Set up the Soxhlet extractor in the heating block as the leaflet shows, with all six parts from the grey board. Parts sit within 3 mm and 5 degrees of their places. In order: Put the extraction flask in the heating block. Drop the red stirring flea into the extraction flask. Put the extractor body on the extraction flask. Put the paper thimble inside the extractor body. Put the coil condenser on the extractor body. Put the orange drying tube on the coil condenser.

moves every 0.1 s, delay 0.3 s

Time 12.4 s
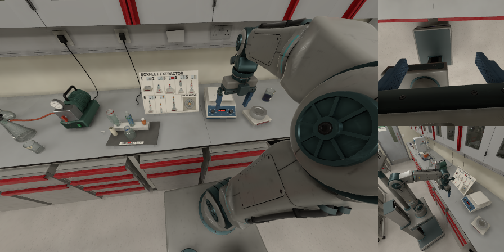C549 R544589353500600500598500521110e540521266

hold
R500501500
Re500494501
Re499488502
Re499484502
Re499484503
R500499500e499485503
Re499488502
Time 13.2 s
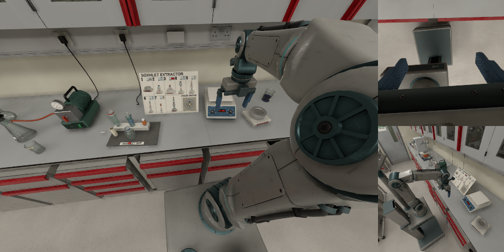C549 R544592353500600500598500521110e540521266

hold
hold
hold
hold
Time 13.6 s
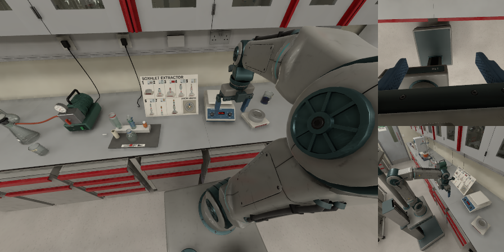C549 R544597353500600500598500521110e540521267

hold
hold
B509500497
B524500490
B539499483
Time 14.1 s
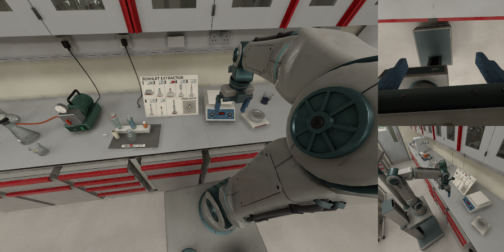C549 R544597353500600500598500521110e540521267

B547499480
B544499482
B531500489
hold
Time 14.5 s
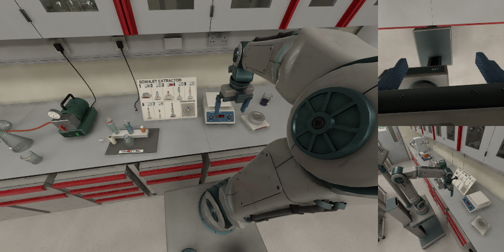C549 R544597353500600500598500521110e540521264

hold
hold
hold
hold
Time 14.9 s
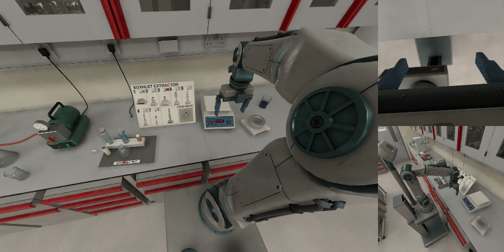C549 R544597353500600500598500521110e540521267

hold
hold
hold
R489503500500500500460
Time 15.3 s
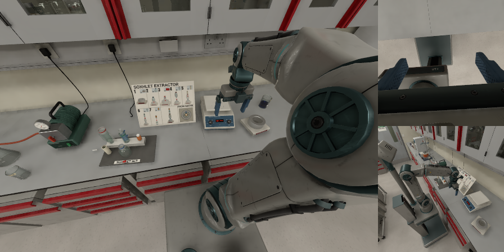C549 R544597353500600500598500521110e540521267

R475505499500500500460
R459509499500499500460
R450511499500499500481
R445513498
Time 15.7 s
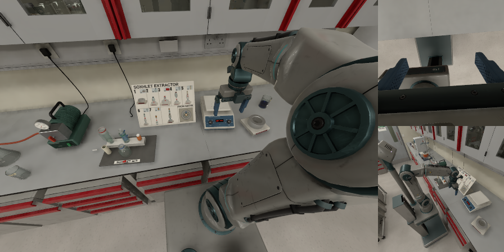C549 R541598353500600500598501521092e540521267

R444513498
R443514497
R443514498
R444514498500499500500
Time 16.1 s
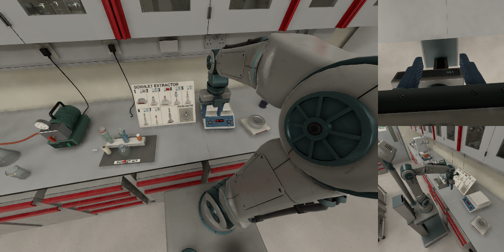C549 R519603352500600500598500522058e537521269

R444514499
R443514498
R443515498501499501500
R444515498
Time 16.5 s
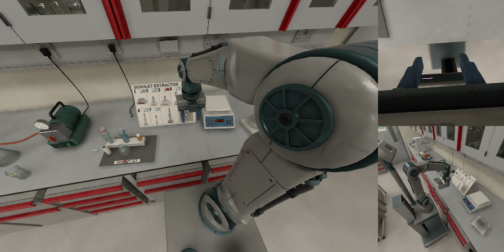C549 R496609351501600500597499522058e531521276

R444516498
R444516498
R444516498500499501500
R445516498
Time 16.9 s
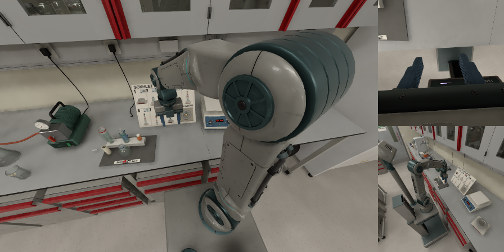C549 R476614349501600500597499523058e525522282

R444517498
R445519498500499500500
R445519498e461517517
R446520499
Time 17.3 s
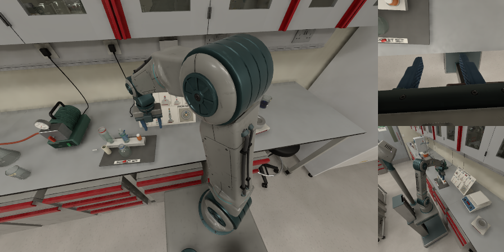C549 R454621348500600500597500524058e513525291

R446520498
R446522498500499501500
R447523498
R450526499
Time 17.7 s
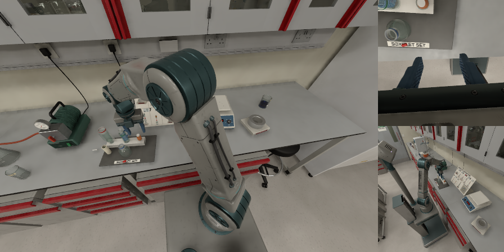C549 R432628347501600500597499525058e497531298

R454528499
R464530499
R475529499
R488523500
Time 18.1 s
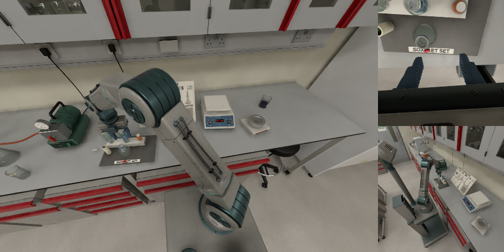C549 R409640345501600500597499525058e478545305

R496516500500499501500
R500508500
hold
hold
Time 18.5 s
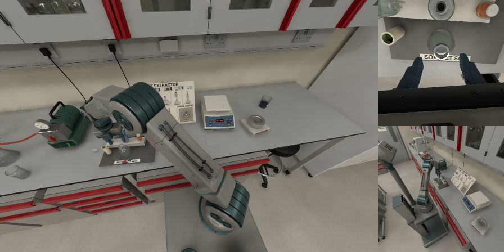C549 R402649345500600500597500525058e472551307

hold
R501508500
R502517500
R502523500501500499500
R501522500
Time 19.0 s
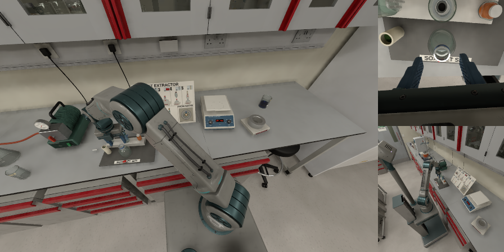C549 R402651345500600500597500526058e471552307

R500518499
R500513500
hold
hold
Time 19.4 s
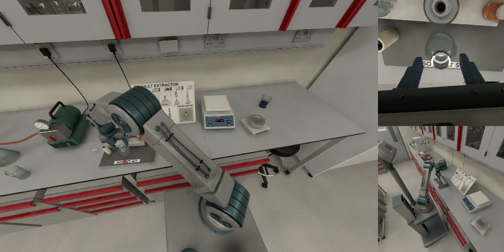C549 R403660345501600501597499526058e468555308

hold
R501500500
hold
R500500500500500500460
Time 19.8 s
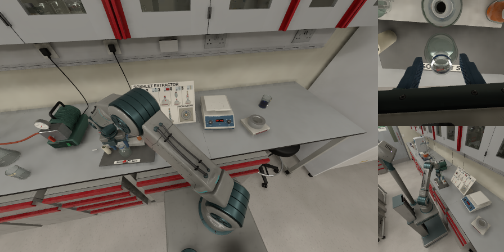C549 R402661345500600501597499526058e468556309

R500500500500500500460
R500500500500500500462
hold
R501493500
R502481500499500501500
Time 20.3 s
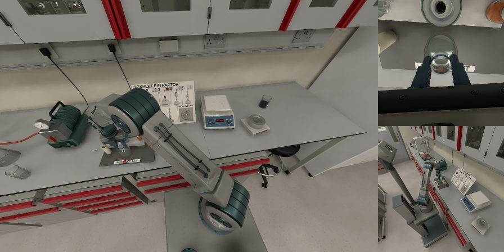C549 R402661345500600501597499526030e468556309

R506466500
R514455500
R524450500
R534452501
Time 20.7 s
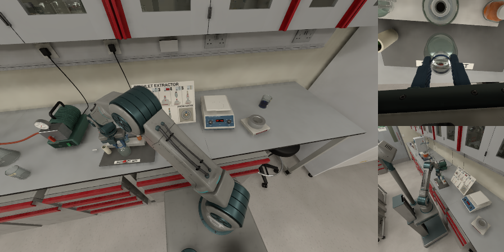C549 R403657345500600500597500526029e469554308

R543459502
R548466503
R552471504
R554476505
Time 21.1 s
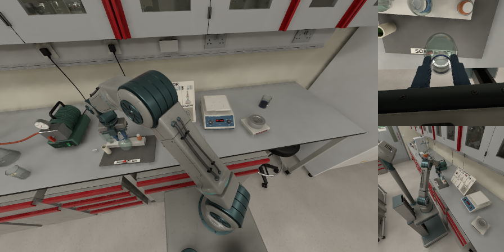C549 R413638345499600500596501526029e480543305

R556480506
R557483507
R558486508
R558489508
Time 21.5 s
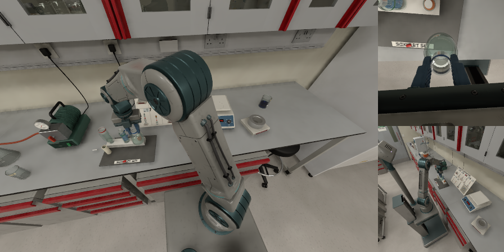C549 R434627348499600500596501526029e496532299

R558491509
R558492510
R559494511
R558496511
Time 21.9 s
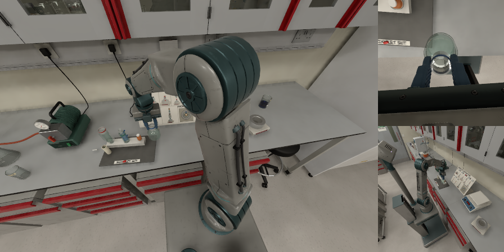C549 R460621352499600500596501526029e513525292

R558497512
R558497512
R558498513
R558500513
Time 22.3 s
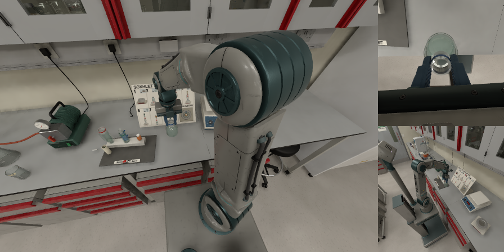C549 R483619357499600500596501526029e522523287

R558501514
R558501515
R558502515
R557503516
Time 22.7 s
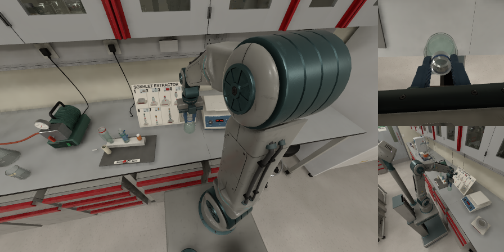C549 R503619362499600500596501526029e526522286

R556503516
R556504517
R557505517500500499500
R557506518
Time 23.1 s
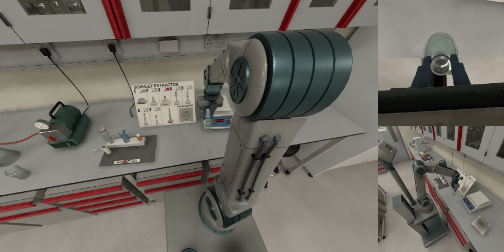C549 R526620368499600500596501526029e529522289

R556506519
R556506519
R555507520e508512535
R555508520
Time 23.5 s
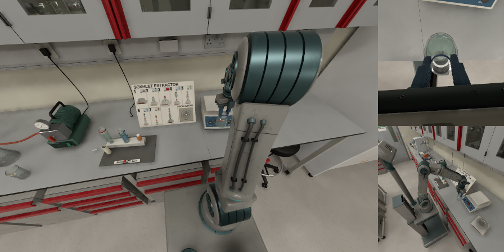C549 R548622376499600500596501526029e530524298

R554508521
R555509521
R555509522
R554510523
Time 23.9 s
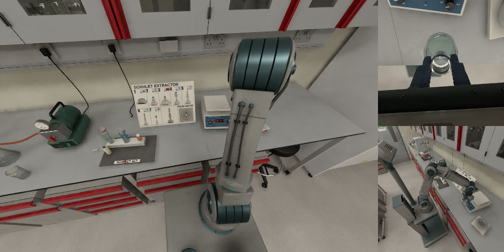C549 R570626384499600500596501526029e534529311

R553511524
R552512524
R551513524
R550514524
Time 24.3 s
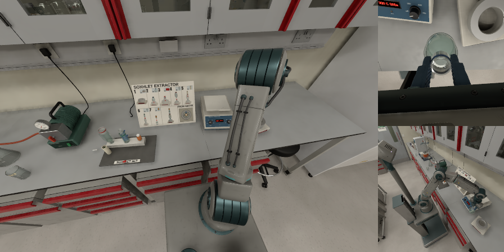C549 R595630395499600500596501526029e546541329

R544515522
R535516519
R522516513
R511515506
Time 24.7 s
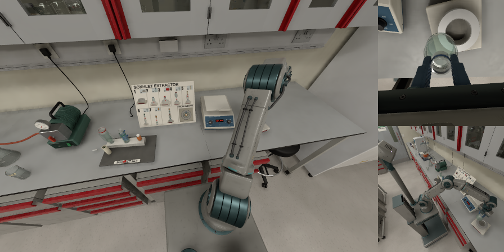C549 R614636405499600500596501526029e559555340

R503511501
hold
hold
hold
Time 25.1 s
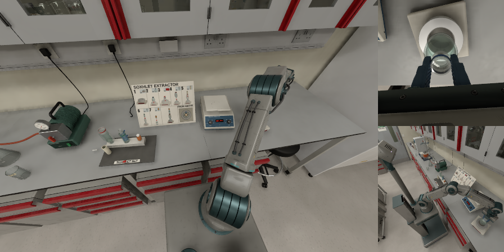C549 R620641408499600500596501526029e564562343

hold
R499506502
R499512503
R499517502
R500516500
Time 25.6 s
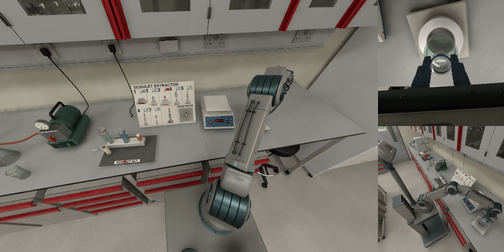C549 R620642408499600500596501526029e564562344

R500516499
R500516500
R500516500
R500514500e498508506
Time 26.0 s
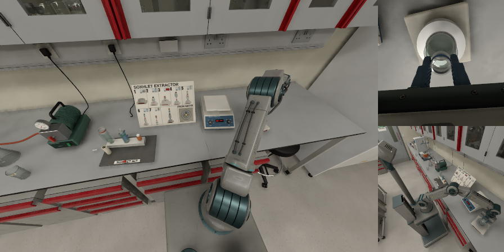C549 R620648409499600500596501526029e565564345

R500512499e498506505
R499509500
R500504500
hold
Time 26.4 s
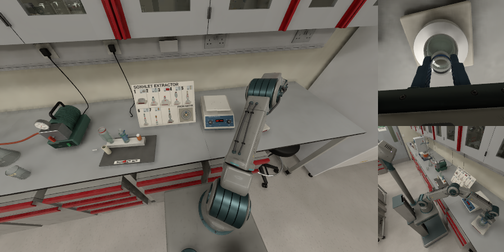C549 R620654409499600500596501526029e565567347

R500500500
hold
hold
R500500500499500500520
hold
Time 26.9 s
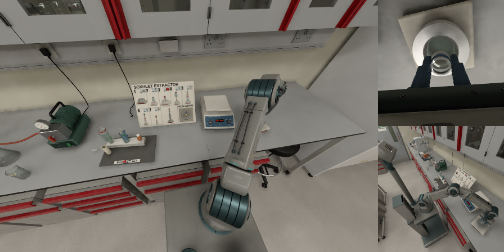C549 R620656409499600500596500526029e565568347

hold
hold
hold
hold
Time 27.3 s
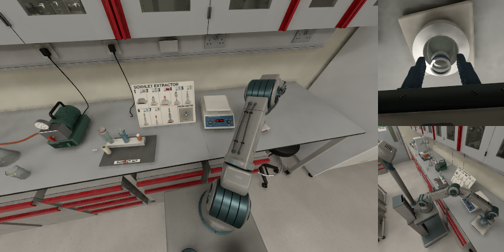C549 R620656409499600499596501526049e565568348

R500488500501500500500
R498477499501500499500
R489470496
R477474492
R463479488
R451484484500499500500
R444489481
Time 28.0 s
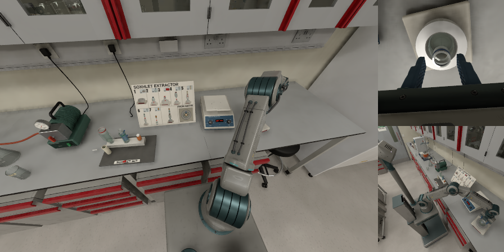C549 R618649409500600500596500526049e563564346

R442493481
R442496481500499501500
R442498481
R442499480
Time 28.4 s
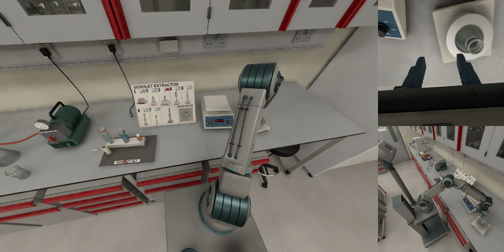C549 R598642401501600501596499527049e547547336

R442501480499499500500
R443502480
R442502481e474486478
R442502481500499501500e476487478
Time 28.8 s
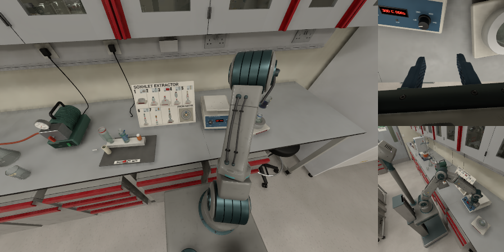C549 R575641393500600501596499528049e536537325

R442503481
R443504480500499500500
R443505481500499500500
R442505481
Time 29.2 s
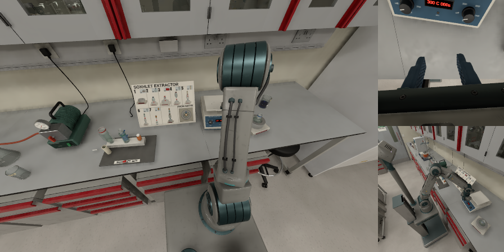C549 R555642386500600501596499529049e528533318

R442505481499499501500
R442505481
R443506481500499500500
R443506481500499500500
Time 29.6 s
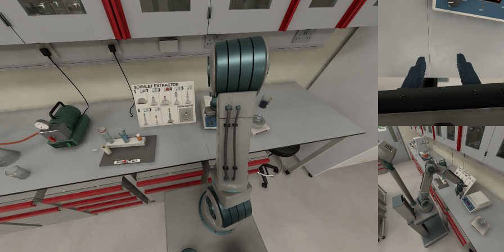C549 R532644377501600501595499530049e522529310

R442506480
R443507481500499501500
R443508481500498501500
R443508481
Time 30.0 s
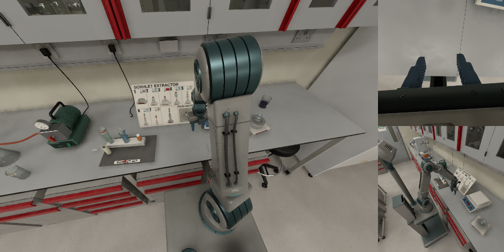C549 R507647368501600500595499531049e514528304

R442508481500499500500
R442507481500499500500
R443508481e472508495
R443509481
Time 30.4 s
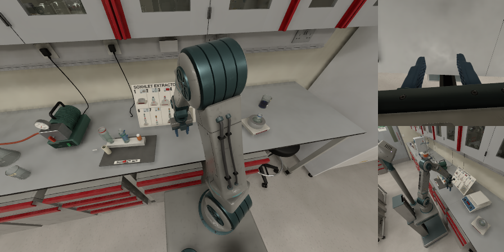C549 R484650360500600500594500533049e506529302

R443509480500499501500
R443509481
R443510481500499501500
R443511481500499500500
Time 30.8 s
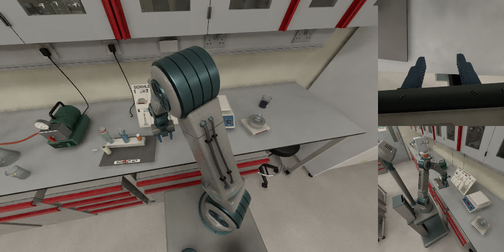C549 R461653352501600500594499534049e495533300

R443511481
R443511481500499500500
R444512481500499501500
R445514481
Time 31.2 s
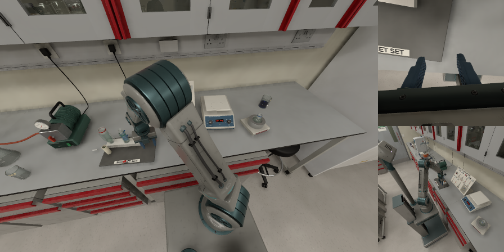C549 R441657344500600500594499535049e486537299

R448515482500499501500
R456515485
R466515489500499500500
R481515494
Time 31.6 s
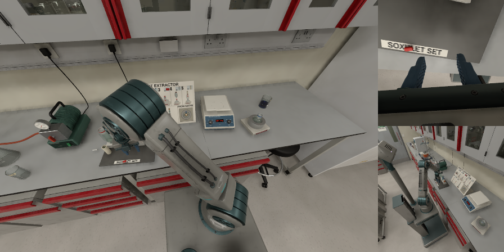C549 R416662335500600500593499536049e470548296

R493514498
R500509500
hold
hold
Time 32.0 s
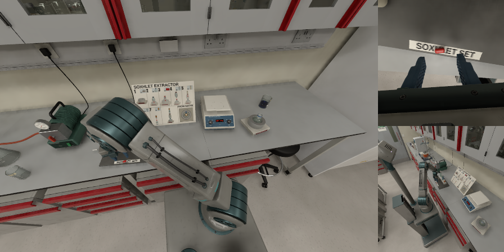C549 R404669331501600500593499537049e463555296

R500499500
hold
R500504500500499500496
R501513500500497501500
R501519500500497501500
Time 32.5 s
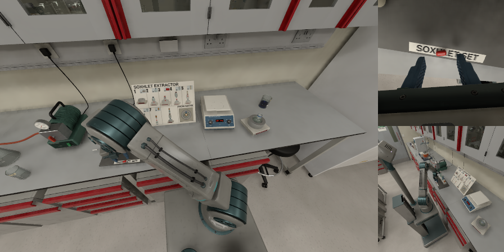C549 R404670331500600500593499537049e463555296

R500518501500498501500
R500511500500498500500
R500505500500499500500
hold
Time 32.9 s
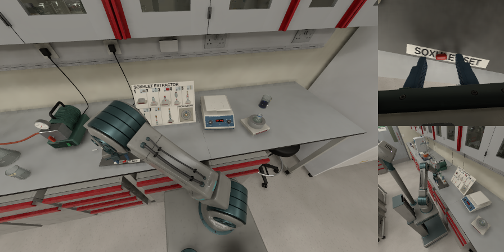C549 R404675331500600500592500540045e461557297

hold
hold
R501499500500500500460
R501499500500500500460
R500500500500500500472
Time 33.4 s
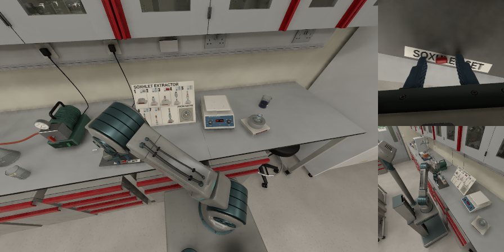C549 R404677331500600500591500541045e460559298

R500500500
R502494501
R506484502e506490495
R516475506
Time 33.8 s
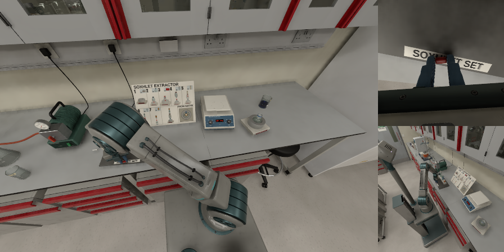C549 R404677331500600500591500541019e460559298

R530471510
R543473515
R551477517
R554481518500501499500
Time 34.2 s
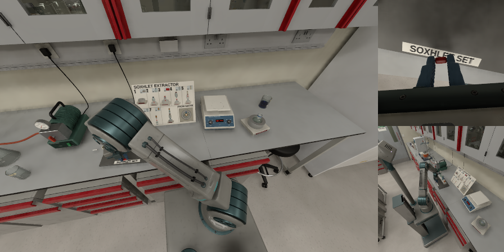C549 R408671333499600500591500541019e463555297

R555483518
R555485518
R555486518
R555487518
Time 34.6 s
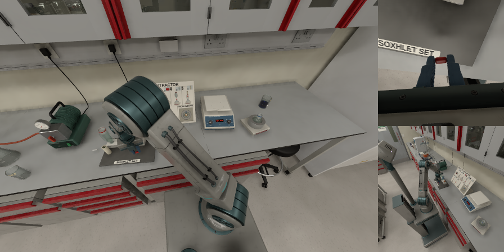C549 R428662340499600500591500540019e476544299

R555488519
R556489519
R556490519
R556491519
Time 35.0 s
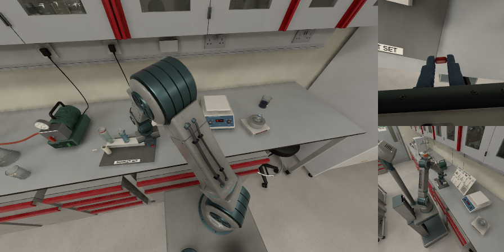C549 R450656348499600500592500540019e490536300

R556491519
R557491519499501499500
R557492518
R556493519
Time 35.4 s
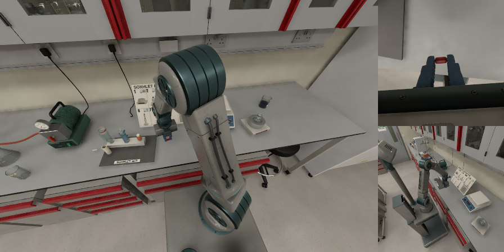C549 R472652356499600500592500540019e502531302

R556493519
R556492519
R556493519e514500505
R556494519e513501508
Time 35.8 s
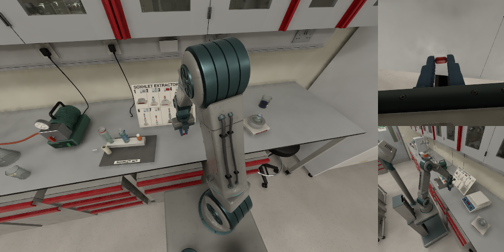C549 R497649365500600500592500540019e513528304

R556494519e513502510
R557494519
R557495519
R557495518
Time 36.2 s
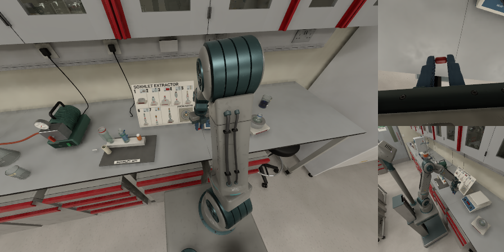C549 R517646372500600500592500540019e518528306

R556495519500501499500
R556495519
R556496519
R557496519
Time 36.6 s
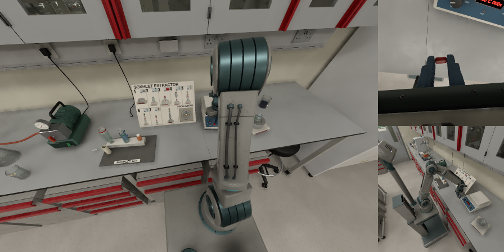C549 R542644381500600500592500539019e526531314

R557496519
R557497519
R556498519
R556498518
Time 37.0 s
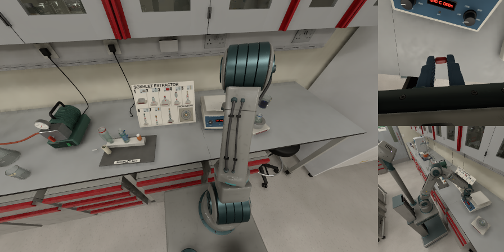C549 R565642389500600499592500539019e533535322

R556498518501501500500
R557499519e527524523
R557500519
R555501519
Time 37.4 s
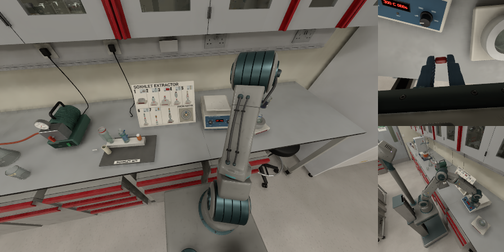C549 R587641397500600500592500539019e544543331

R553502517
R546504515
R537507512
R524510509
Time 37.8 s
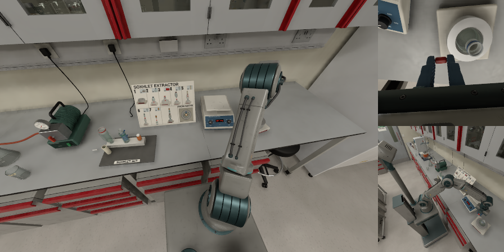C549 R606641404500600500592500538019e553551338

R512512504
R503510502
R500505500
hold
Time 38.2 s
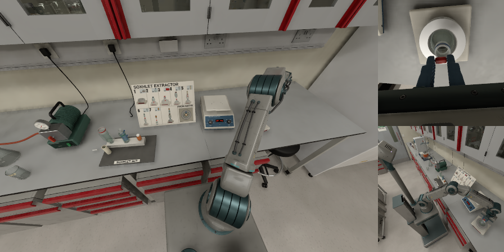C549 R619645409500600500592500538019e564562344

hold
hold
R499503499
R499505499
R500507500
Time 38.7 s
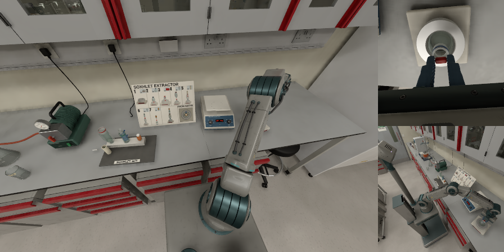C549 R620647409500600501592500538019e565564344

R500508500
R500508500
R500506500
R500503500
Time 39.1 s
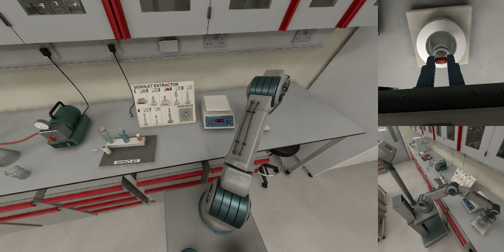C549 R620649409500600500592500538019e565564345

hold
hold
hold
R500500500499500500515
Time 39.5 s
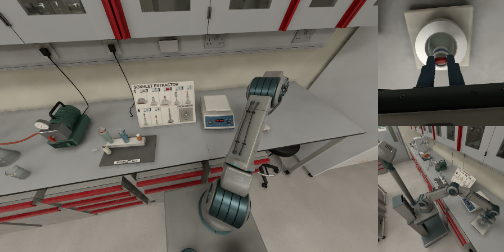C549 R620651409500600500592500538019e565565345

hold
hold
hold
hold
hold
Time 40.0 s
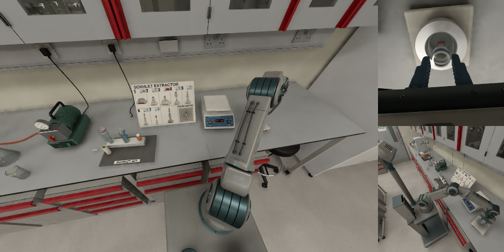C549 R620651409500600500592500538034e565565345

hold
hold
hold
hold
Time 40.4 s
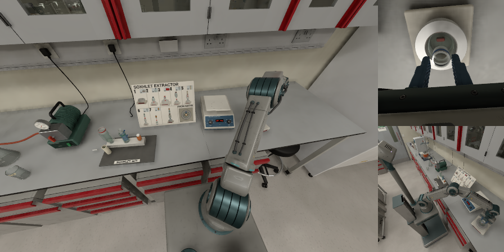C549 R620651409500600500592500538034e565565345

R495490499501501500532
R488479498
R473472495501501500500
R458475492501501500500
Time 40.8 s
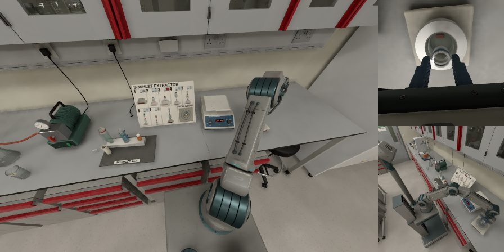C549 R620651409500600500592500538034e565565345

R447479491501502500500
R443482490501502500500
R442486490500502501500
R441488490500502501500e465475480
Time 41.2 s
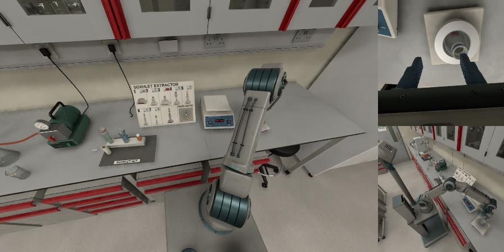C549 R608641406500600502593499536066e558556341

R441490490501502501500e466477480
R440490490
R441491490501502501500
R441492490
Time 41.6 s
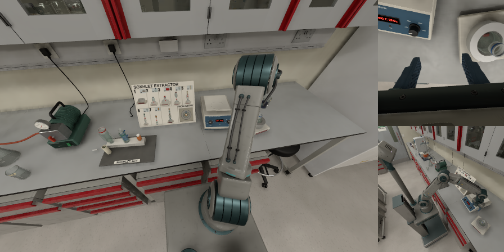C549 R584635402500600503594499533066e544543332

R440493490500502501500
R440494490
R440495490501502500500
R440495490501502500500
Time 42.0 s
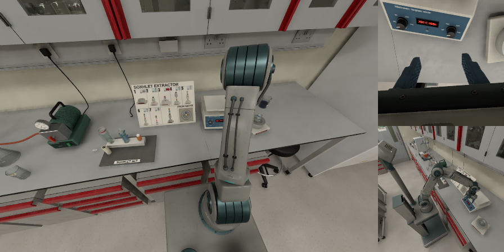C549 R561632397499600504595500531066e533535323

R440495490501502501500
R440495490501502501500
R441496490
R440496489500502500500
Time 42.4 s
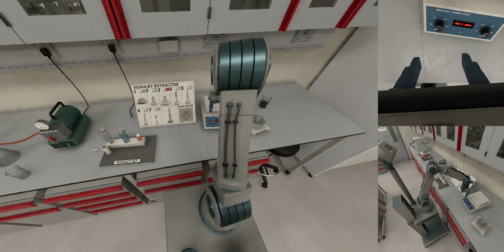C549 R537630393499600505596499529066e525531314

R440496490500502501500
R440497490501502501500
R440497490
R440497489501502500500
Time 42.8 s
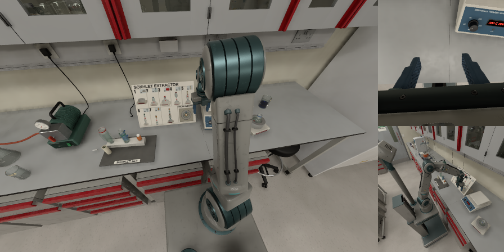C549 R510628387499600506597500525066e518528306

R440498490501502500500
R440498490501502501500e478504496
R440498490501502501500
R440498490
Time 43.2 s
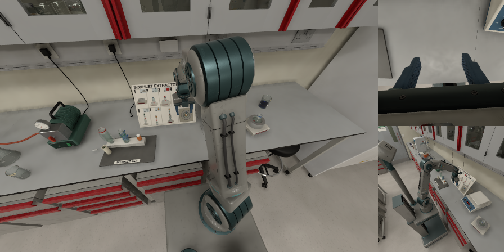C549 R489627383499600508597499523066e513528304

R440499490501502500500
R440499490501502501500
R440500490501502501500
R440500490
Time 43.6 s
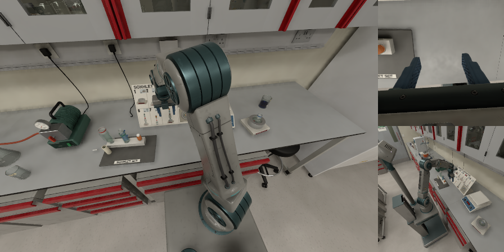C549 R462626378499600509598499520066e502531303

R440500490501502500500
R440500490
R440500489501502501500
R440501490501502501500
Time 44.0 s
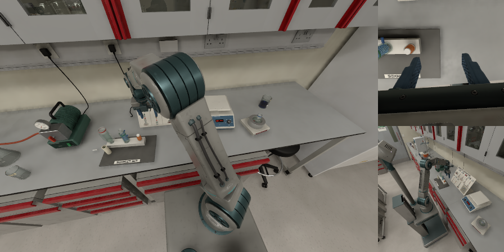C549 R438626374499599510598499518066e490536304

R440502490502502501500
R440502490
R441503490501502501500
R441503490501502501500
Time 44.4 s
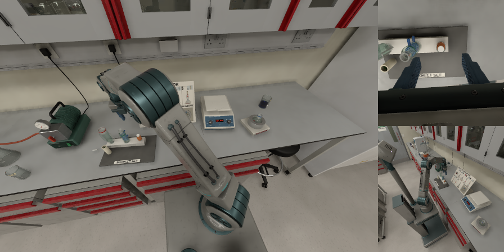C549 R417626370499599511599500515066e481542304

R442505490501502500500
R445506490501501500500
R454509492501501501500
R465510495501501501500
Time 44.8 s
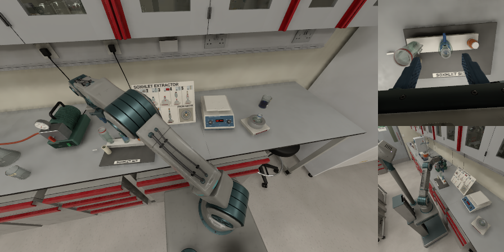C549 R390628364499599513599499512066e463560307

R480511497
R492513499
R499508500
hold
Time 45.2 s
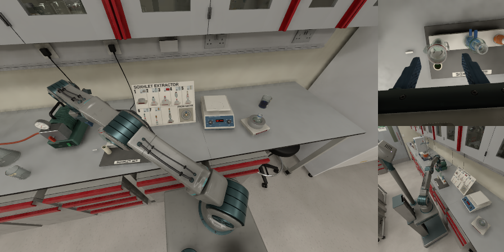C549 R376631361499599514599499511066e454575309

hold
hold
R501508500
R501517501
R501524500
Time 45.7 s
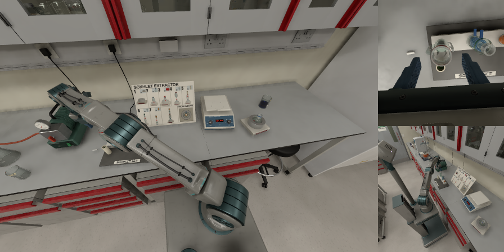C549 R375634361499599514599500511066e453579310

R500523500
R500518500500500501500
R500512500
R500506500
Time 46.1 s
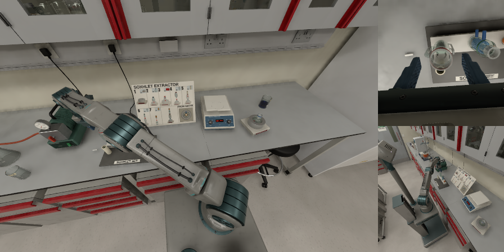C549 R376640361499599514599500511066e453579309

hold
hold
hold
R501499500500500500460
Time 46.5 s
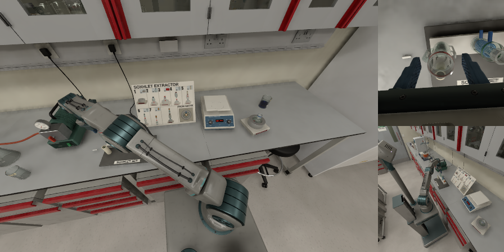C549 R375645361498599514599500511066e452579309

R501500500500500500460
R501500500500500500460
R500500500500500500490
R500498501500500500490
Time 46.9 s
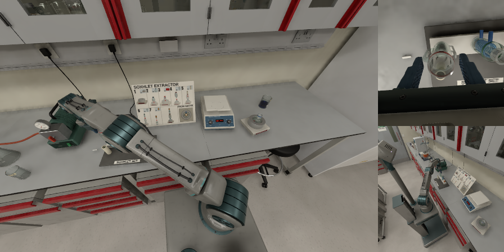C549 R375645361498599514599500511042e452579309

R500489501500500499490
R501477500
R502465500
R505457501
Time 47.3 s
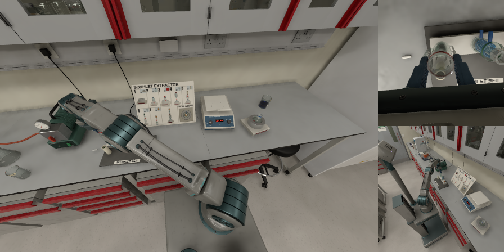C549 R375645361498599514599500511039e452579309

R511449502500499500500
R517446503500498500500
R525445504
R532449505500499500500
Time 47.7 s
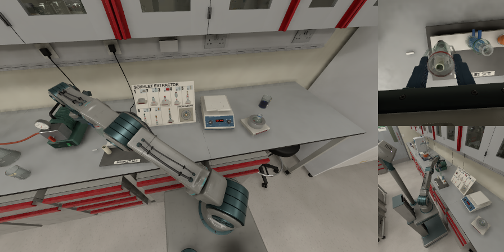C549 R376631362499599514599500511039e453577310

R539453507500498500500
R543457507
R546461508e531461489
R548465508500499499500
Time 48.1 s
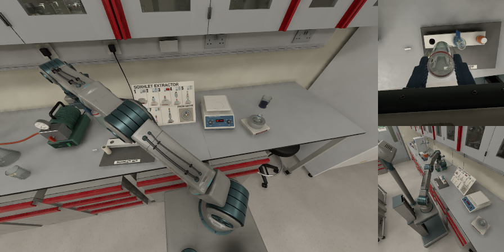C549 R387610364498599514599500513039e460565309

R551469509500498499500
R553472509500498500500
R555474510
R555476509499499500500
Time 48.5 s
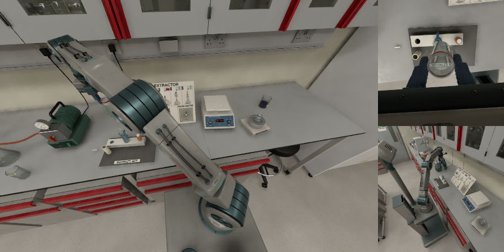C549 R408593368498599514599500516039e477545304

R556479510500498499500
R557481510500498499500
R557483510
R558485509500499500500
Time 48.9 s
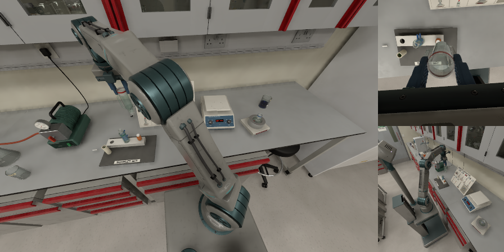C549 R430584372497599514598500518039e492535301

R558487510500498500500
R558487510
R558489510499499499500
R558491510500499499500
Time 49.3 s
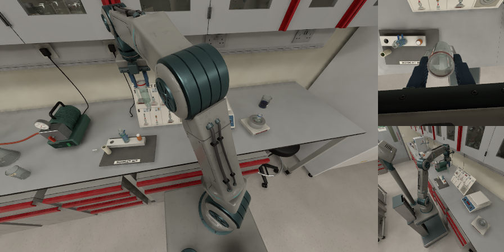C549 R453578377497599514598500521039e505528297

R559492510500498500500
R560493510500498500500
R560494510
R559496511500499499500
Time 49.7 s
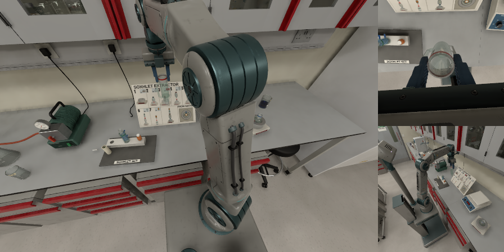C549 R473574381497599514597500522039e513526295

R559497510500499499500
R559498510500498500500
R559498510
R559499510500498500500
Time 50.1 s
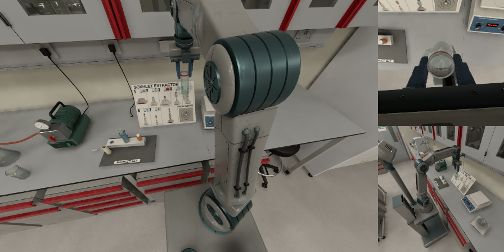C549 R499572386497599513597500525039e522524293

R559501510
R559503510
R560504510500499499500e503504517
R559505510500498499500
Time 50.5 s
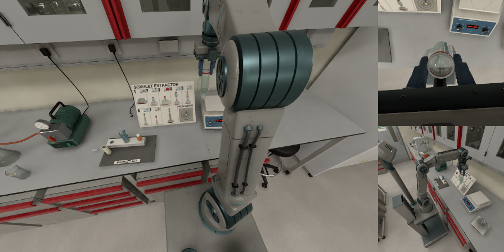C549 R520572390496599513596500527039e525524294

R558505511500498500500
R559507510500499500500
R560509510500499500500
R558510510500498499500
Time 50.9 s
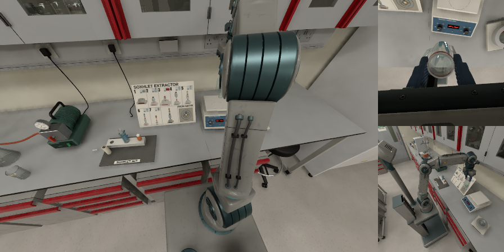C549 R543574395496599513596500529039e526525300

R557511510
R557513510500499499500
R558516510500499500500
R557518510500498500500
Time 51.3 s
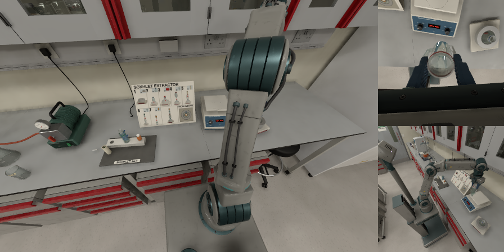C549 R567577399496599513595500531039e532529311

R556521510
R554523509501498500500
R552527508
R549531508500498499500
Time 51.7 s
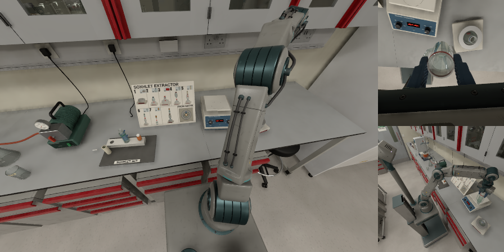C549 R590584404495599512594500533039e541536323

R543537508
R537541507
R526541504501499500500e514519513
R515537502e506512509
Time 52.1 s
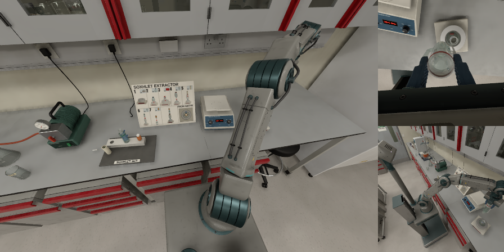C549 R612598408495599512593500536039e558549335

R505527501500499500500
R501518500
R501509499
R500503499
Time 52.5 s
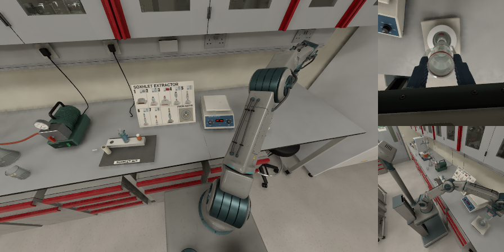C549 R619611410495599513593500537039e561554338

hold
hold
hold
R500501500
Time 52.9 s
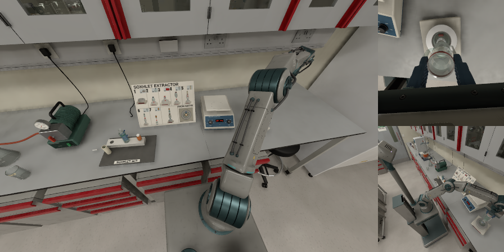C549 R620615410495599513593500537039e562555339

R499503500
R499505500
R499505500
R499506499
R499506499
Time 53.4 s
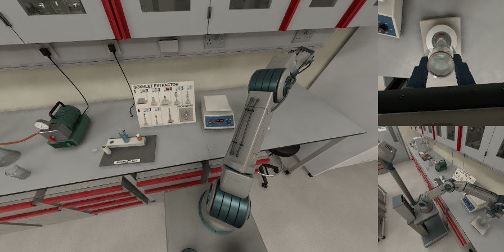C549 R620616410495599513593500537039e562555339

R499506500
R500505500
R500506500
R500506500
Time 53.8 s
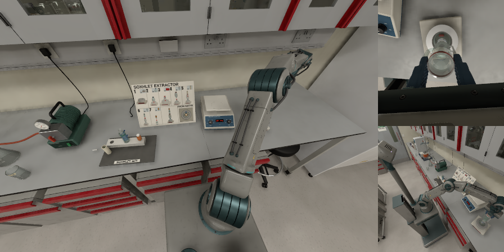C549 R619618410495599513593500537039e561555339

R500506500
R500505500
R500505500
R500506500
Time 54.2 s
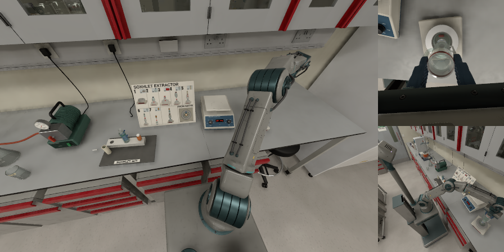C549 R619621410495599513593500537039e561555339

R499506500
R500506500
R500505499
R500506499
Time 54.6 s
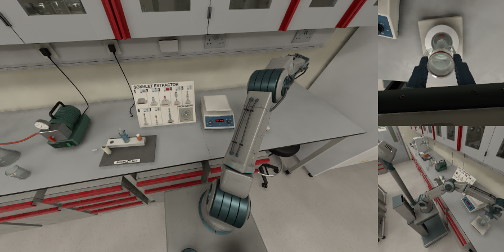C549 R619624410495599513593500537039e561556340

R500507500
R500500500500500500500
hold
hold
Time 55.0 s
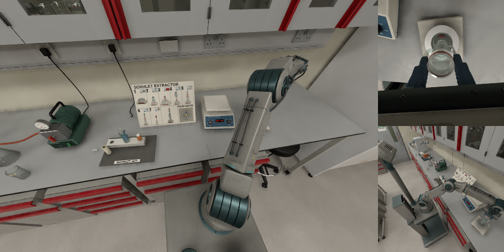C549 R620625410495599513593500537039e561556340

hold
hold
hold
R500500500499500500521
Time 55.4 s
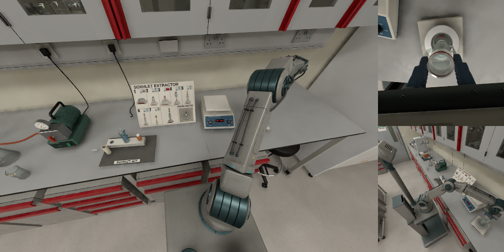C549 R619624410495599513593500537039e561556340

hold
hold
hold
hold
hold
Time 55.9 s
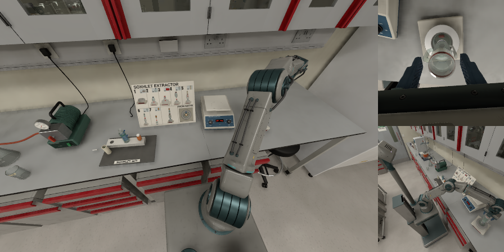C549 R619624410495599512593500537060e561556340

R499488500
R498476500
R491467497
R481468495
R465472492500501500500
R452479489
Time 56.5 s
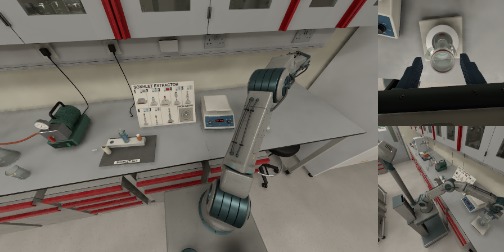C549 R619619409495599512593500537060e561555339

R444486487
R443490486
R443494486499501500500
R443496486e466478472
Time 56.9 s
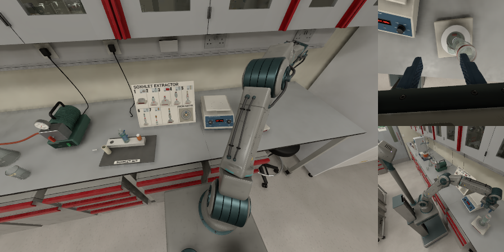C549 R601608405495599513593500536060e548542330

R442499486499501500500
R442500486
R442501486500501500500
R443502486
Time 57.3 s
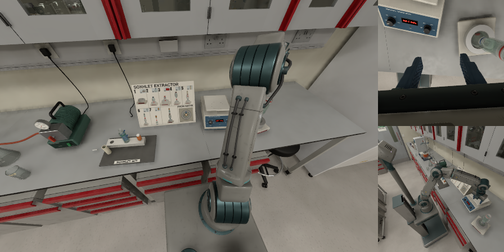C549 R578606399496599512594500535060e535533318

R442503486
R442503487499501500500
R443504487
R442505487
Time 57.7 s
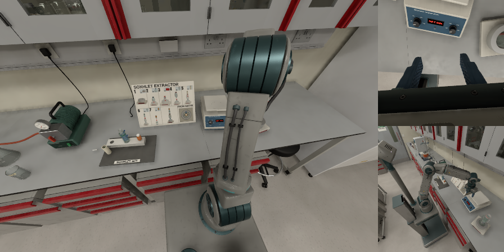C549 R555607393496599512594499534060e529527305

R442506486
R442506486499501501500
R443506486
R443507487
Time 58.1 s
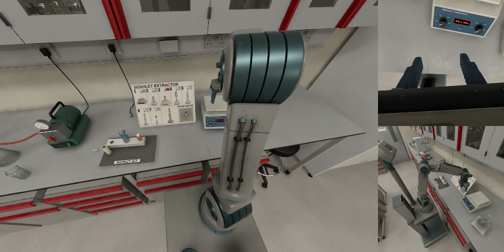C549 R532609387497599512594499533060e526524296

R443508487500501500500
R443508486
R442509486
R443509486
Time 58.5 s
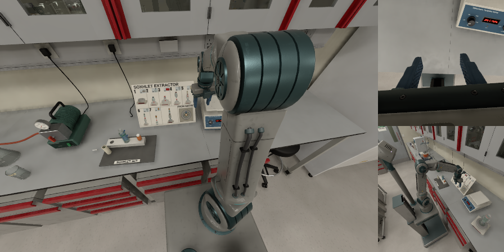C549 R510612381497599511595500531060e523523292

R443510486499501500500
R443509487
R443509487e477505504
R443510487500501501500
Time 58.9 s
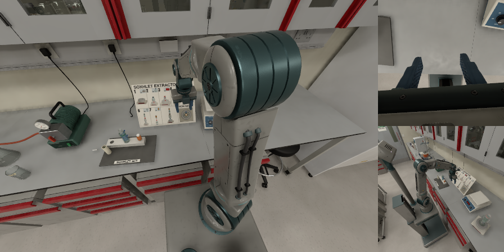C549 R487616375497599511595499530060e518524292

R443511486
R443511487
R444512487500501500500
R443513486
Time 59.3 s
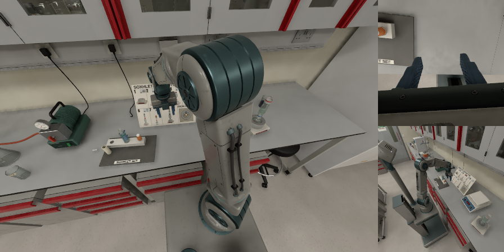C549 R467619369497599510596500529060e511526293

R444513486
R444513486
R444514487499501501500
R444515486
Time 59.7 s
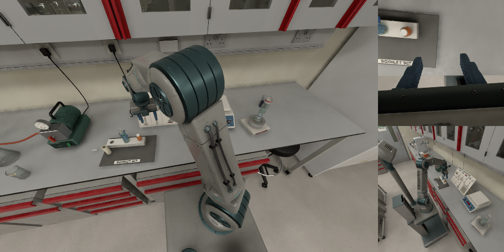C549 R444624363498599510596499528060e500530296

R445516487
R445516487500501500500e462525501
R445517487
R444518487
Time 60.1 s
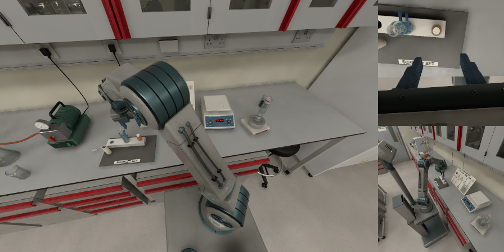C549 R422630357498600509596500527060e486537298

R446520487
R447522487500501501500
R449525487
R452527488
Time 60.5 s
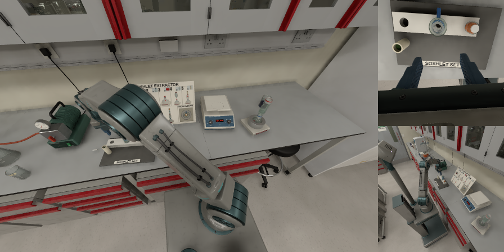C549 R400637352499600509597499526060e471548299

R462528492
R474528494500501501500
R487523497
R495517499
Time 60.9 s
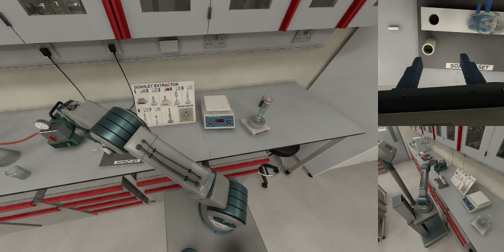C549 R379648346498600509597499525060e455568300

R500509501
hold
hold
hold
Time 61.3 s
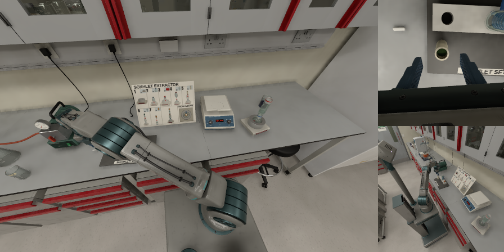C549 R375656345498600509597500524060e452574301

hold
R500509500500500500494
R501518501
R501521501
R500515501
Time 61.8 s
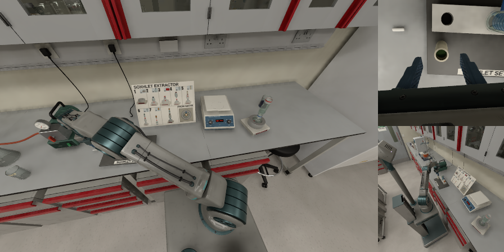C549 R375656345498600509597500524060e452574301

R500508500
hold
hold
hold
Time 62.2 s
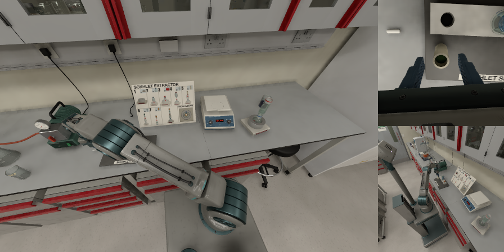C549 R375663346498600509597500524054e451576302

R501499500499500500468
hold
hold
hold
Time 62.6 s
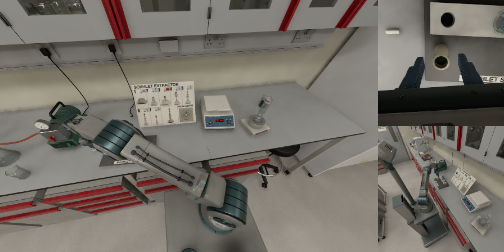C549 R375664346498600509597500524054e450577302

R500498500
R500488500
R502474501
R507458501
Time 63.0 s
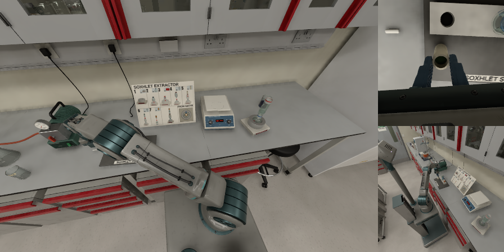C549 R375663346498600508597500524026e451577302

R513449503
R520446505
R527448507
R533452509
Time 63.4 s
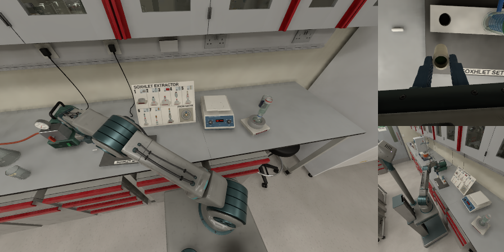C549 R378649346497600508597501524026e455569301

R539456509500500499500
R543460510
R546464511
R548467512
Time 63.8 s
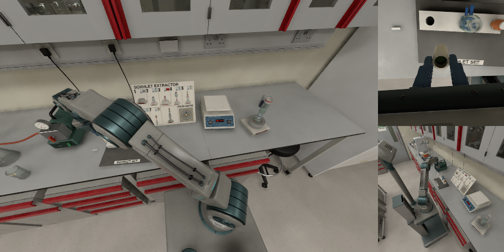C549 R388632349497600508597500524026e462558300

R550470513e534472492
R551473513
R553476512
R554478513
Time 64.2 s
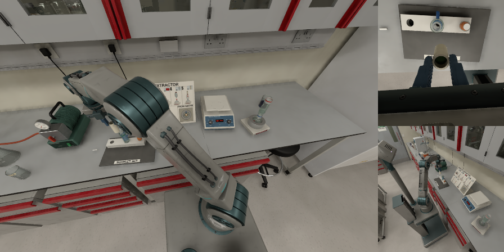C549 R406618354498600508597500525026e476544299

R555479513
R555481513
R555483514
R555485514
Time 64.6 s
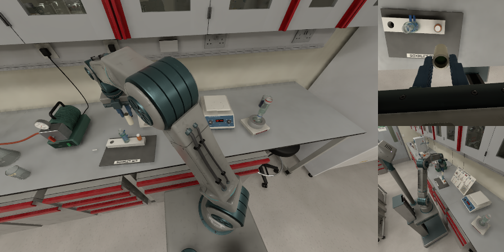C549 R427608360498600508597500524026e490534296

R556486514
R556487513
R557487513
R557489513
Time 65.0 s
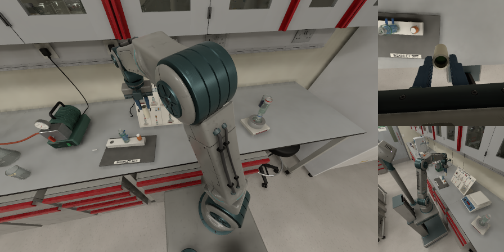C549 R452601366498600508597500525026e506527293

R557490514
R557491514
R557491514
R557492514
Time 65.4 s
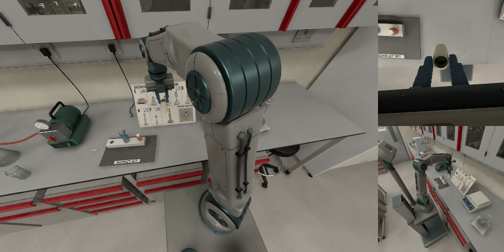C549 R471597371498600508597500525026e514524291

R557493514
R557494514
R558495513
R558495513
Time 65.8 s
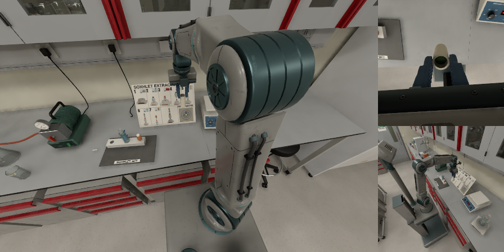C549 R494593378498600508597500525026e521523289

R558496514
R557496515
R557497514
R557498513e500505521
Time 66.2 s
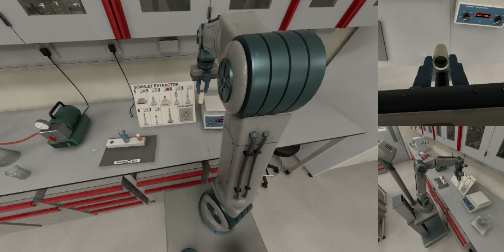C549 R520591384497600508597500525026e525523292

R558499513500500499500
R557499514
R558499514
R558500514
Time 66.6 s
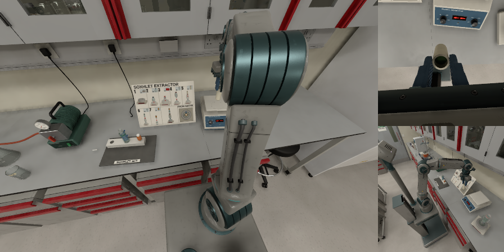C549 R543590390498600508597500525026e526525300

R558501514
R557502514
R557502514
R558503513500500500500
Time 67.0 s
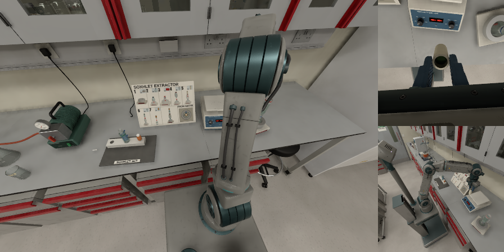C549 R563590396498600508597500525026e528528309

R558503514
R558505514
R557506514
R555507513
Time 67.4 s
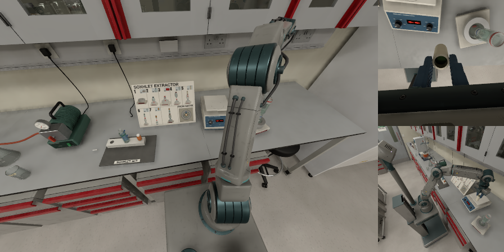C549 R589591402498600508597500525026e540538326

R552508512
R543510510
R533512508
R518513505
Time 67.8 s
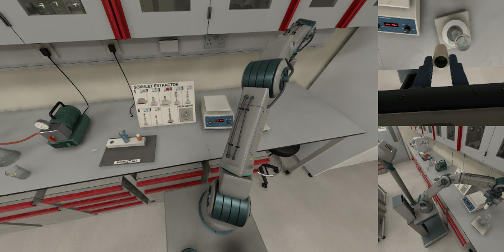C549 R608593408498600508597500525026e553547334

R507513502
R500508500
hold
hold
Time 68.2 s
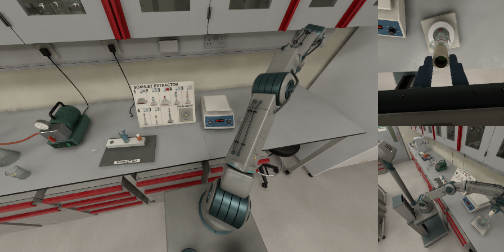C549 R620598411498600508597500525026e566559340

hold
R501507496
R501514493e490494500
R501519494
R500520498
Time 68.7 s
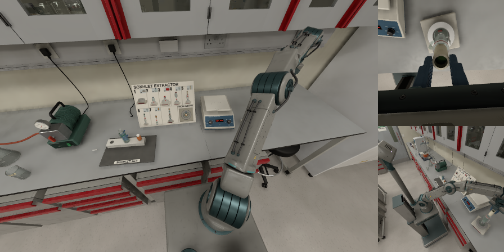C549 R620599411498600508597500525026e565558340

R500522500
R500522500
R500521500
R500519500
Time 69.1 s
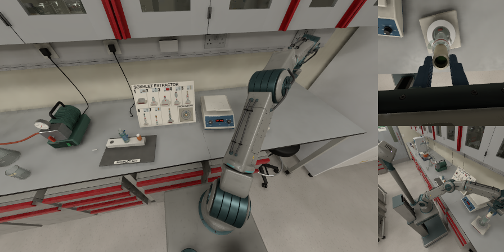C549 R620606409498600508597500525026e562556340

R500515500
R500511500
hold
hold
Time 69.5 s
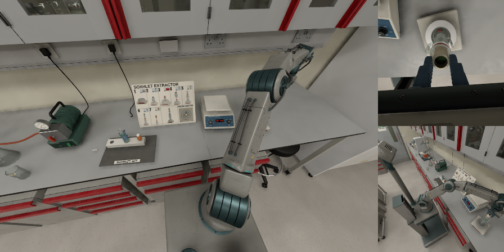C549 R620615409498600508597500525026e560556341

hold
hold
hold
R500500500500500500512
hold
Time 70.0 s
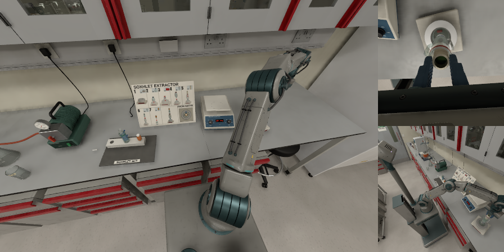C549 R620617409498600508597500525026e560557341

hold
hold
hold
hold
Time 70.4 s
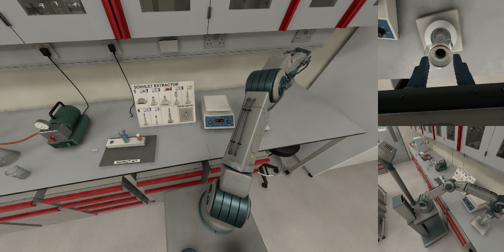C549 R620617409498600508597500525038e560557341

R496490499500501500514
R489481498
R474477496500502500500
R460481493500503500500
R450486491500503500500
R445490489500503500500
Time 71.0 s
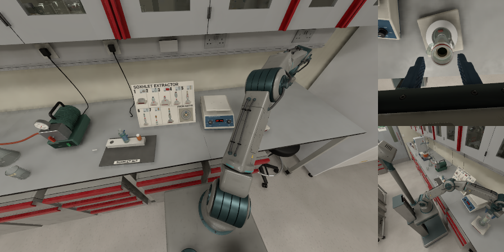C549 R619614408498600508597500524052e559555340

R443495489500503500500e459473477
R442497490500504500500
R442499490500504500500
R443499489500504500500
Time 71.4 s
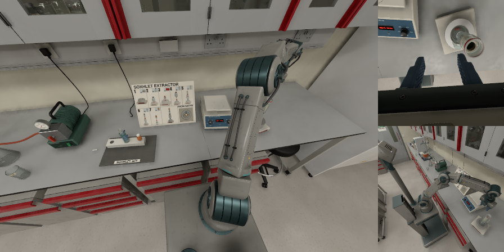C549 R601608405498600509598500520052e545543332

R443501489500503501500
R443501490500503501500
R442503490500503500500
R443503490500503500500
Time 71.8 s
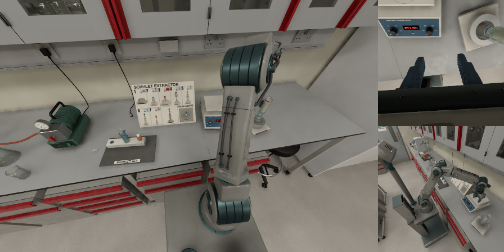C549 R575607400499600509599499514052e529533318

R442504490501503500500
R443504490501504501500
R443504490500504501500
R443504489500504500500e487496483
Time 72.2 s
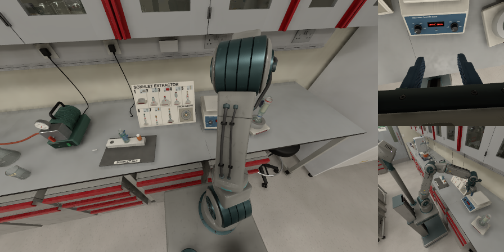C549 R555608395500600510599499510052e524529310

R442505490500503500500
R442506489500503500500
R443506490500503501500
R444507490501503501500
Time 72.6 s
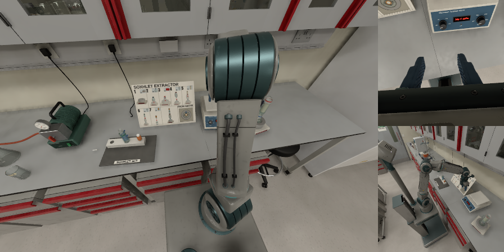C549 R532610391500599511600500505052e520526301

R443507490500504500500
R442507490500504500500
R442507490500503500500
R443508490501503501500
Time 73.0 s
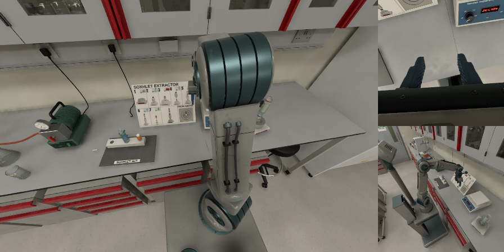C549 R506613385500599511600500500052e514526296

R444508489501503501500
R443508490500504500500e474508500
R443508490500503500500e471509500
R442509490500503500500
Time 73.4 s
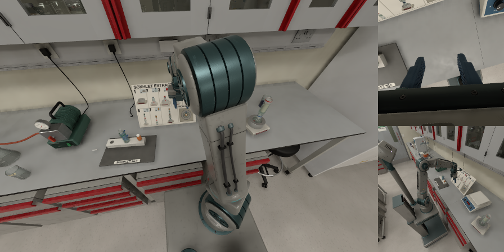C549 R483616381501599512600500495052e507527296

R444509490501503501500
R444510490501504501500
R443510490501504500500
R443510489500503500500
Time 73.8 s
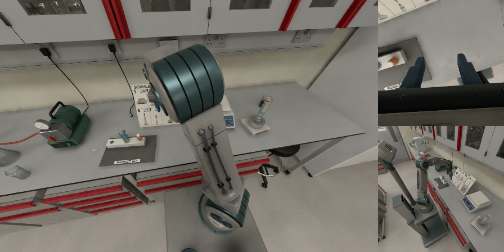C549 R463619377502599512600499490052e499530296

R443511489500503500500
R444511490501503501500
R444512490501504500500
R444513490501503500500
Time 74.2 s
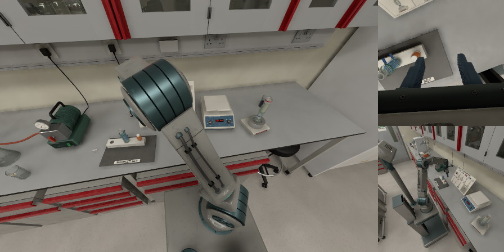C549 R438623372503599512599499485052e483538297

R446514490500503500500
R450514491500503501500
R458515493500503501500
R468516494501502501500
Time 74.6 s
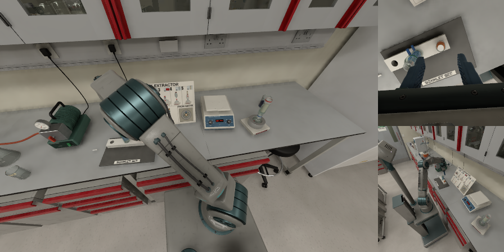C549 R415628367504599513598499480052e470549298

R482515497e486516499
R494513499
R500508500
hold
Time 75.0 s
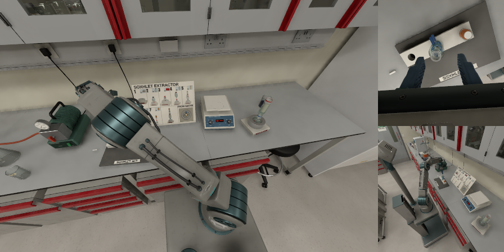C549 R401634364504599513597499477052e463556299

R500500500
hold
hold
R501507500
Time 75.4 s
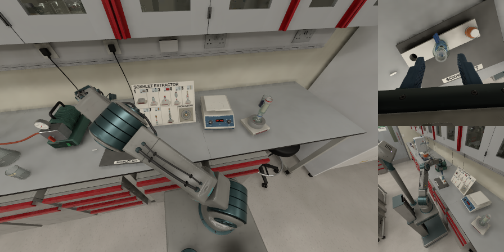C549 R399637364503599514597500476052e461559298

R500515500
R500520500
R500519500
R501515500
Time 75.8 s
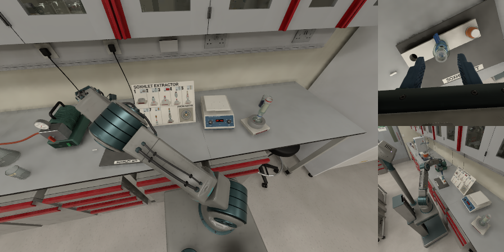C549 R399639364503599514597500477052e461559298

R500510500
R500505500
hold
hold
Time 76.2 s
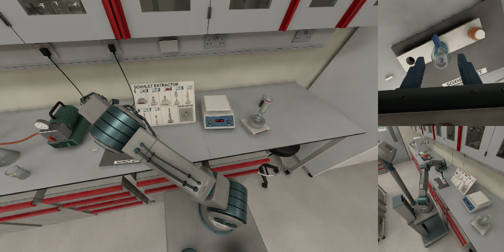C549 R399646364503599514597500476052e459561299

hold
R500500500500501500460
R500500500500501500460
R500500500500500500460
R501500500500500500478
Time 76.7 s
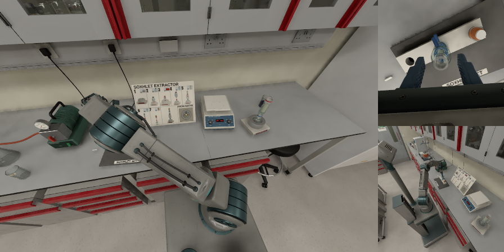C549 R399647364503599514597500477052e459561299

hold
hold
R500494500
R500483500
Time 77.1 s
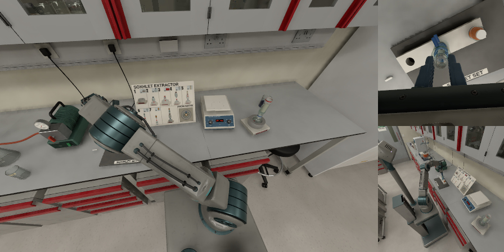C549 R399647364503599514597500476022e459561299

R502470501
R506460501500499500500
R515454503500498500500
R525452504
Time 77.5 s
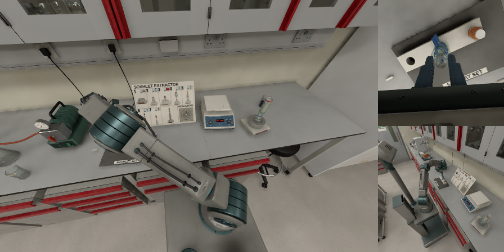C549 R399644363504599513597500476022e459561299

R536454507500498500500
R543458508
R549464509500498500500
R552468509
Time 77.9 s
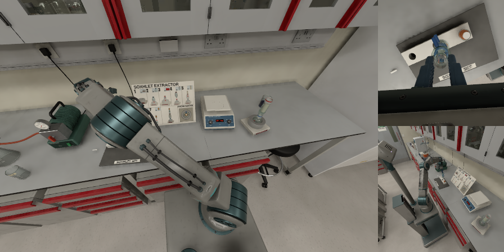C549 R406625365503599514597500478022e469549297

R553471509499498499500
R554474510499498499500e531478493
R555476510500498500500e532480493
R556478510500498500500
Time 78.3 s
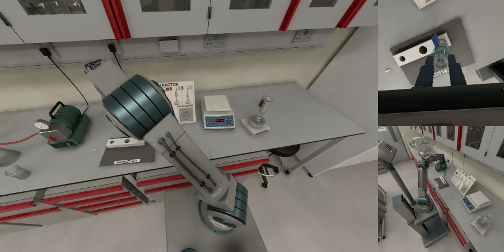C549 R423612369502599514598501480022e480540296

R558480510
R558482511500498499500
R557483510
R557483510500498500500
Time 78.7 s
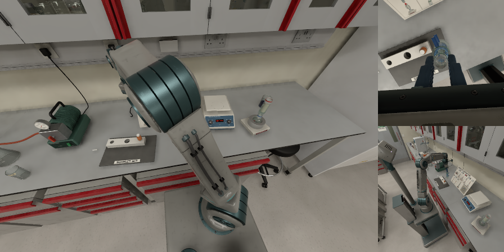C549 R444603373502599514599500483022e493532293

R558484510
R559486511500498500500
R559487511
R558488510500498499500
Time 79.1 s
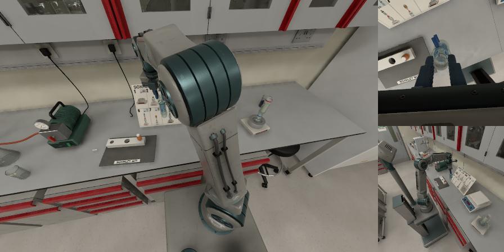C549 R467596378502599514599500486022e506527292

R558488511500498499500
R559489511500498500500
R559489511500498500500
R559490510
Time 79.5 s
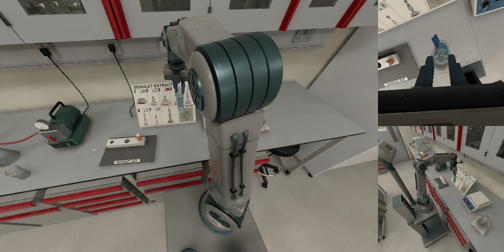C549 R490591382501599514599500488022e516524291

R559490510500498500500
R559491510e502502511
R560492511500498499500
R559493511500498499500
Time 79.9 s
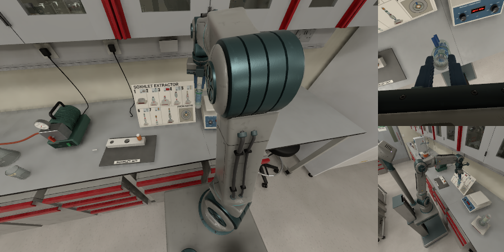C549 R514586387501599514600500491022e521524292

R560493511
R560494511500498500500
R559494511
R559495511500498499500
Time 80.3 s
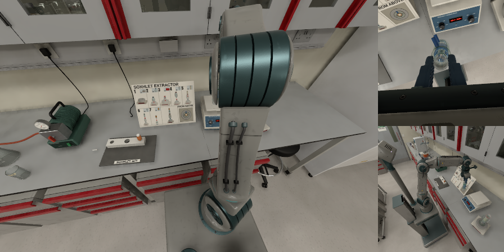C549 R538583392501599513600500494022e522525297

R559495510
R560496510500498500500
R560496511501498500500
R560498511501498500500
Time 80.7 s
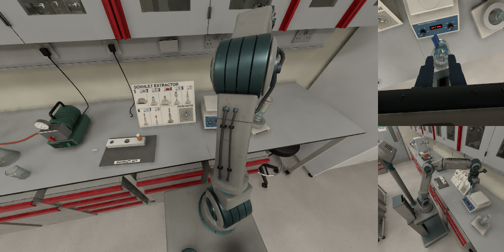C549 R561581397500599513600500496022e525529309

R559499511
R559499511500498499500
R559500511500498499500
R557502511500498500500
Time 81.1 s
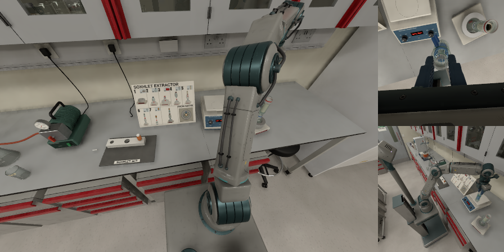C549 R585579402500599514600501499022e536535322

R550505509
R540507507501499500500
R526509505
R512511502
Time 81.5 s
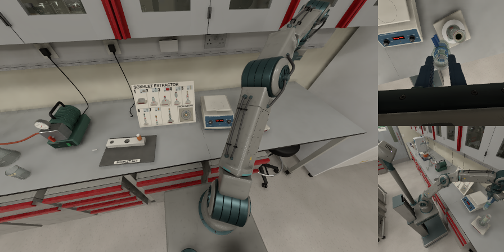C549 R611580407499599513600500502022e561552336

R503510501
hold
hold
hold
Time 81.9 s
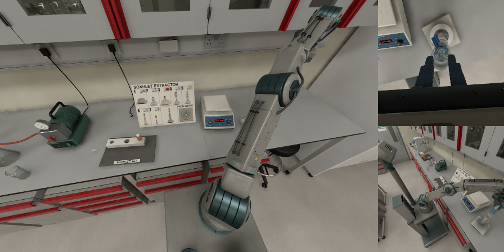C549 R620584409499599514600501502022e568558338

hold
R499500500
R499502500
R499504500
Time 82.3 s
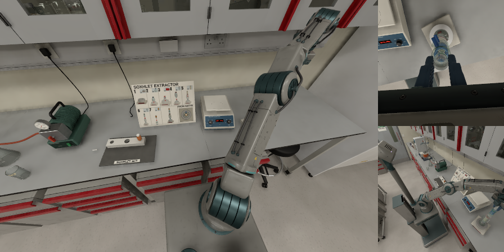C549 R620585409499599514600500502022e567557338

R498505500
R498505500
R499505500e493500503
R500506500e494501504
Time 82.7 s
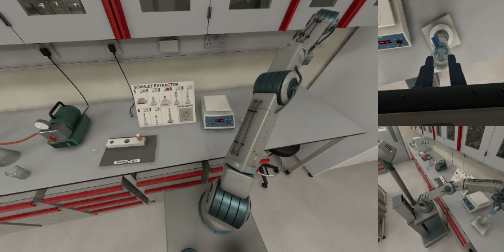C549 R620586409499599514600500502022e566556338

R500506500e495500502
R499506500e497498500
R500505499e497498500
R500506500e497498500
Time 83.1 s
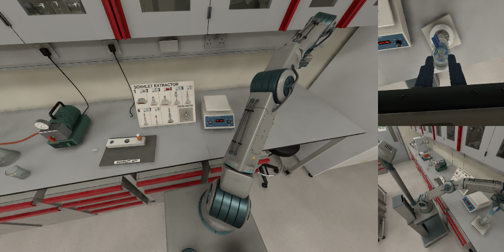C549 R620589409499599514600500502022e563556339

R500506500
R500506500
R500505500
R499505500
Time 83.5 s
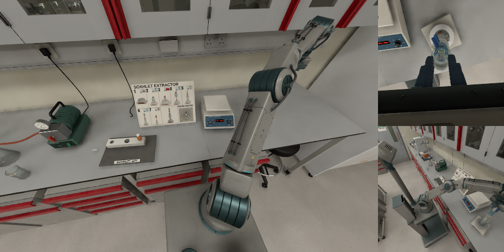C549 R620591409499599514600500502022e562555339

R499506500
R500506499
R500505499
R501508500
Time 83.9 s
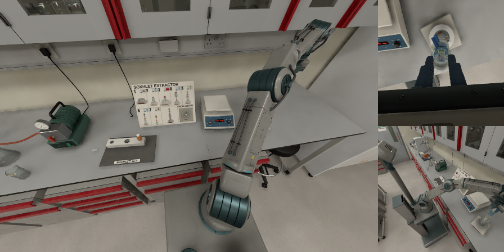C549 R620594409499599514600500502022e561555339

R501500501
hold
hold
hold
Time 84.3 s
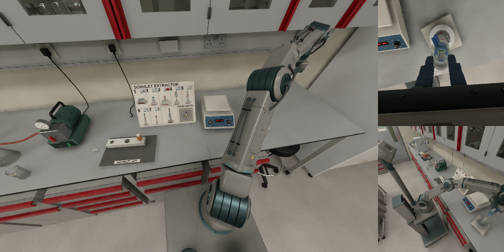C549 R620594409500599515600500502022e560554339

hold
hold
R500500500499499500528
hold
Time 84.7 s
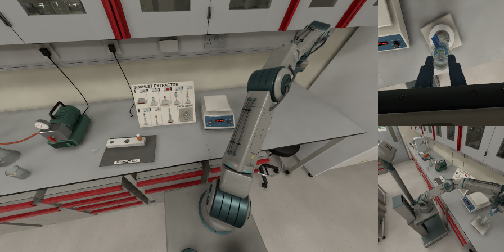C549 R620594409499599514600500502022e561555339

R500500500500500500500
hold
hold
hold
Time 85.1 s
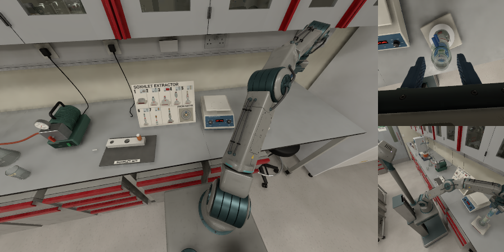C549 R620594409499599513600500503050e561555339

hold
R499488500500500500506
R497476499
R488471497
R475475495
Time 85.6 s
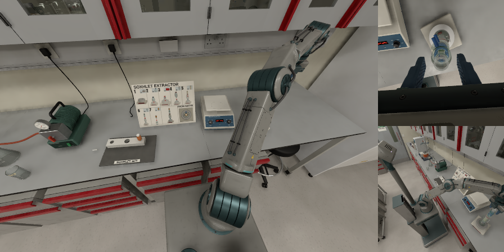C549 R620594409499599514600500503050e561555339

R458482493501499500500
R447491490
R442500488501499500500
R442505488e450469470
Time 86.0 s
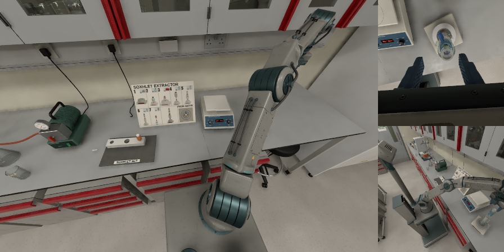C549 R615584408499599514600500503056e560552337

R443508488501499500500e457474468
R442510489
R443512488
R443513489501500500500
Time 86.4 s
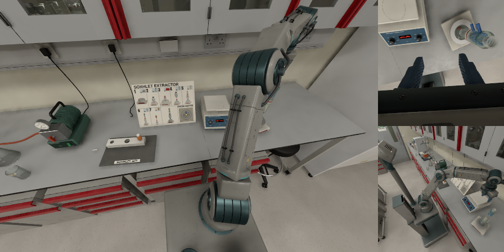C549 R594583404499599516600500504056e540538326

R444514489501499500500
R443515489
R444516489500499500500
R444517490501499501500
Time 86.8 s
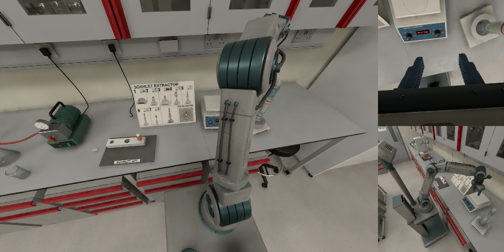C549 R571588399500599517600500504056e528530312

R444517489
R444518489
R444518489501499500500
R444519490
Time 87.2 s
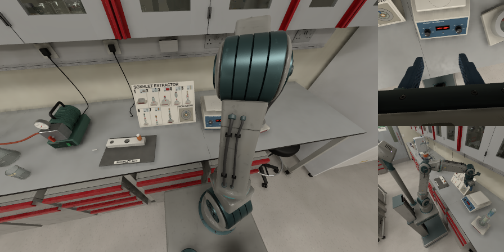C549 R548594394499598518600500506056e524525299

R445519489
R445520489
R444520490501499500500
R444520490e485501498
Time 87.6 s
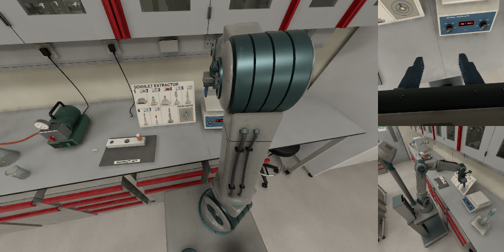C549 R526602389499598520600500507056e524523292

R445520489501499501500e482502499
R445522489501499501500
R446522489
R446522489501499500500
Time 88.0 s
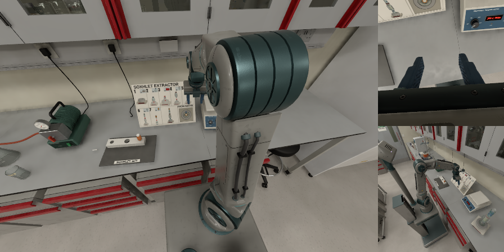C549 R504610384499598521600499507056e519523290

R445522490
R445522490501499501500
R446523490501499501500
R447523489
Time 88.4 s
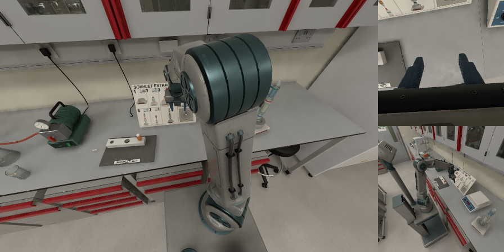C549 R482618379499598522600499508056e511525291

R446524489501499500500
R446524490
R446524490502499501500
R448525490e463520500
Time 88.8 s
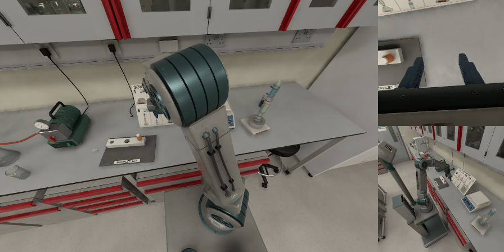C549 R460628375498597523600500509056e499529293

R449526489
R451527490501499500500
R459526492
R468524494
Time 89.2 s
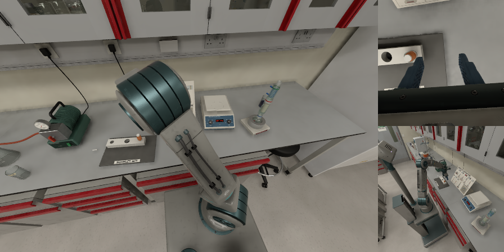C549 R436639369498597524599500510056e481539294

R482519497
R493516499
R500509500
hold
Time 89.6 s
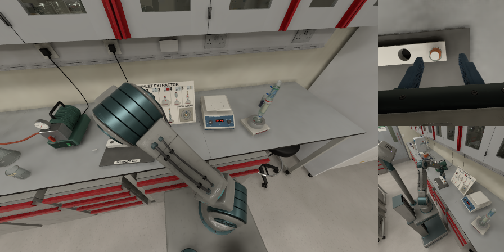C549 R422648366498597525599499511056e472545294

hold
hold
hold
R500510501501500500500
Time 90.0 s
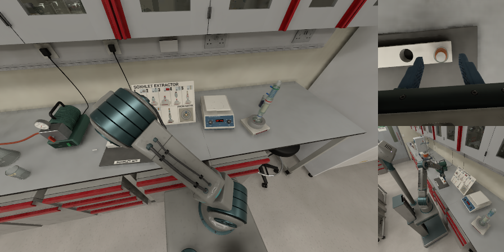C549 R420652366498597525599500511056e470548295

R499521503
R499530502
R500530502
R500524500500499501500
R500517499
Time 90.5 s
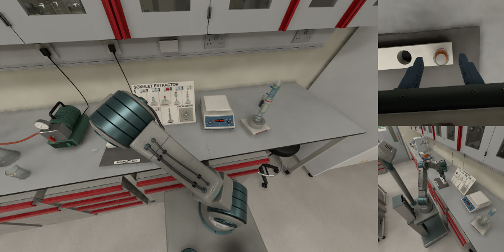C549 R420658367498597526599500511056e468549296

R500508500
hold
hold
hold
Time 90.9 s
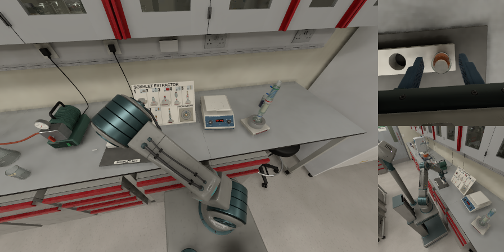C549 R420667367497597526599500512056e465554299

R500500500500500500460
R500500500500500500460
R500500500500500500460
R500500500500500500471
hold
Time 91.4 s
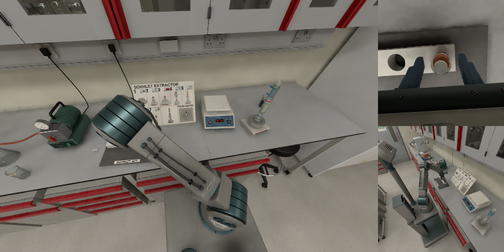C549 R420667367497597526599500512039e465554299

hold
R501494500
R501484500
R506473501500501500500
R515465503
R527462505500502499500
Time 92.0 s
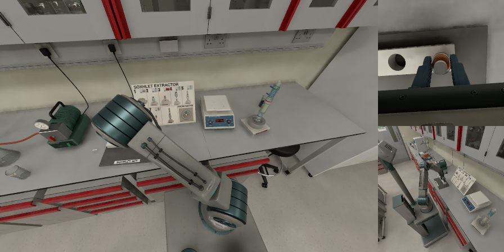C549 R420665367497597526599500512028e466553298

R538462507
R545465508500502500500
R549467509500502500500
R550469509500503500500
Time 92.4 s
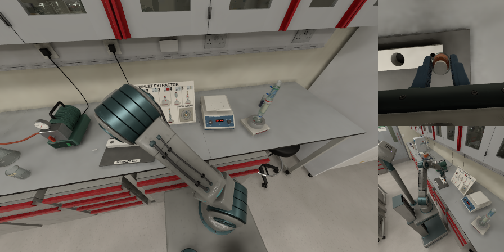C549 R429650369498596526600500510028e475544296

R551471509
R551472510500502499500
R552473510500502499500
R552474510500502500500
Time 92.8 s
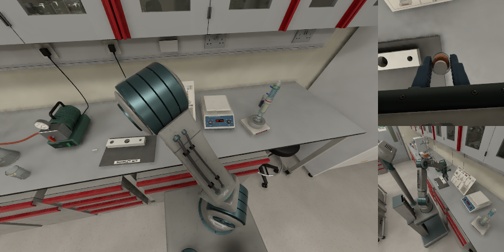C549 R446639372498596526600500507028e486536295

R553475510500502500500
R553475510500502500500
R553475510500502499500
R553476510500502499500
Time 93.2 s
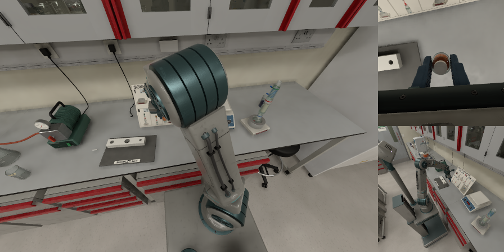C549 R467628376498596527600500505028e501529293

R553476510500502500500
R553477510500502500500
R554477510500503500500
R554477510
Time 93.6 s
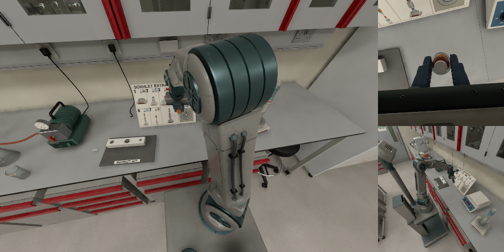C549 R488619381500596527600500502028e513525290

R554478510500502499500
R554478510500502499500
R554478511
R554479510499502500500
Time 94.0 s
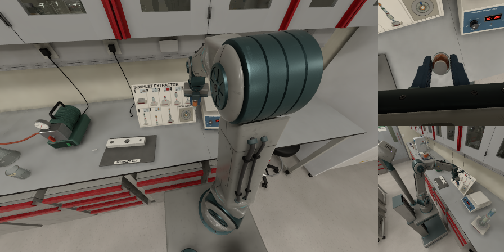C549 R510609385500596527600501499028e522523288

R555479510500502500500e499502509
R554480510500503500500e498502512
R553480510e498503516
R555480510500502499500
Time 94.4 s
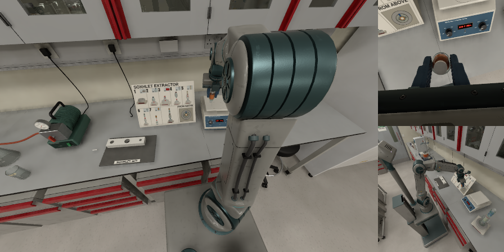C549 R531601390501597526600500497028e526523289

R555480511500502499500
R555480511500503500500
R555481510
R556482510500502500500
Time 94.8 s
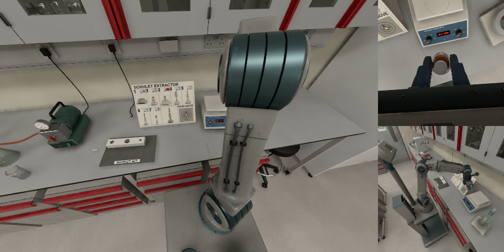C549 R553592394502596526600500494028e525524295

R556482510500502499500
R555482511500502499500
R555483511500502500500
R556483510501502500500
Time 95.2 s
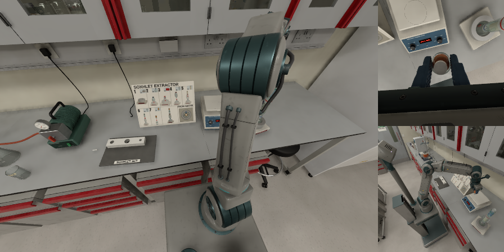C549 R578584400502597526600500491028e529529311

R556484510501502500500
R554486510501502499500
R551489510500502500500
R544493509500502500500
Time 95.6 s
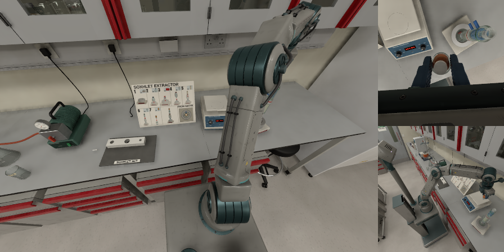C549 R600577404503596526599500488028e541537324

R534498507
R521503504
R509508502
R503509501
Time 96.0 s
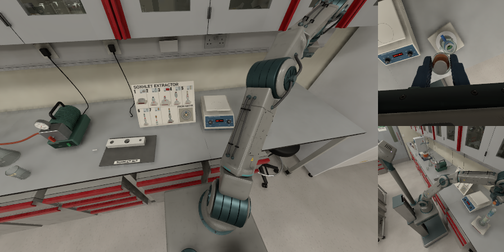C549 R616574408503597525599500486028e555546332

R500505500
hold
hold
hold
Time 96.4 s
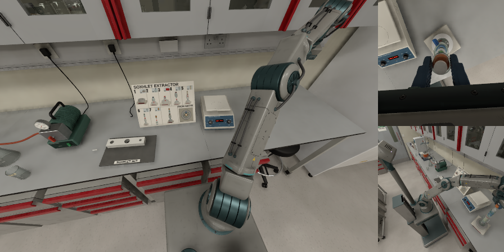C549 R620577409503597526599500486028e561550334

hold
R499502501
R499504502
R499505503
R499506502
R499506501e494500503
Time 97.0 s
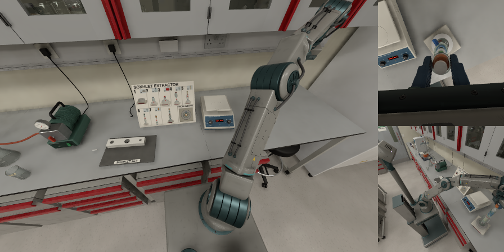C549 R620577409504596526599500486028e560549334

R500505500e494500503
R500506500e496500502
R500506500
R500506500
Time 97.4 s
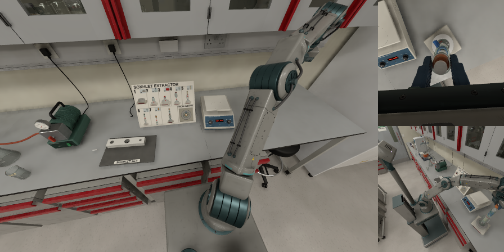C549 R620579410504597526599500486028e559549334

R500505500
R500506500
R500506500
R499506499
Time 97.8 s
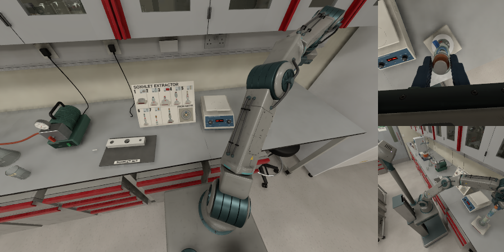C549 R620582410504596526599500486028e558549335

R499506500
R500506500
R500506500
R500506500
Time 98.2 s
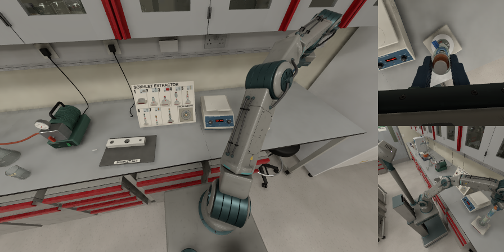C549 R620585410504596526599500486028e556549335

R500509500
R501500501
R501500501
hold
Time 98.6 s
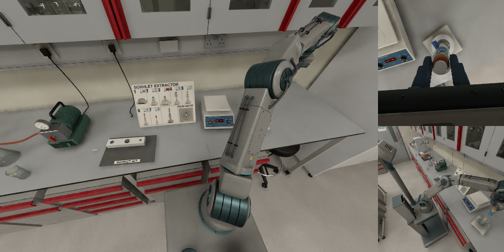C549 R620585410504596527599500486028e556548335

hold
hold
hold
R500500500500500500540
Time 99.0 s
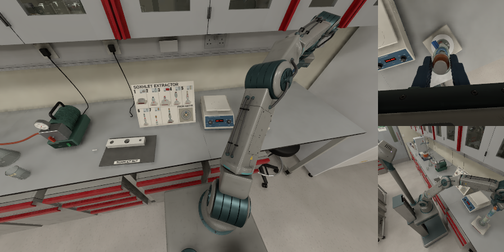C549 R620585410504596526599500486028e556549335

R500500500500500500540
R500500500500500500537
hold
hold
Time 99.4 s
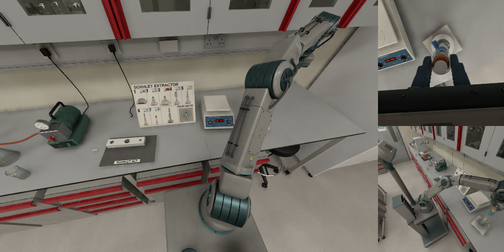C549 R620585410504596526599500486043e556549335

hold
hold
hold
R499496498
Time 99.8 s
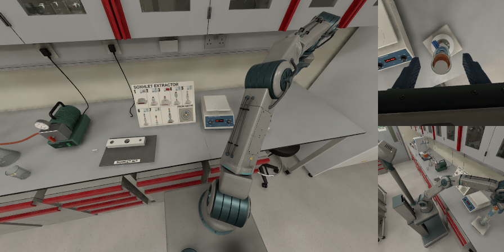C549 R620585410504596526599500486068e556549335

R499488494
R498480486
R496475476
R494475467
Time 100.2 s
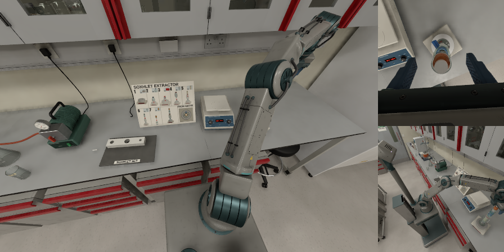C549 R620585409504596526599500486080e556548335

R493481461
R494487461
R494492467
R495494475
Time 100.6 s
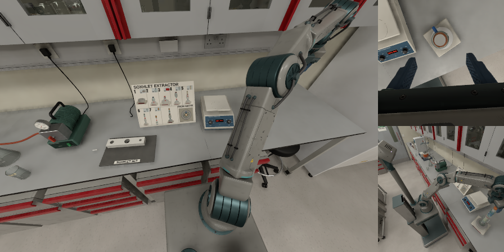C549 R618575399504596526599500486080e553542329

R497495483
R499497490
R500499495
hold
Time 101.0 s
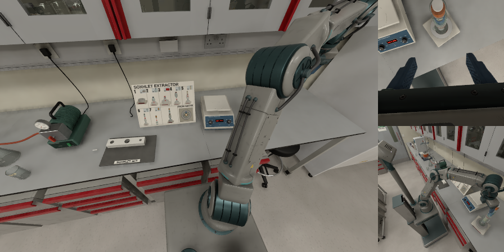C549 R616572386504596526599500486080e547533317

hold
hold
hold
hold
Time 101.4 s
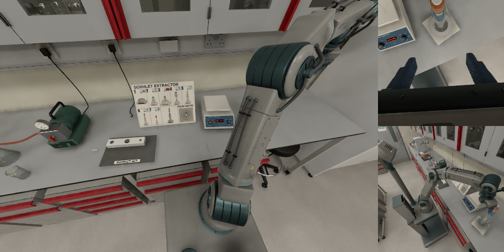C549 R616572385504596526599500486080e547533316

hold
hold
hold
hold
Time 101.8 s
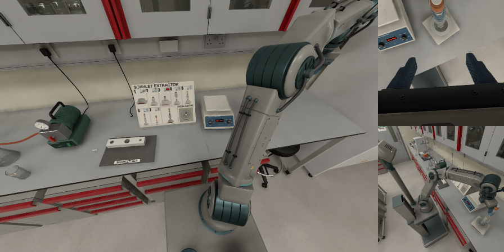C549 R616572385504596526599500486080e547533316

hold
hold
hold
hold
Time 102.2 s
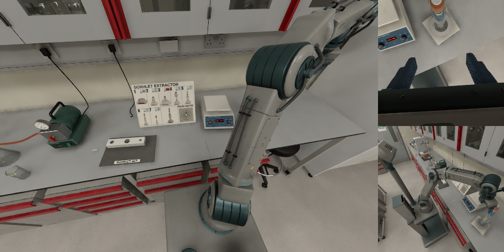C549 R616572385504596526599500486080e547533316

done
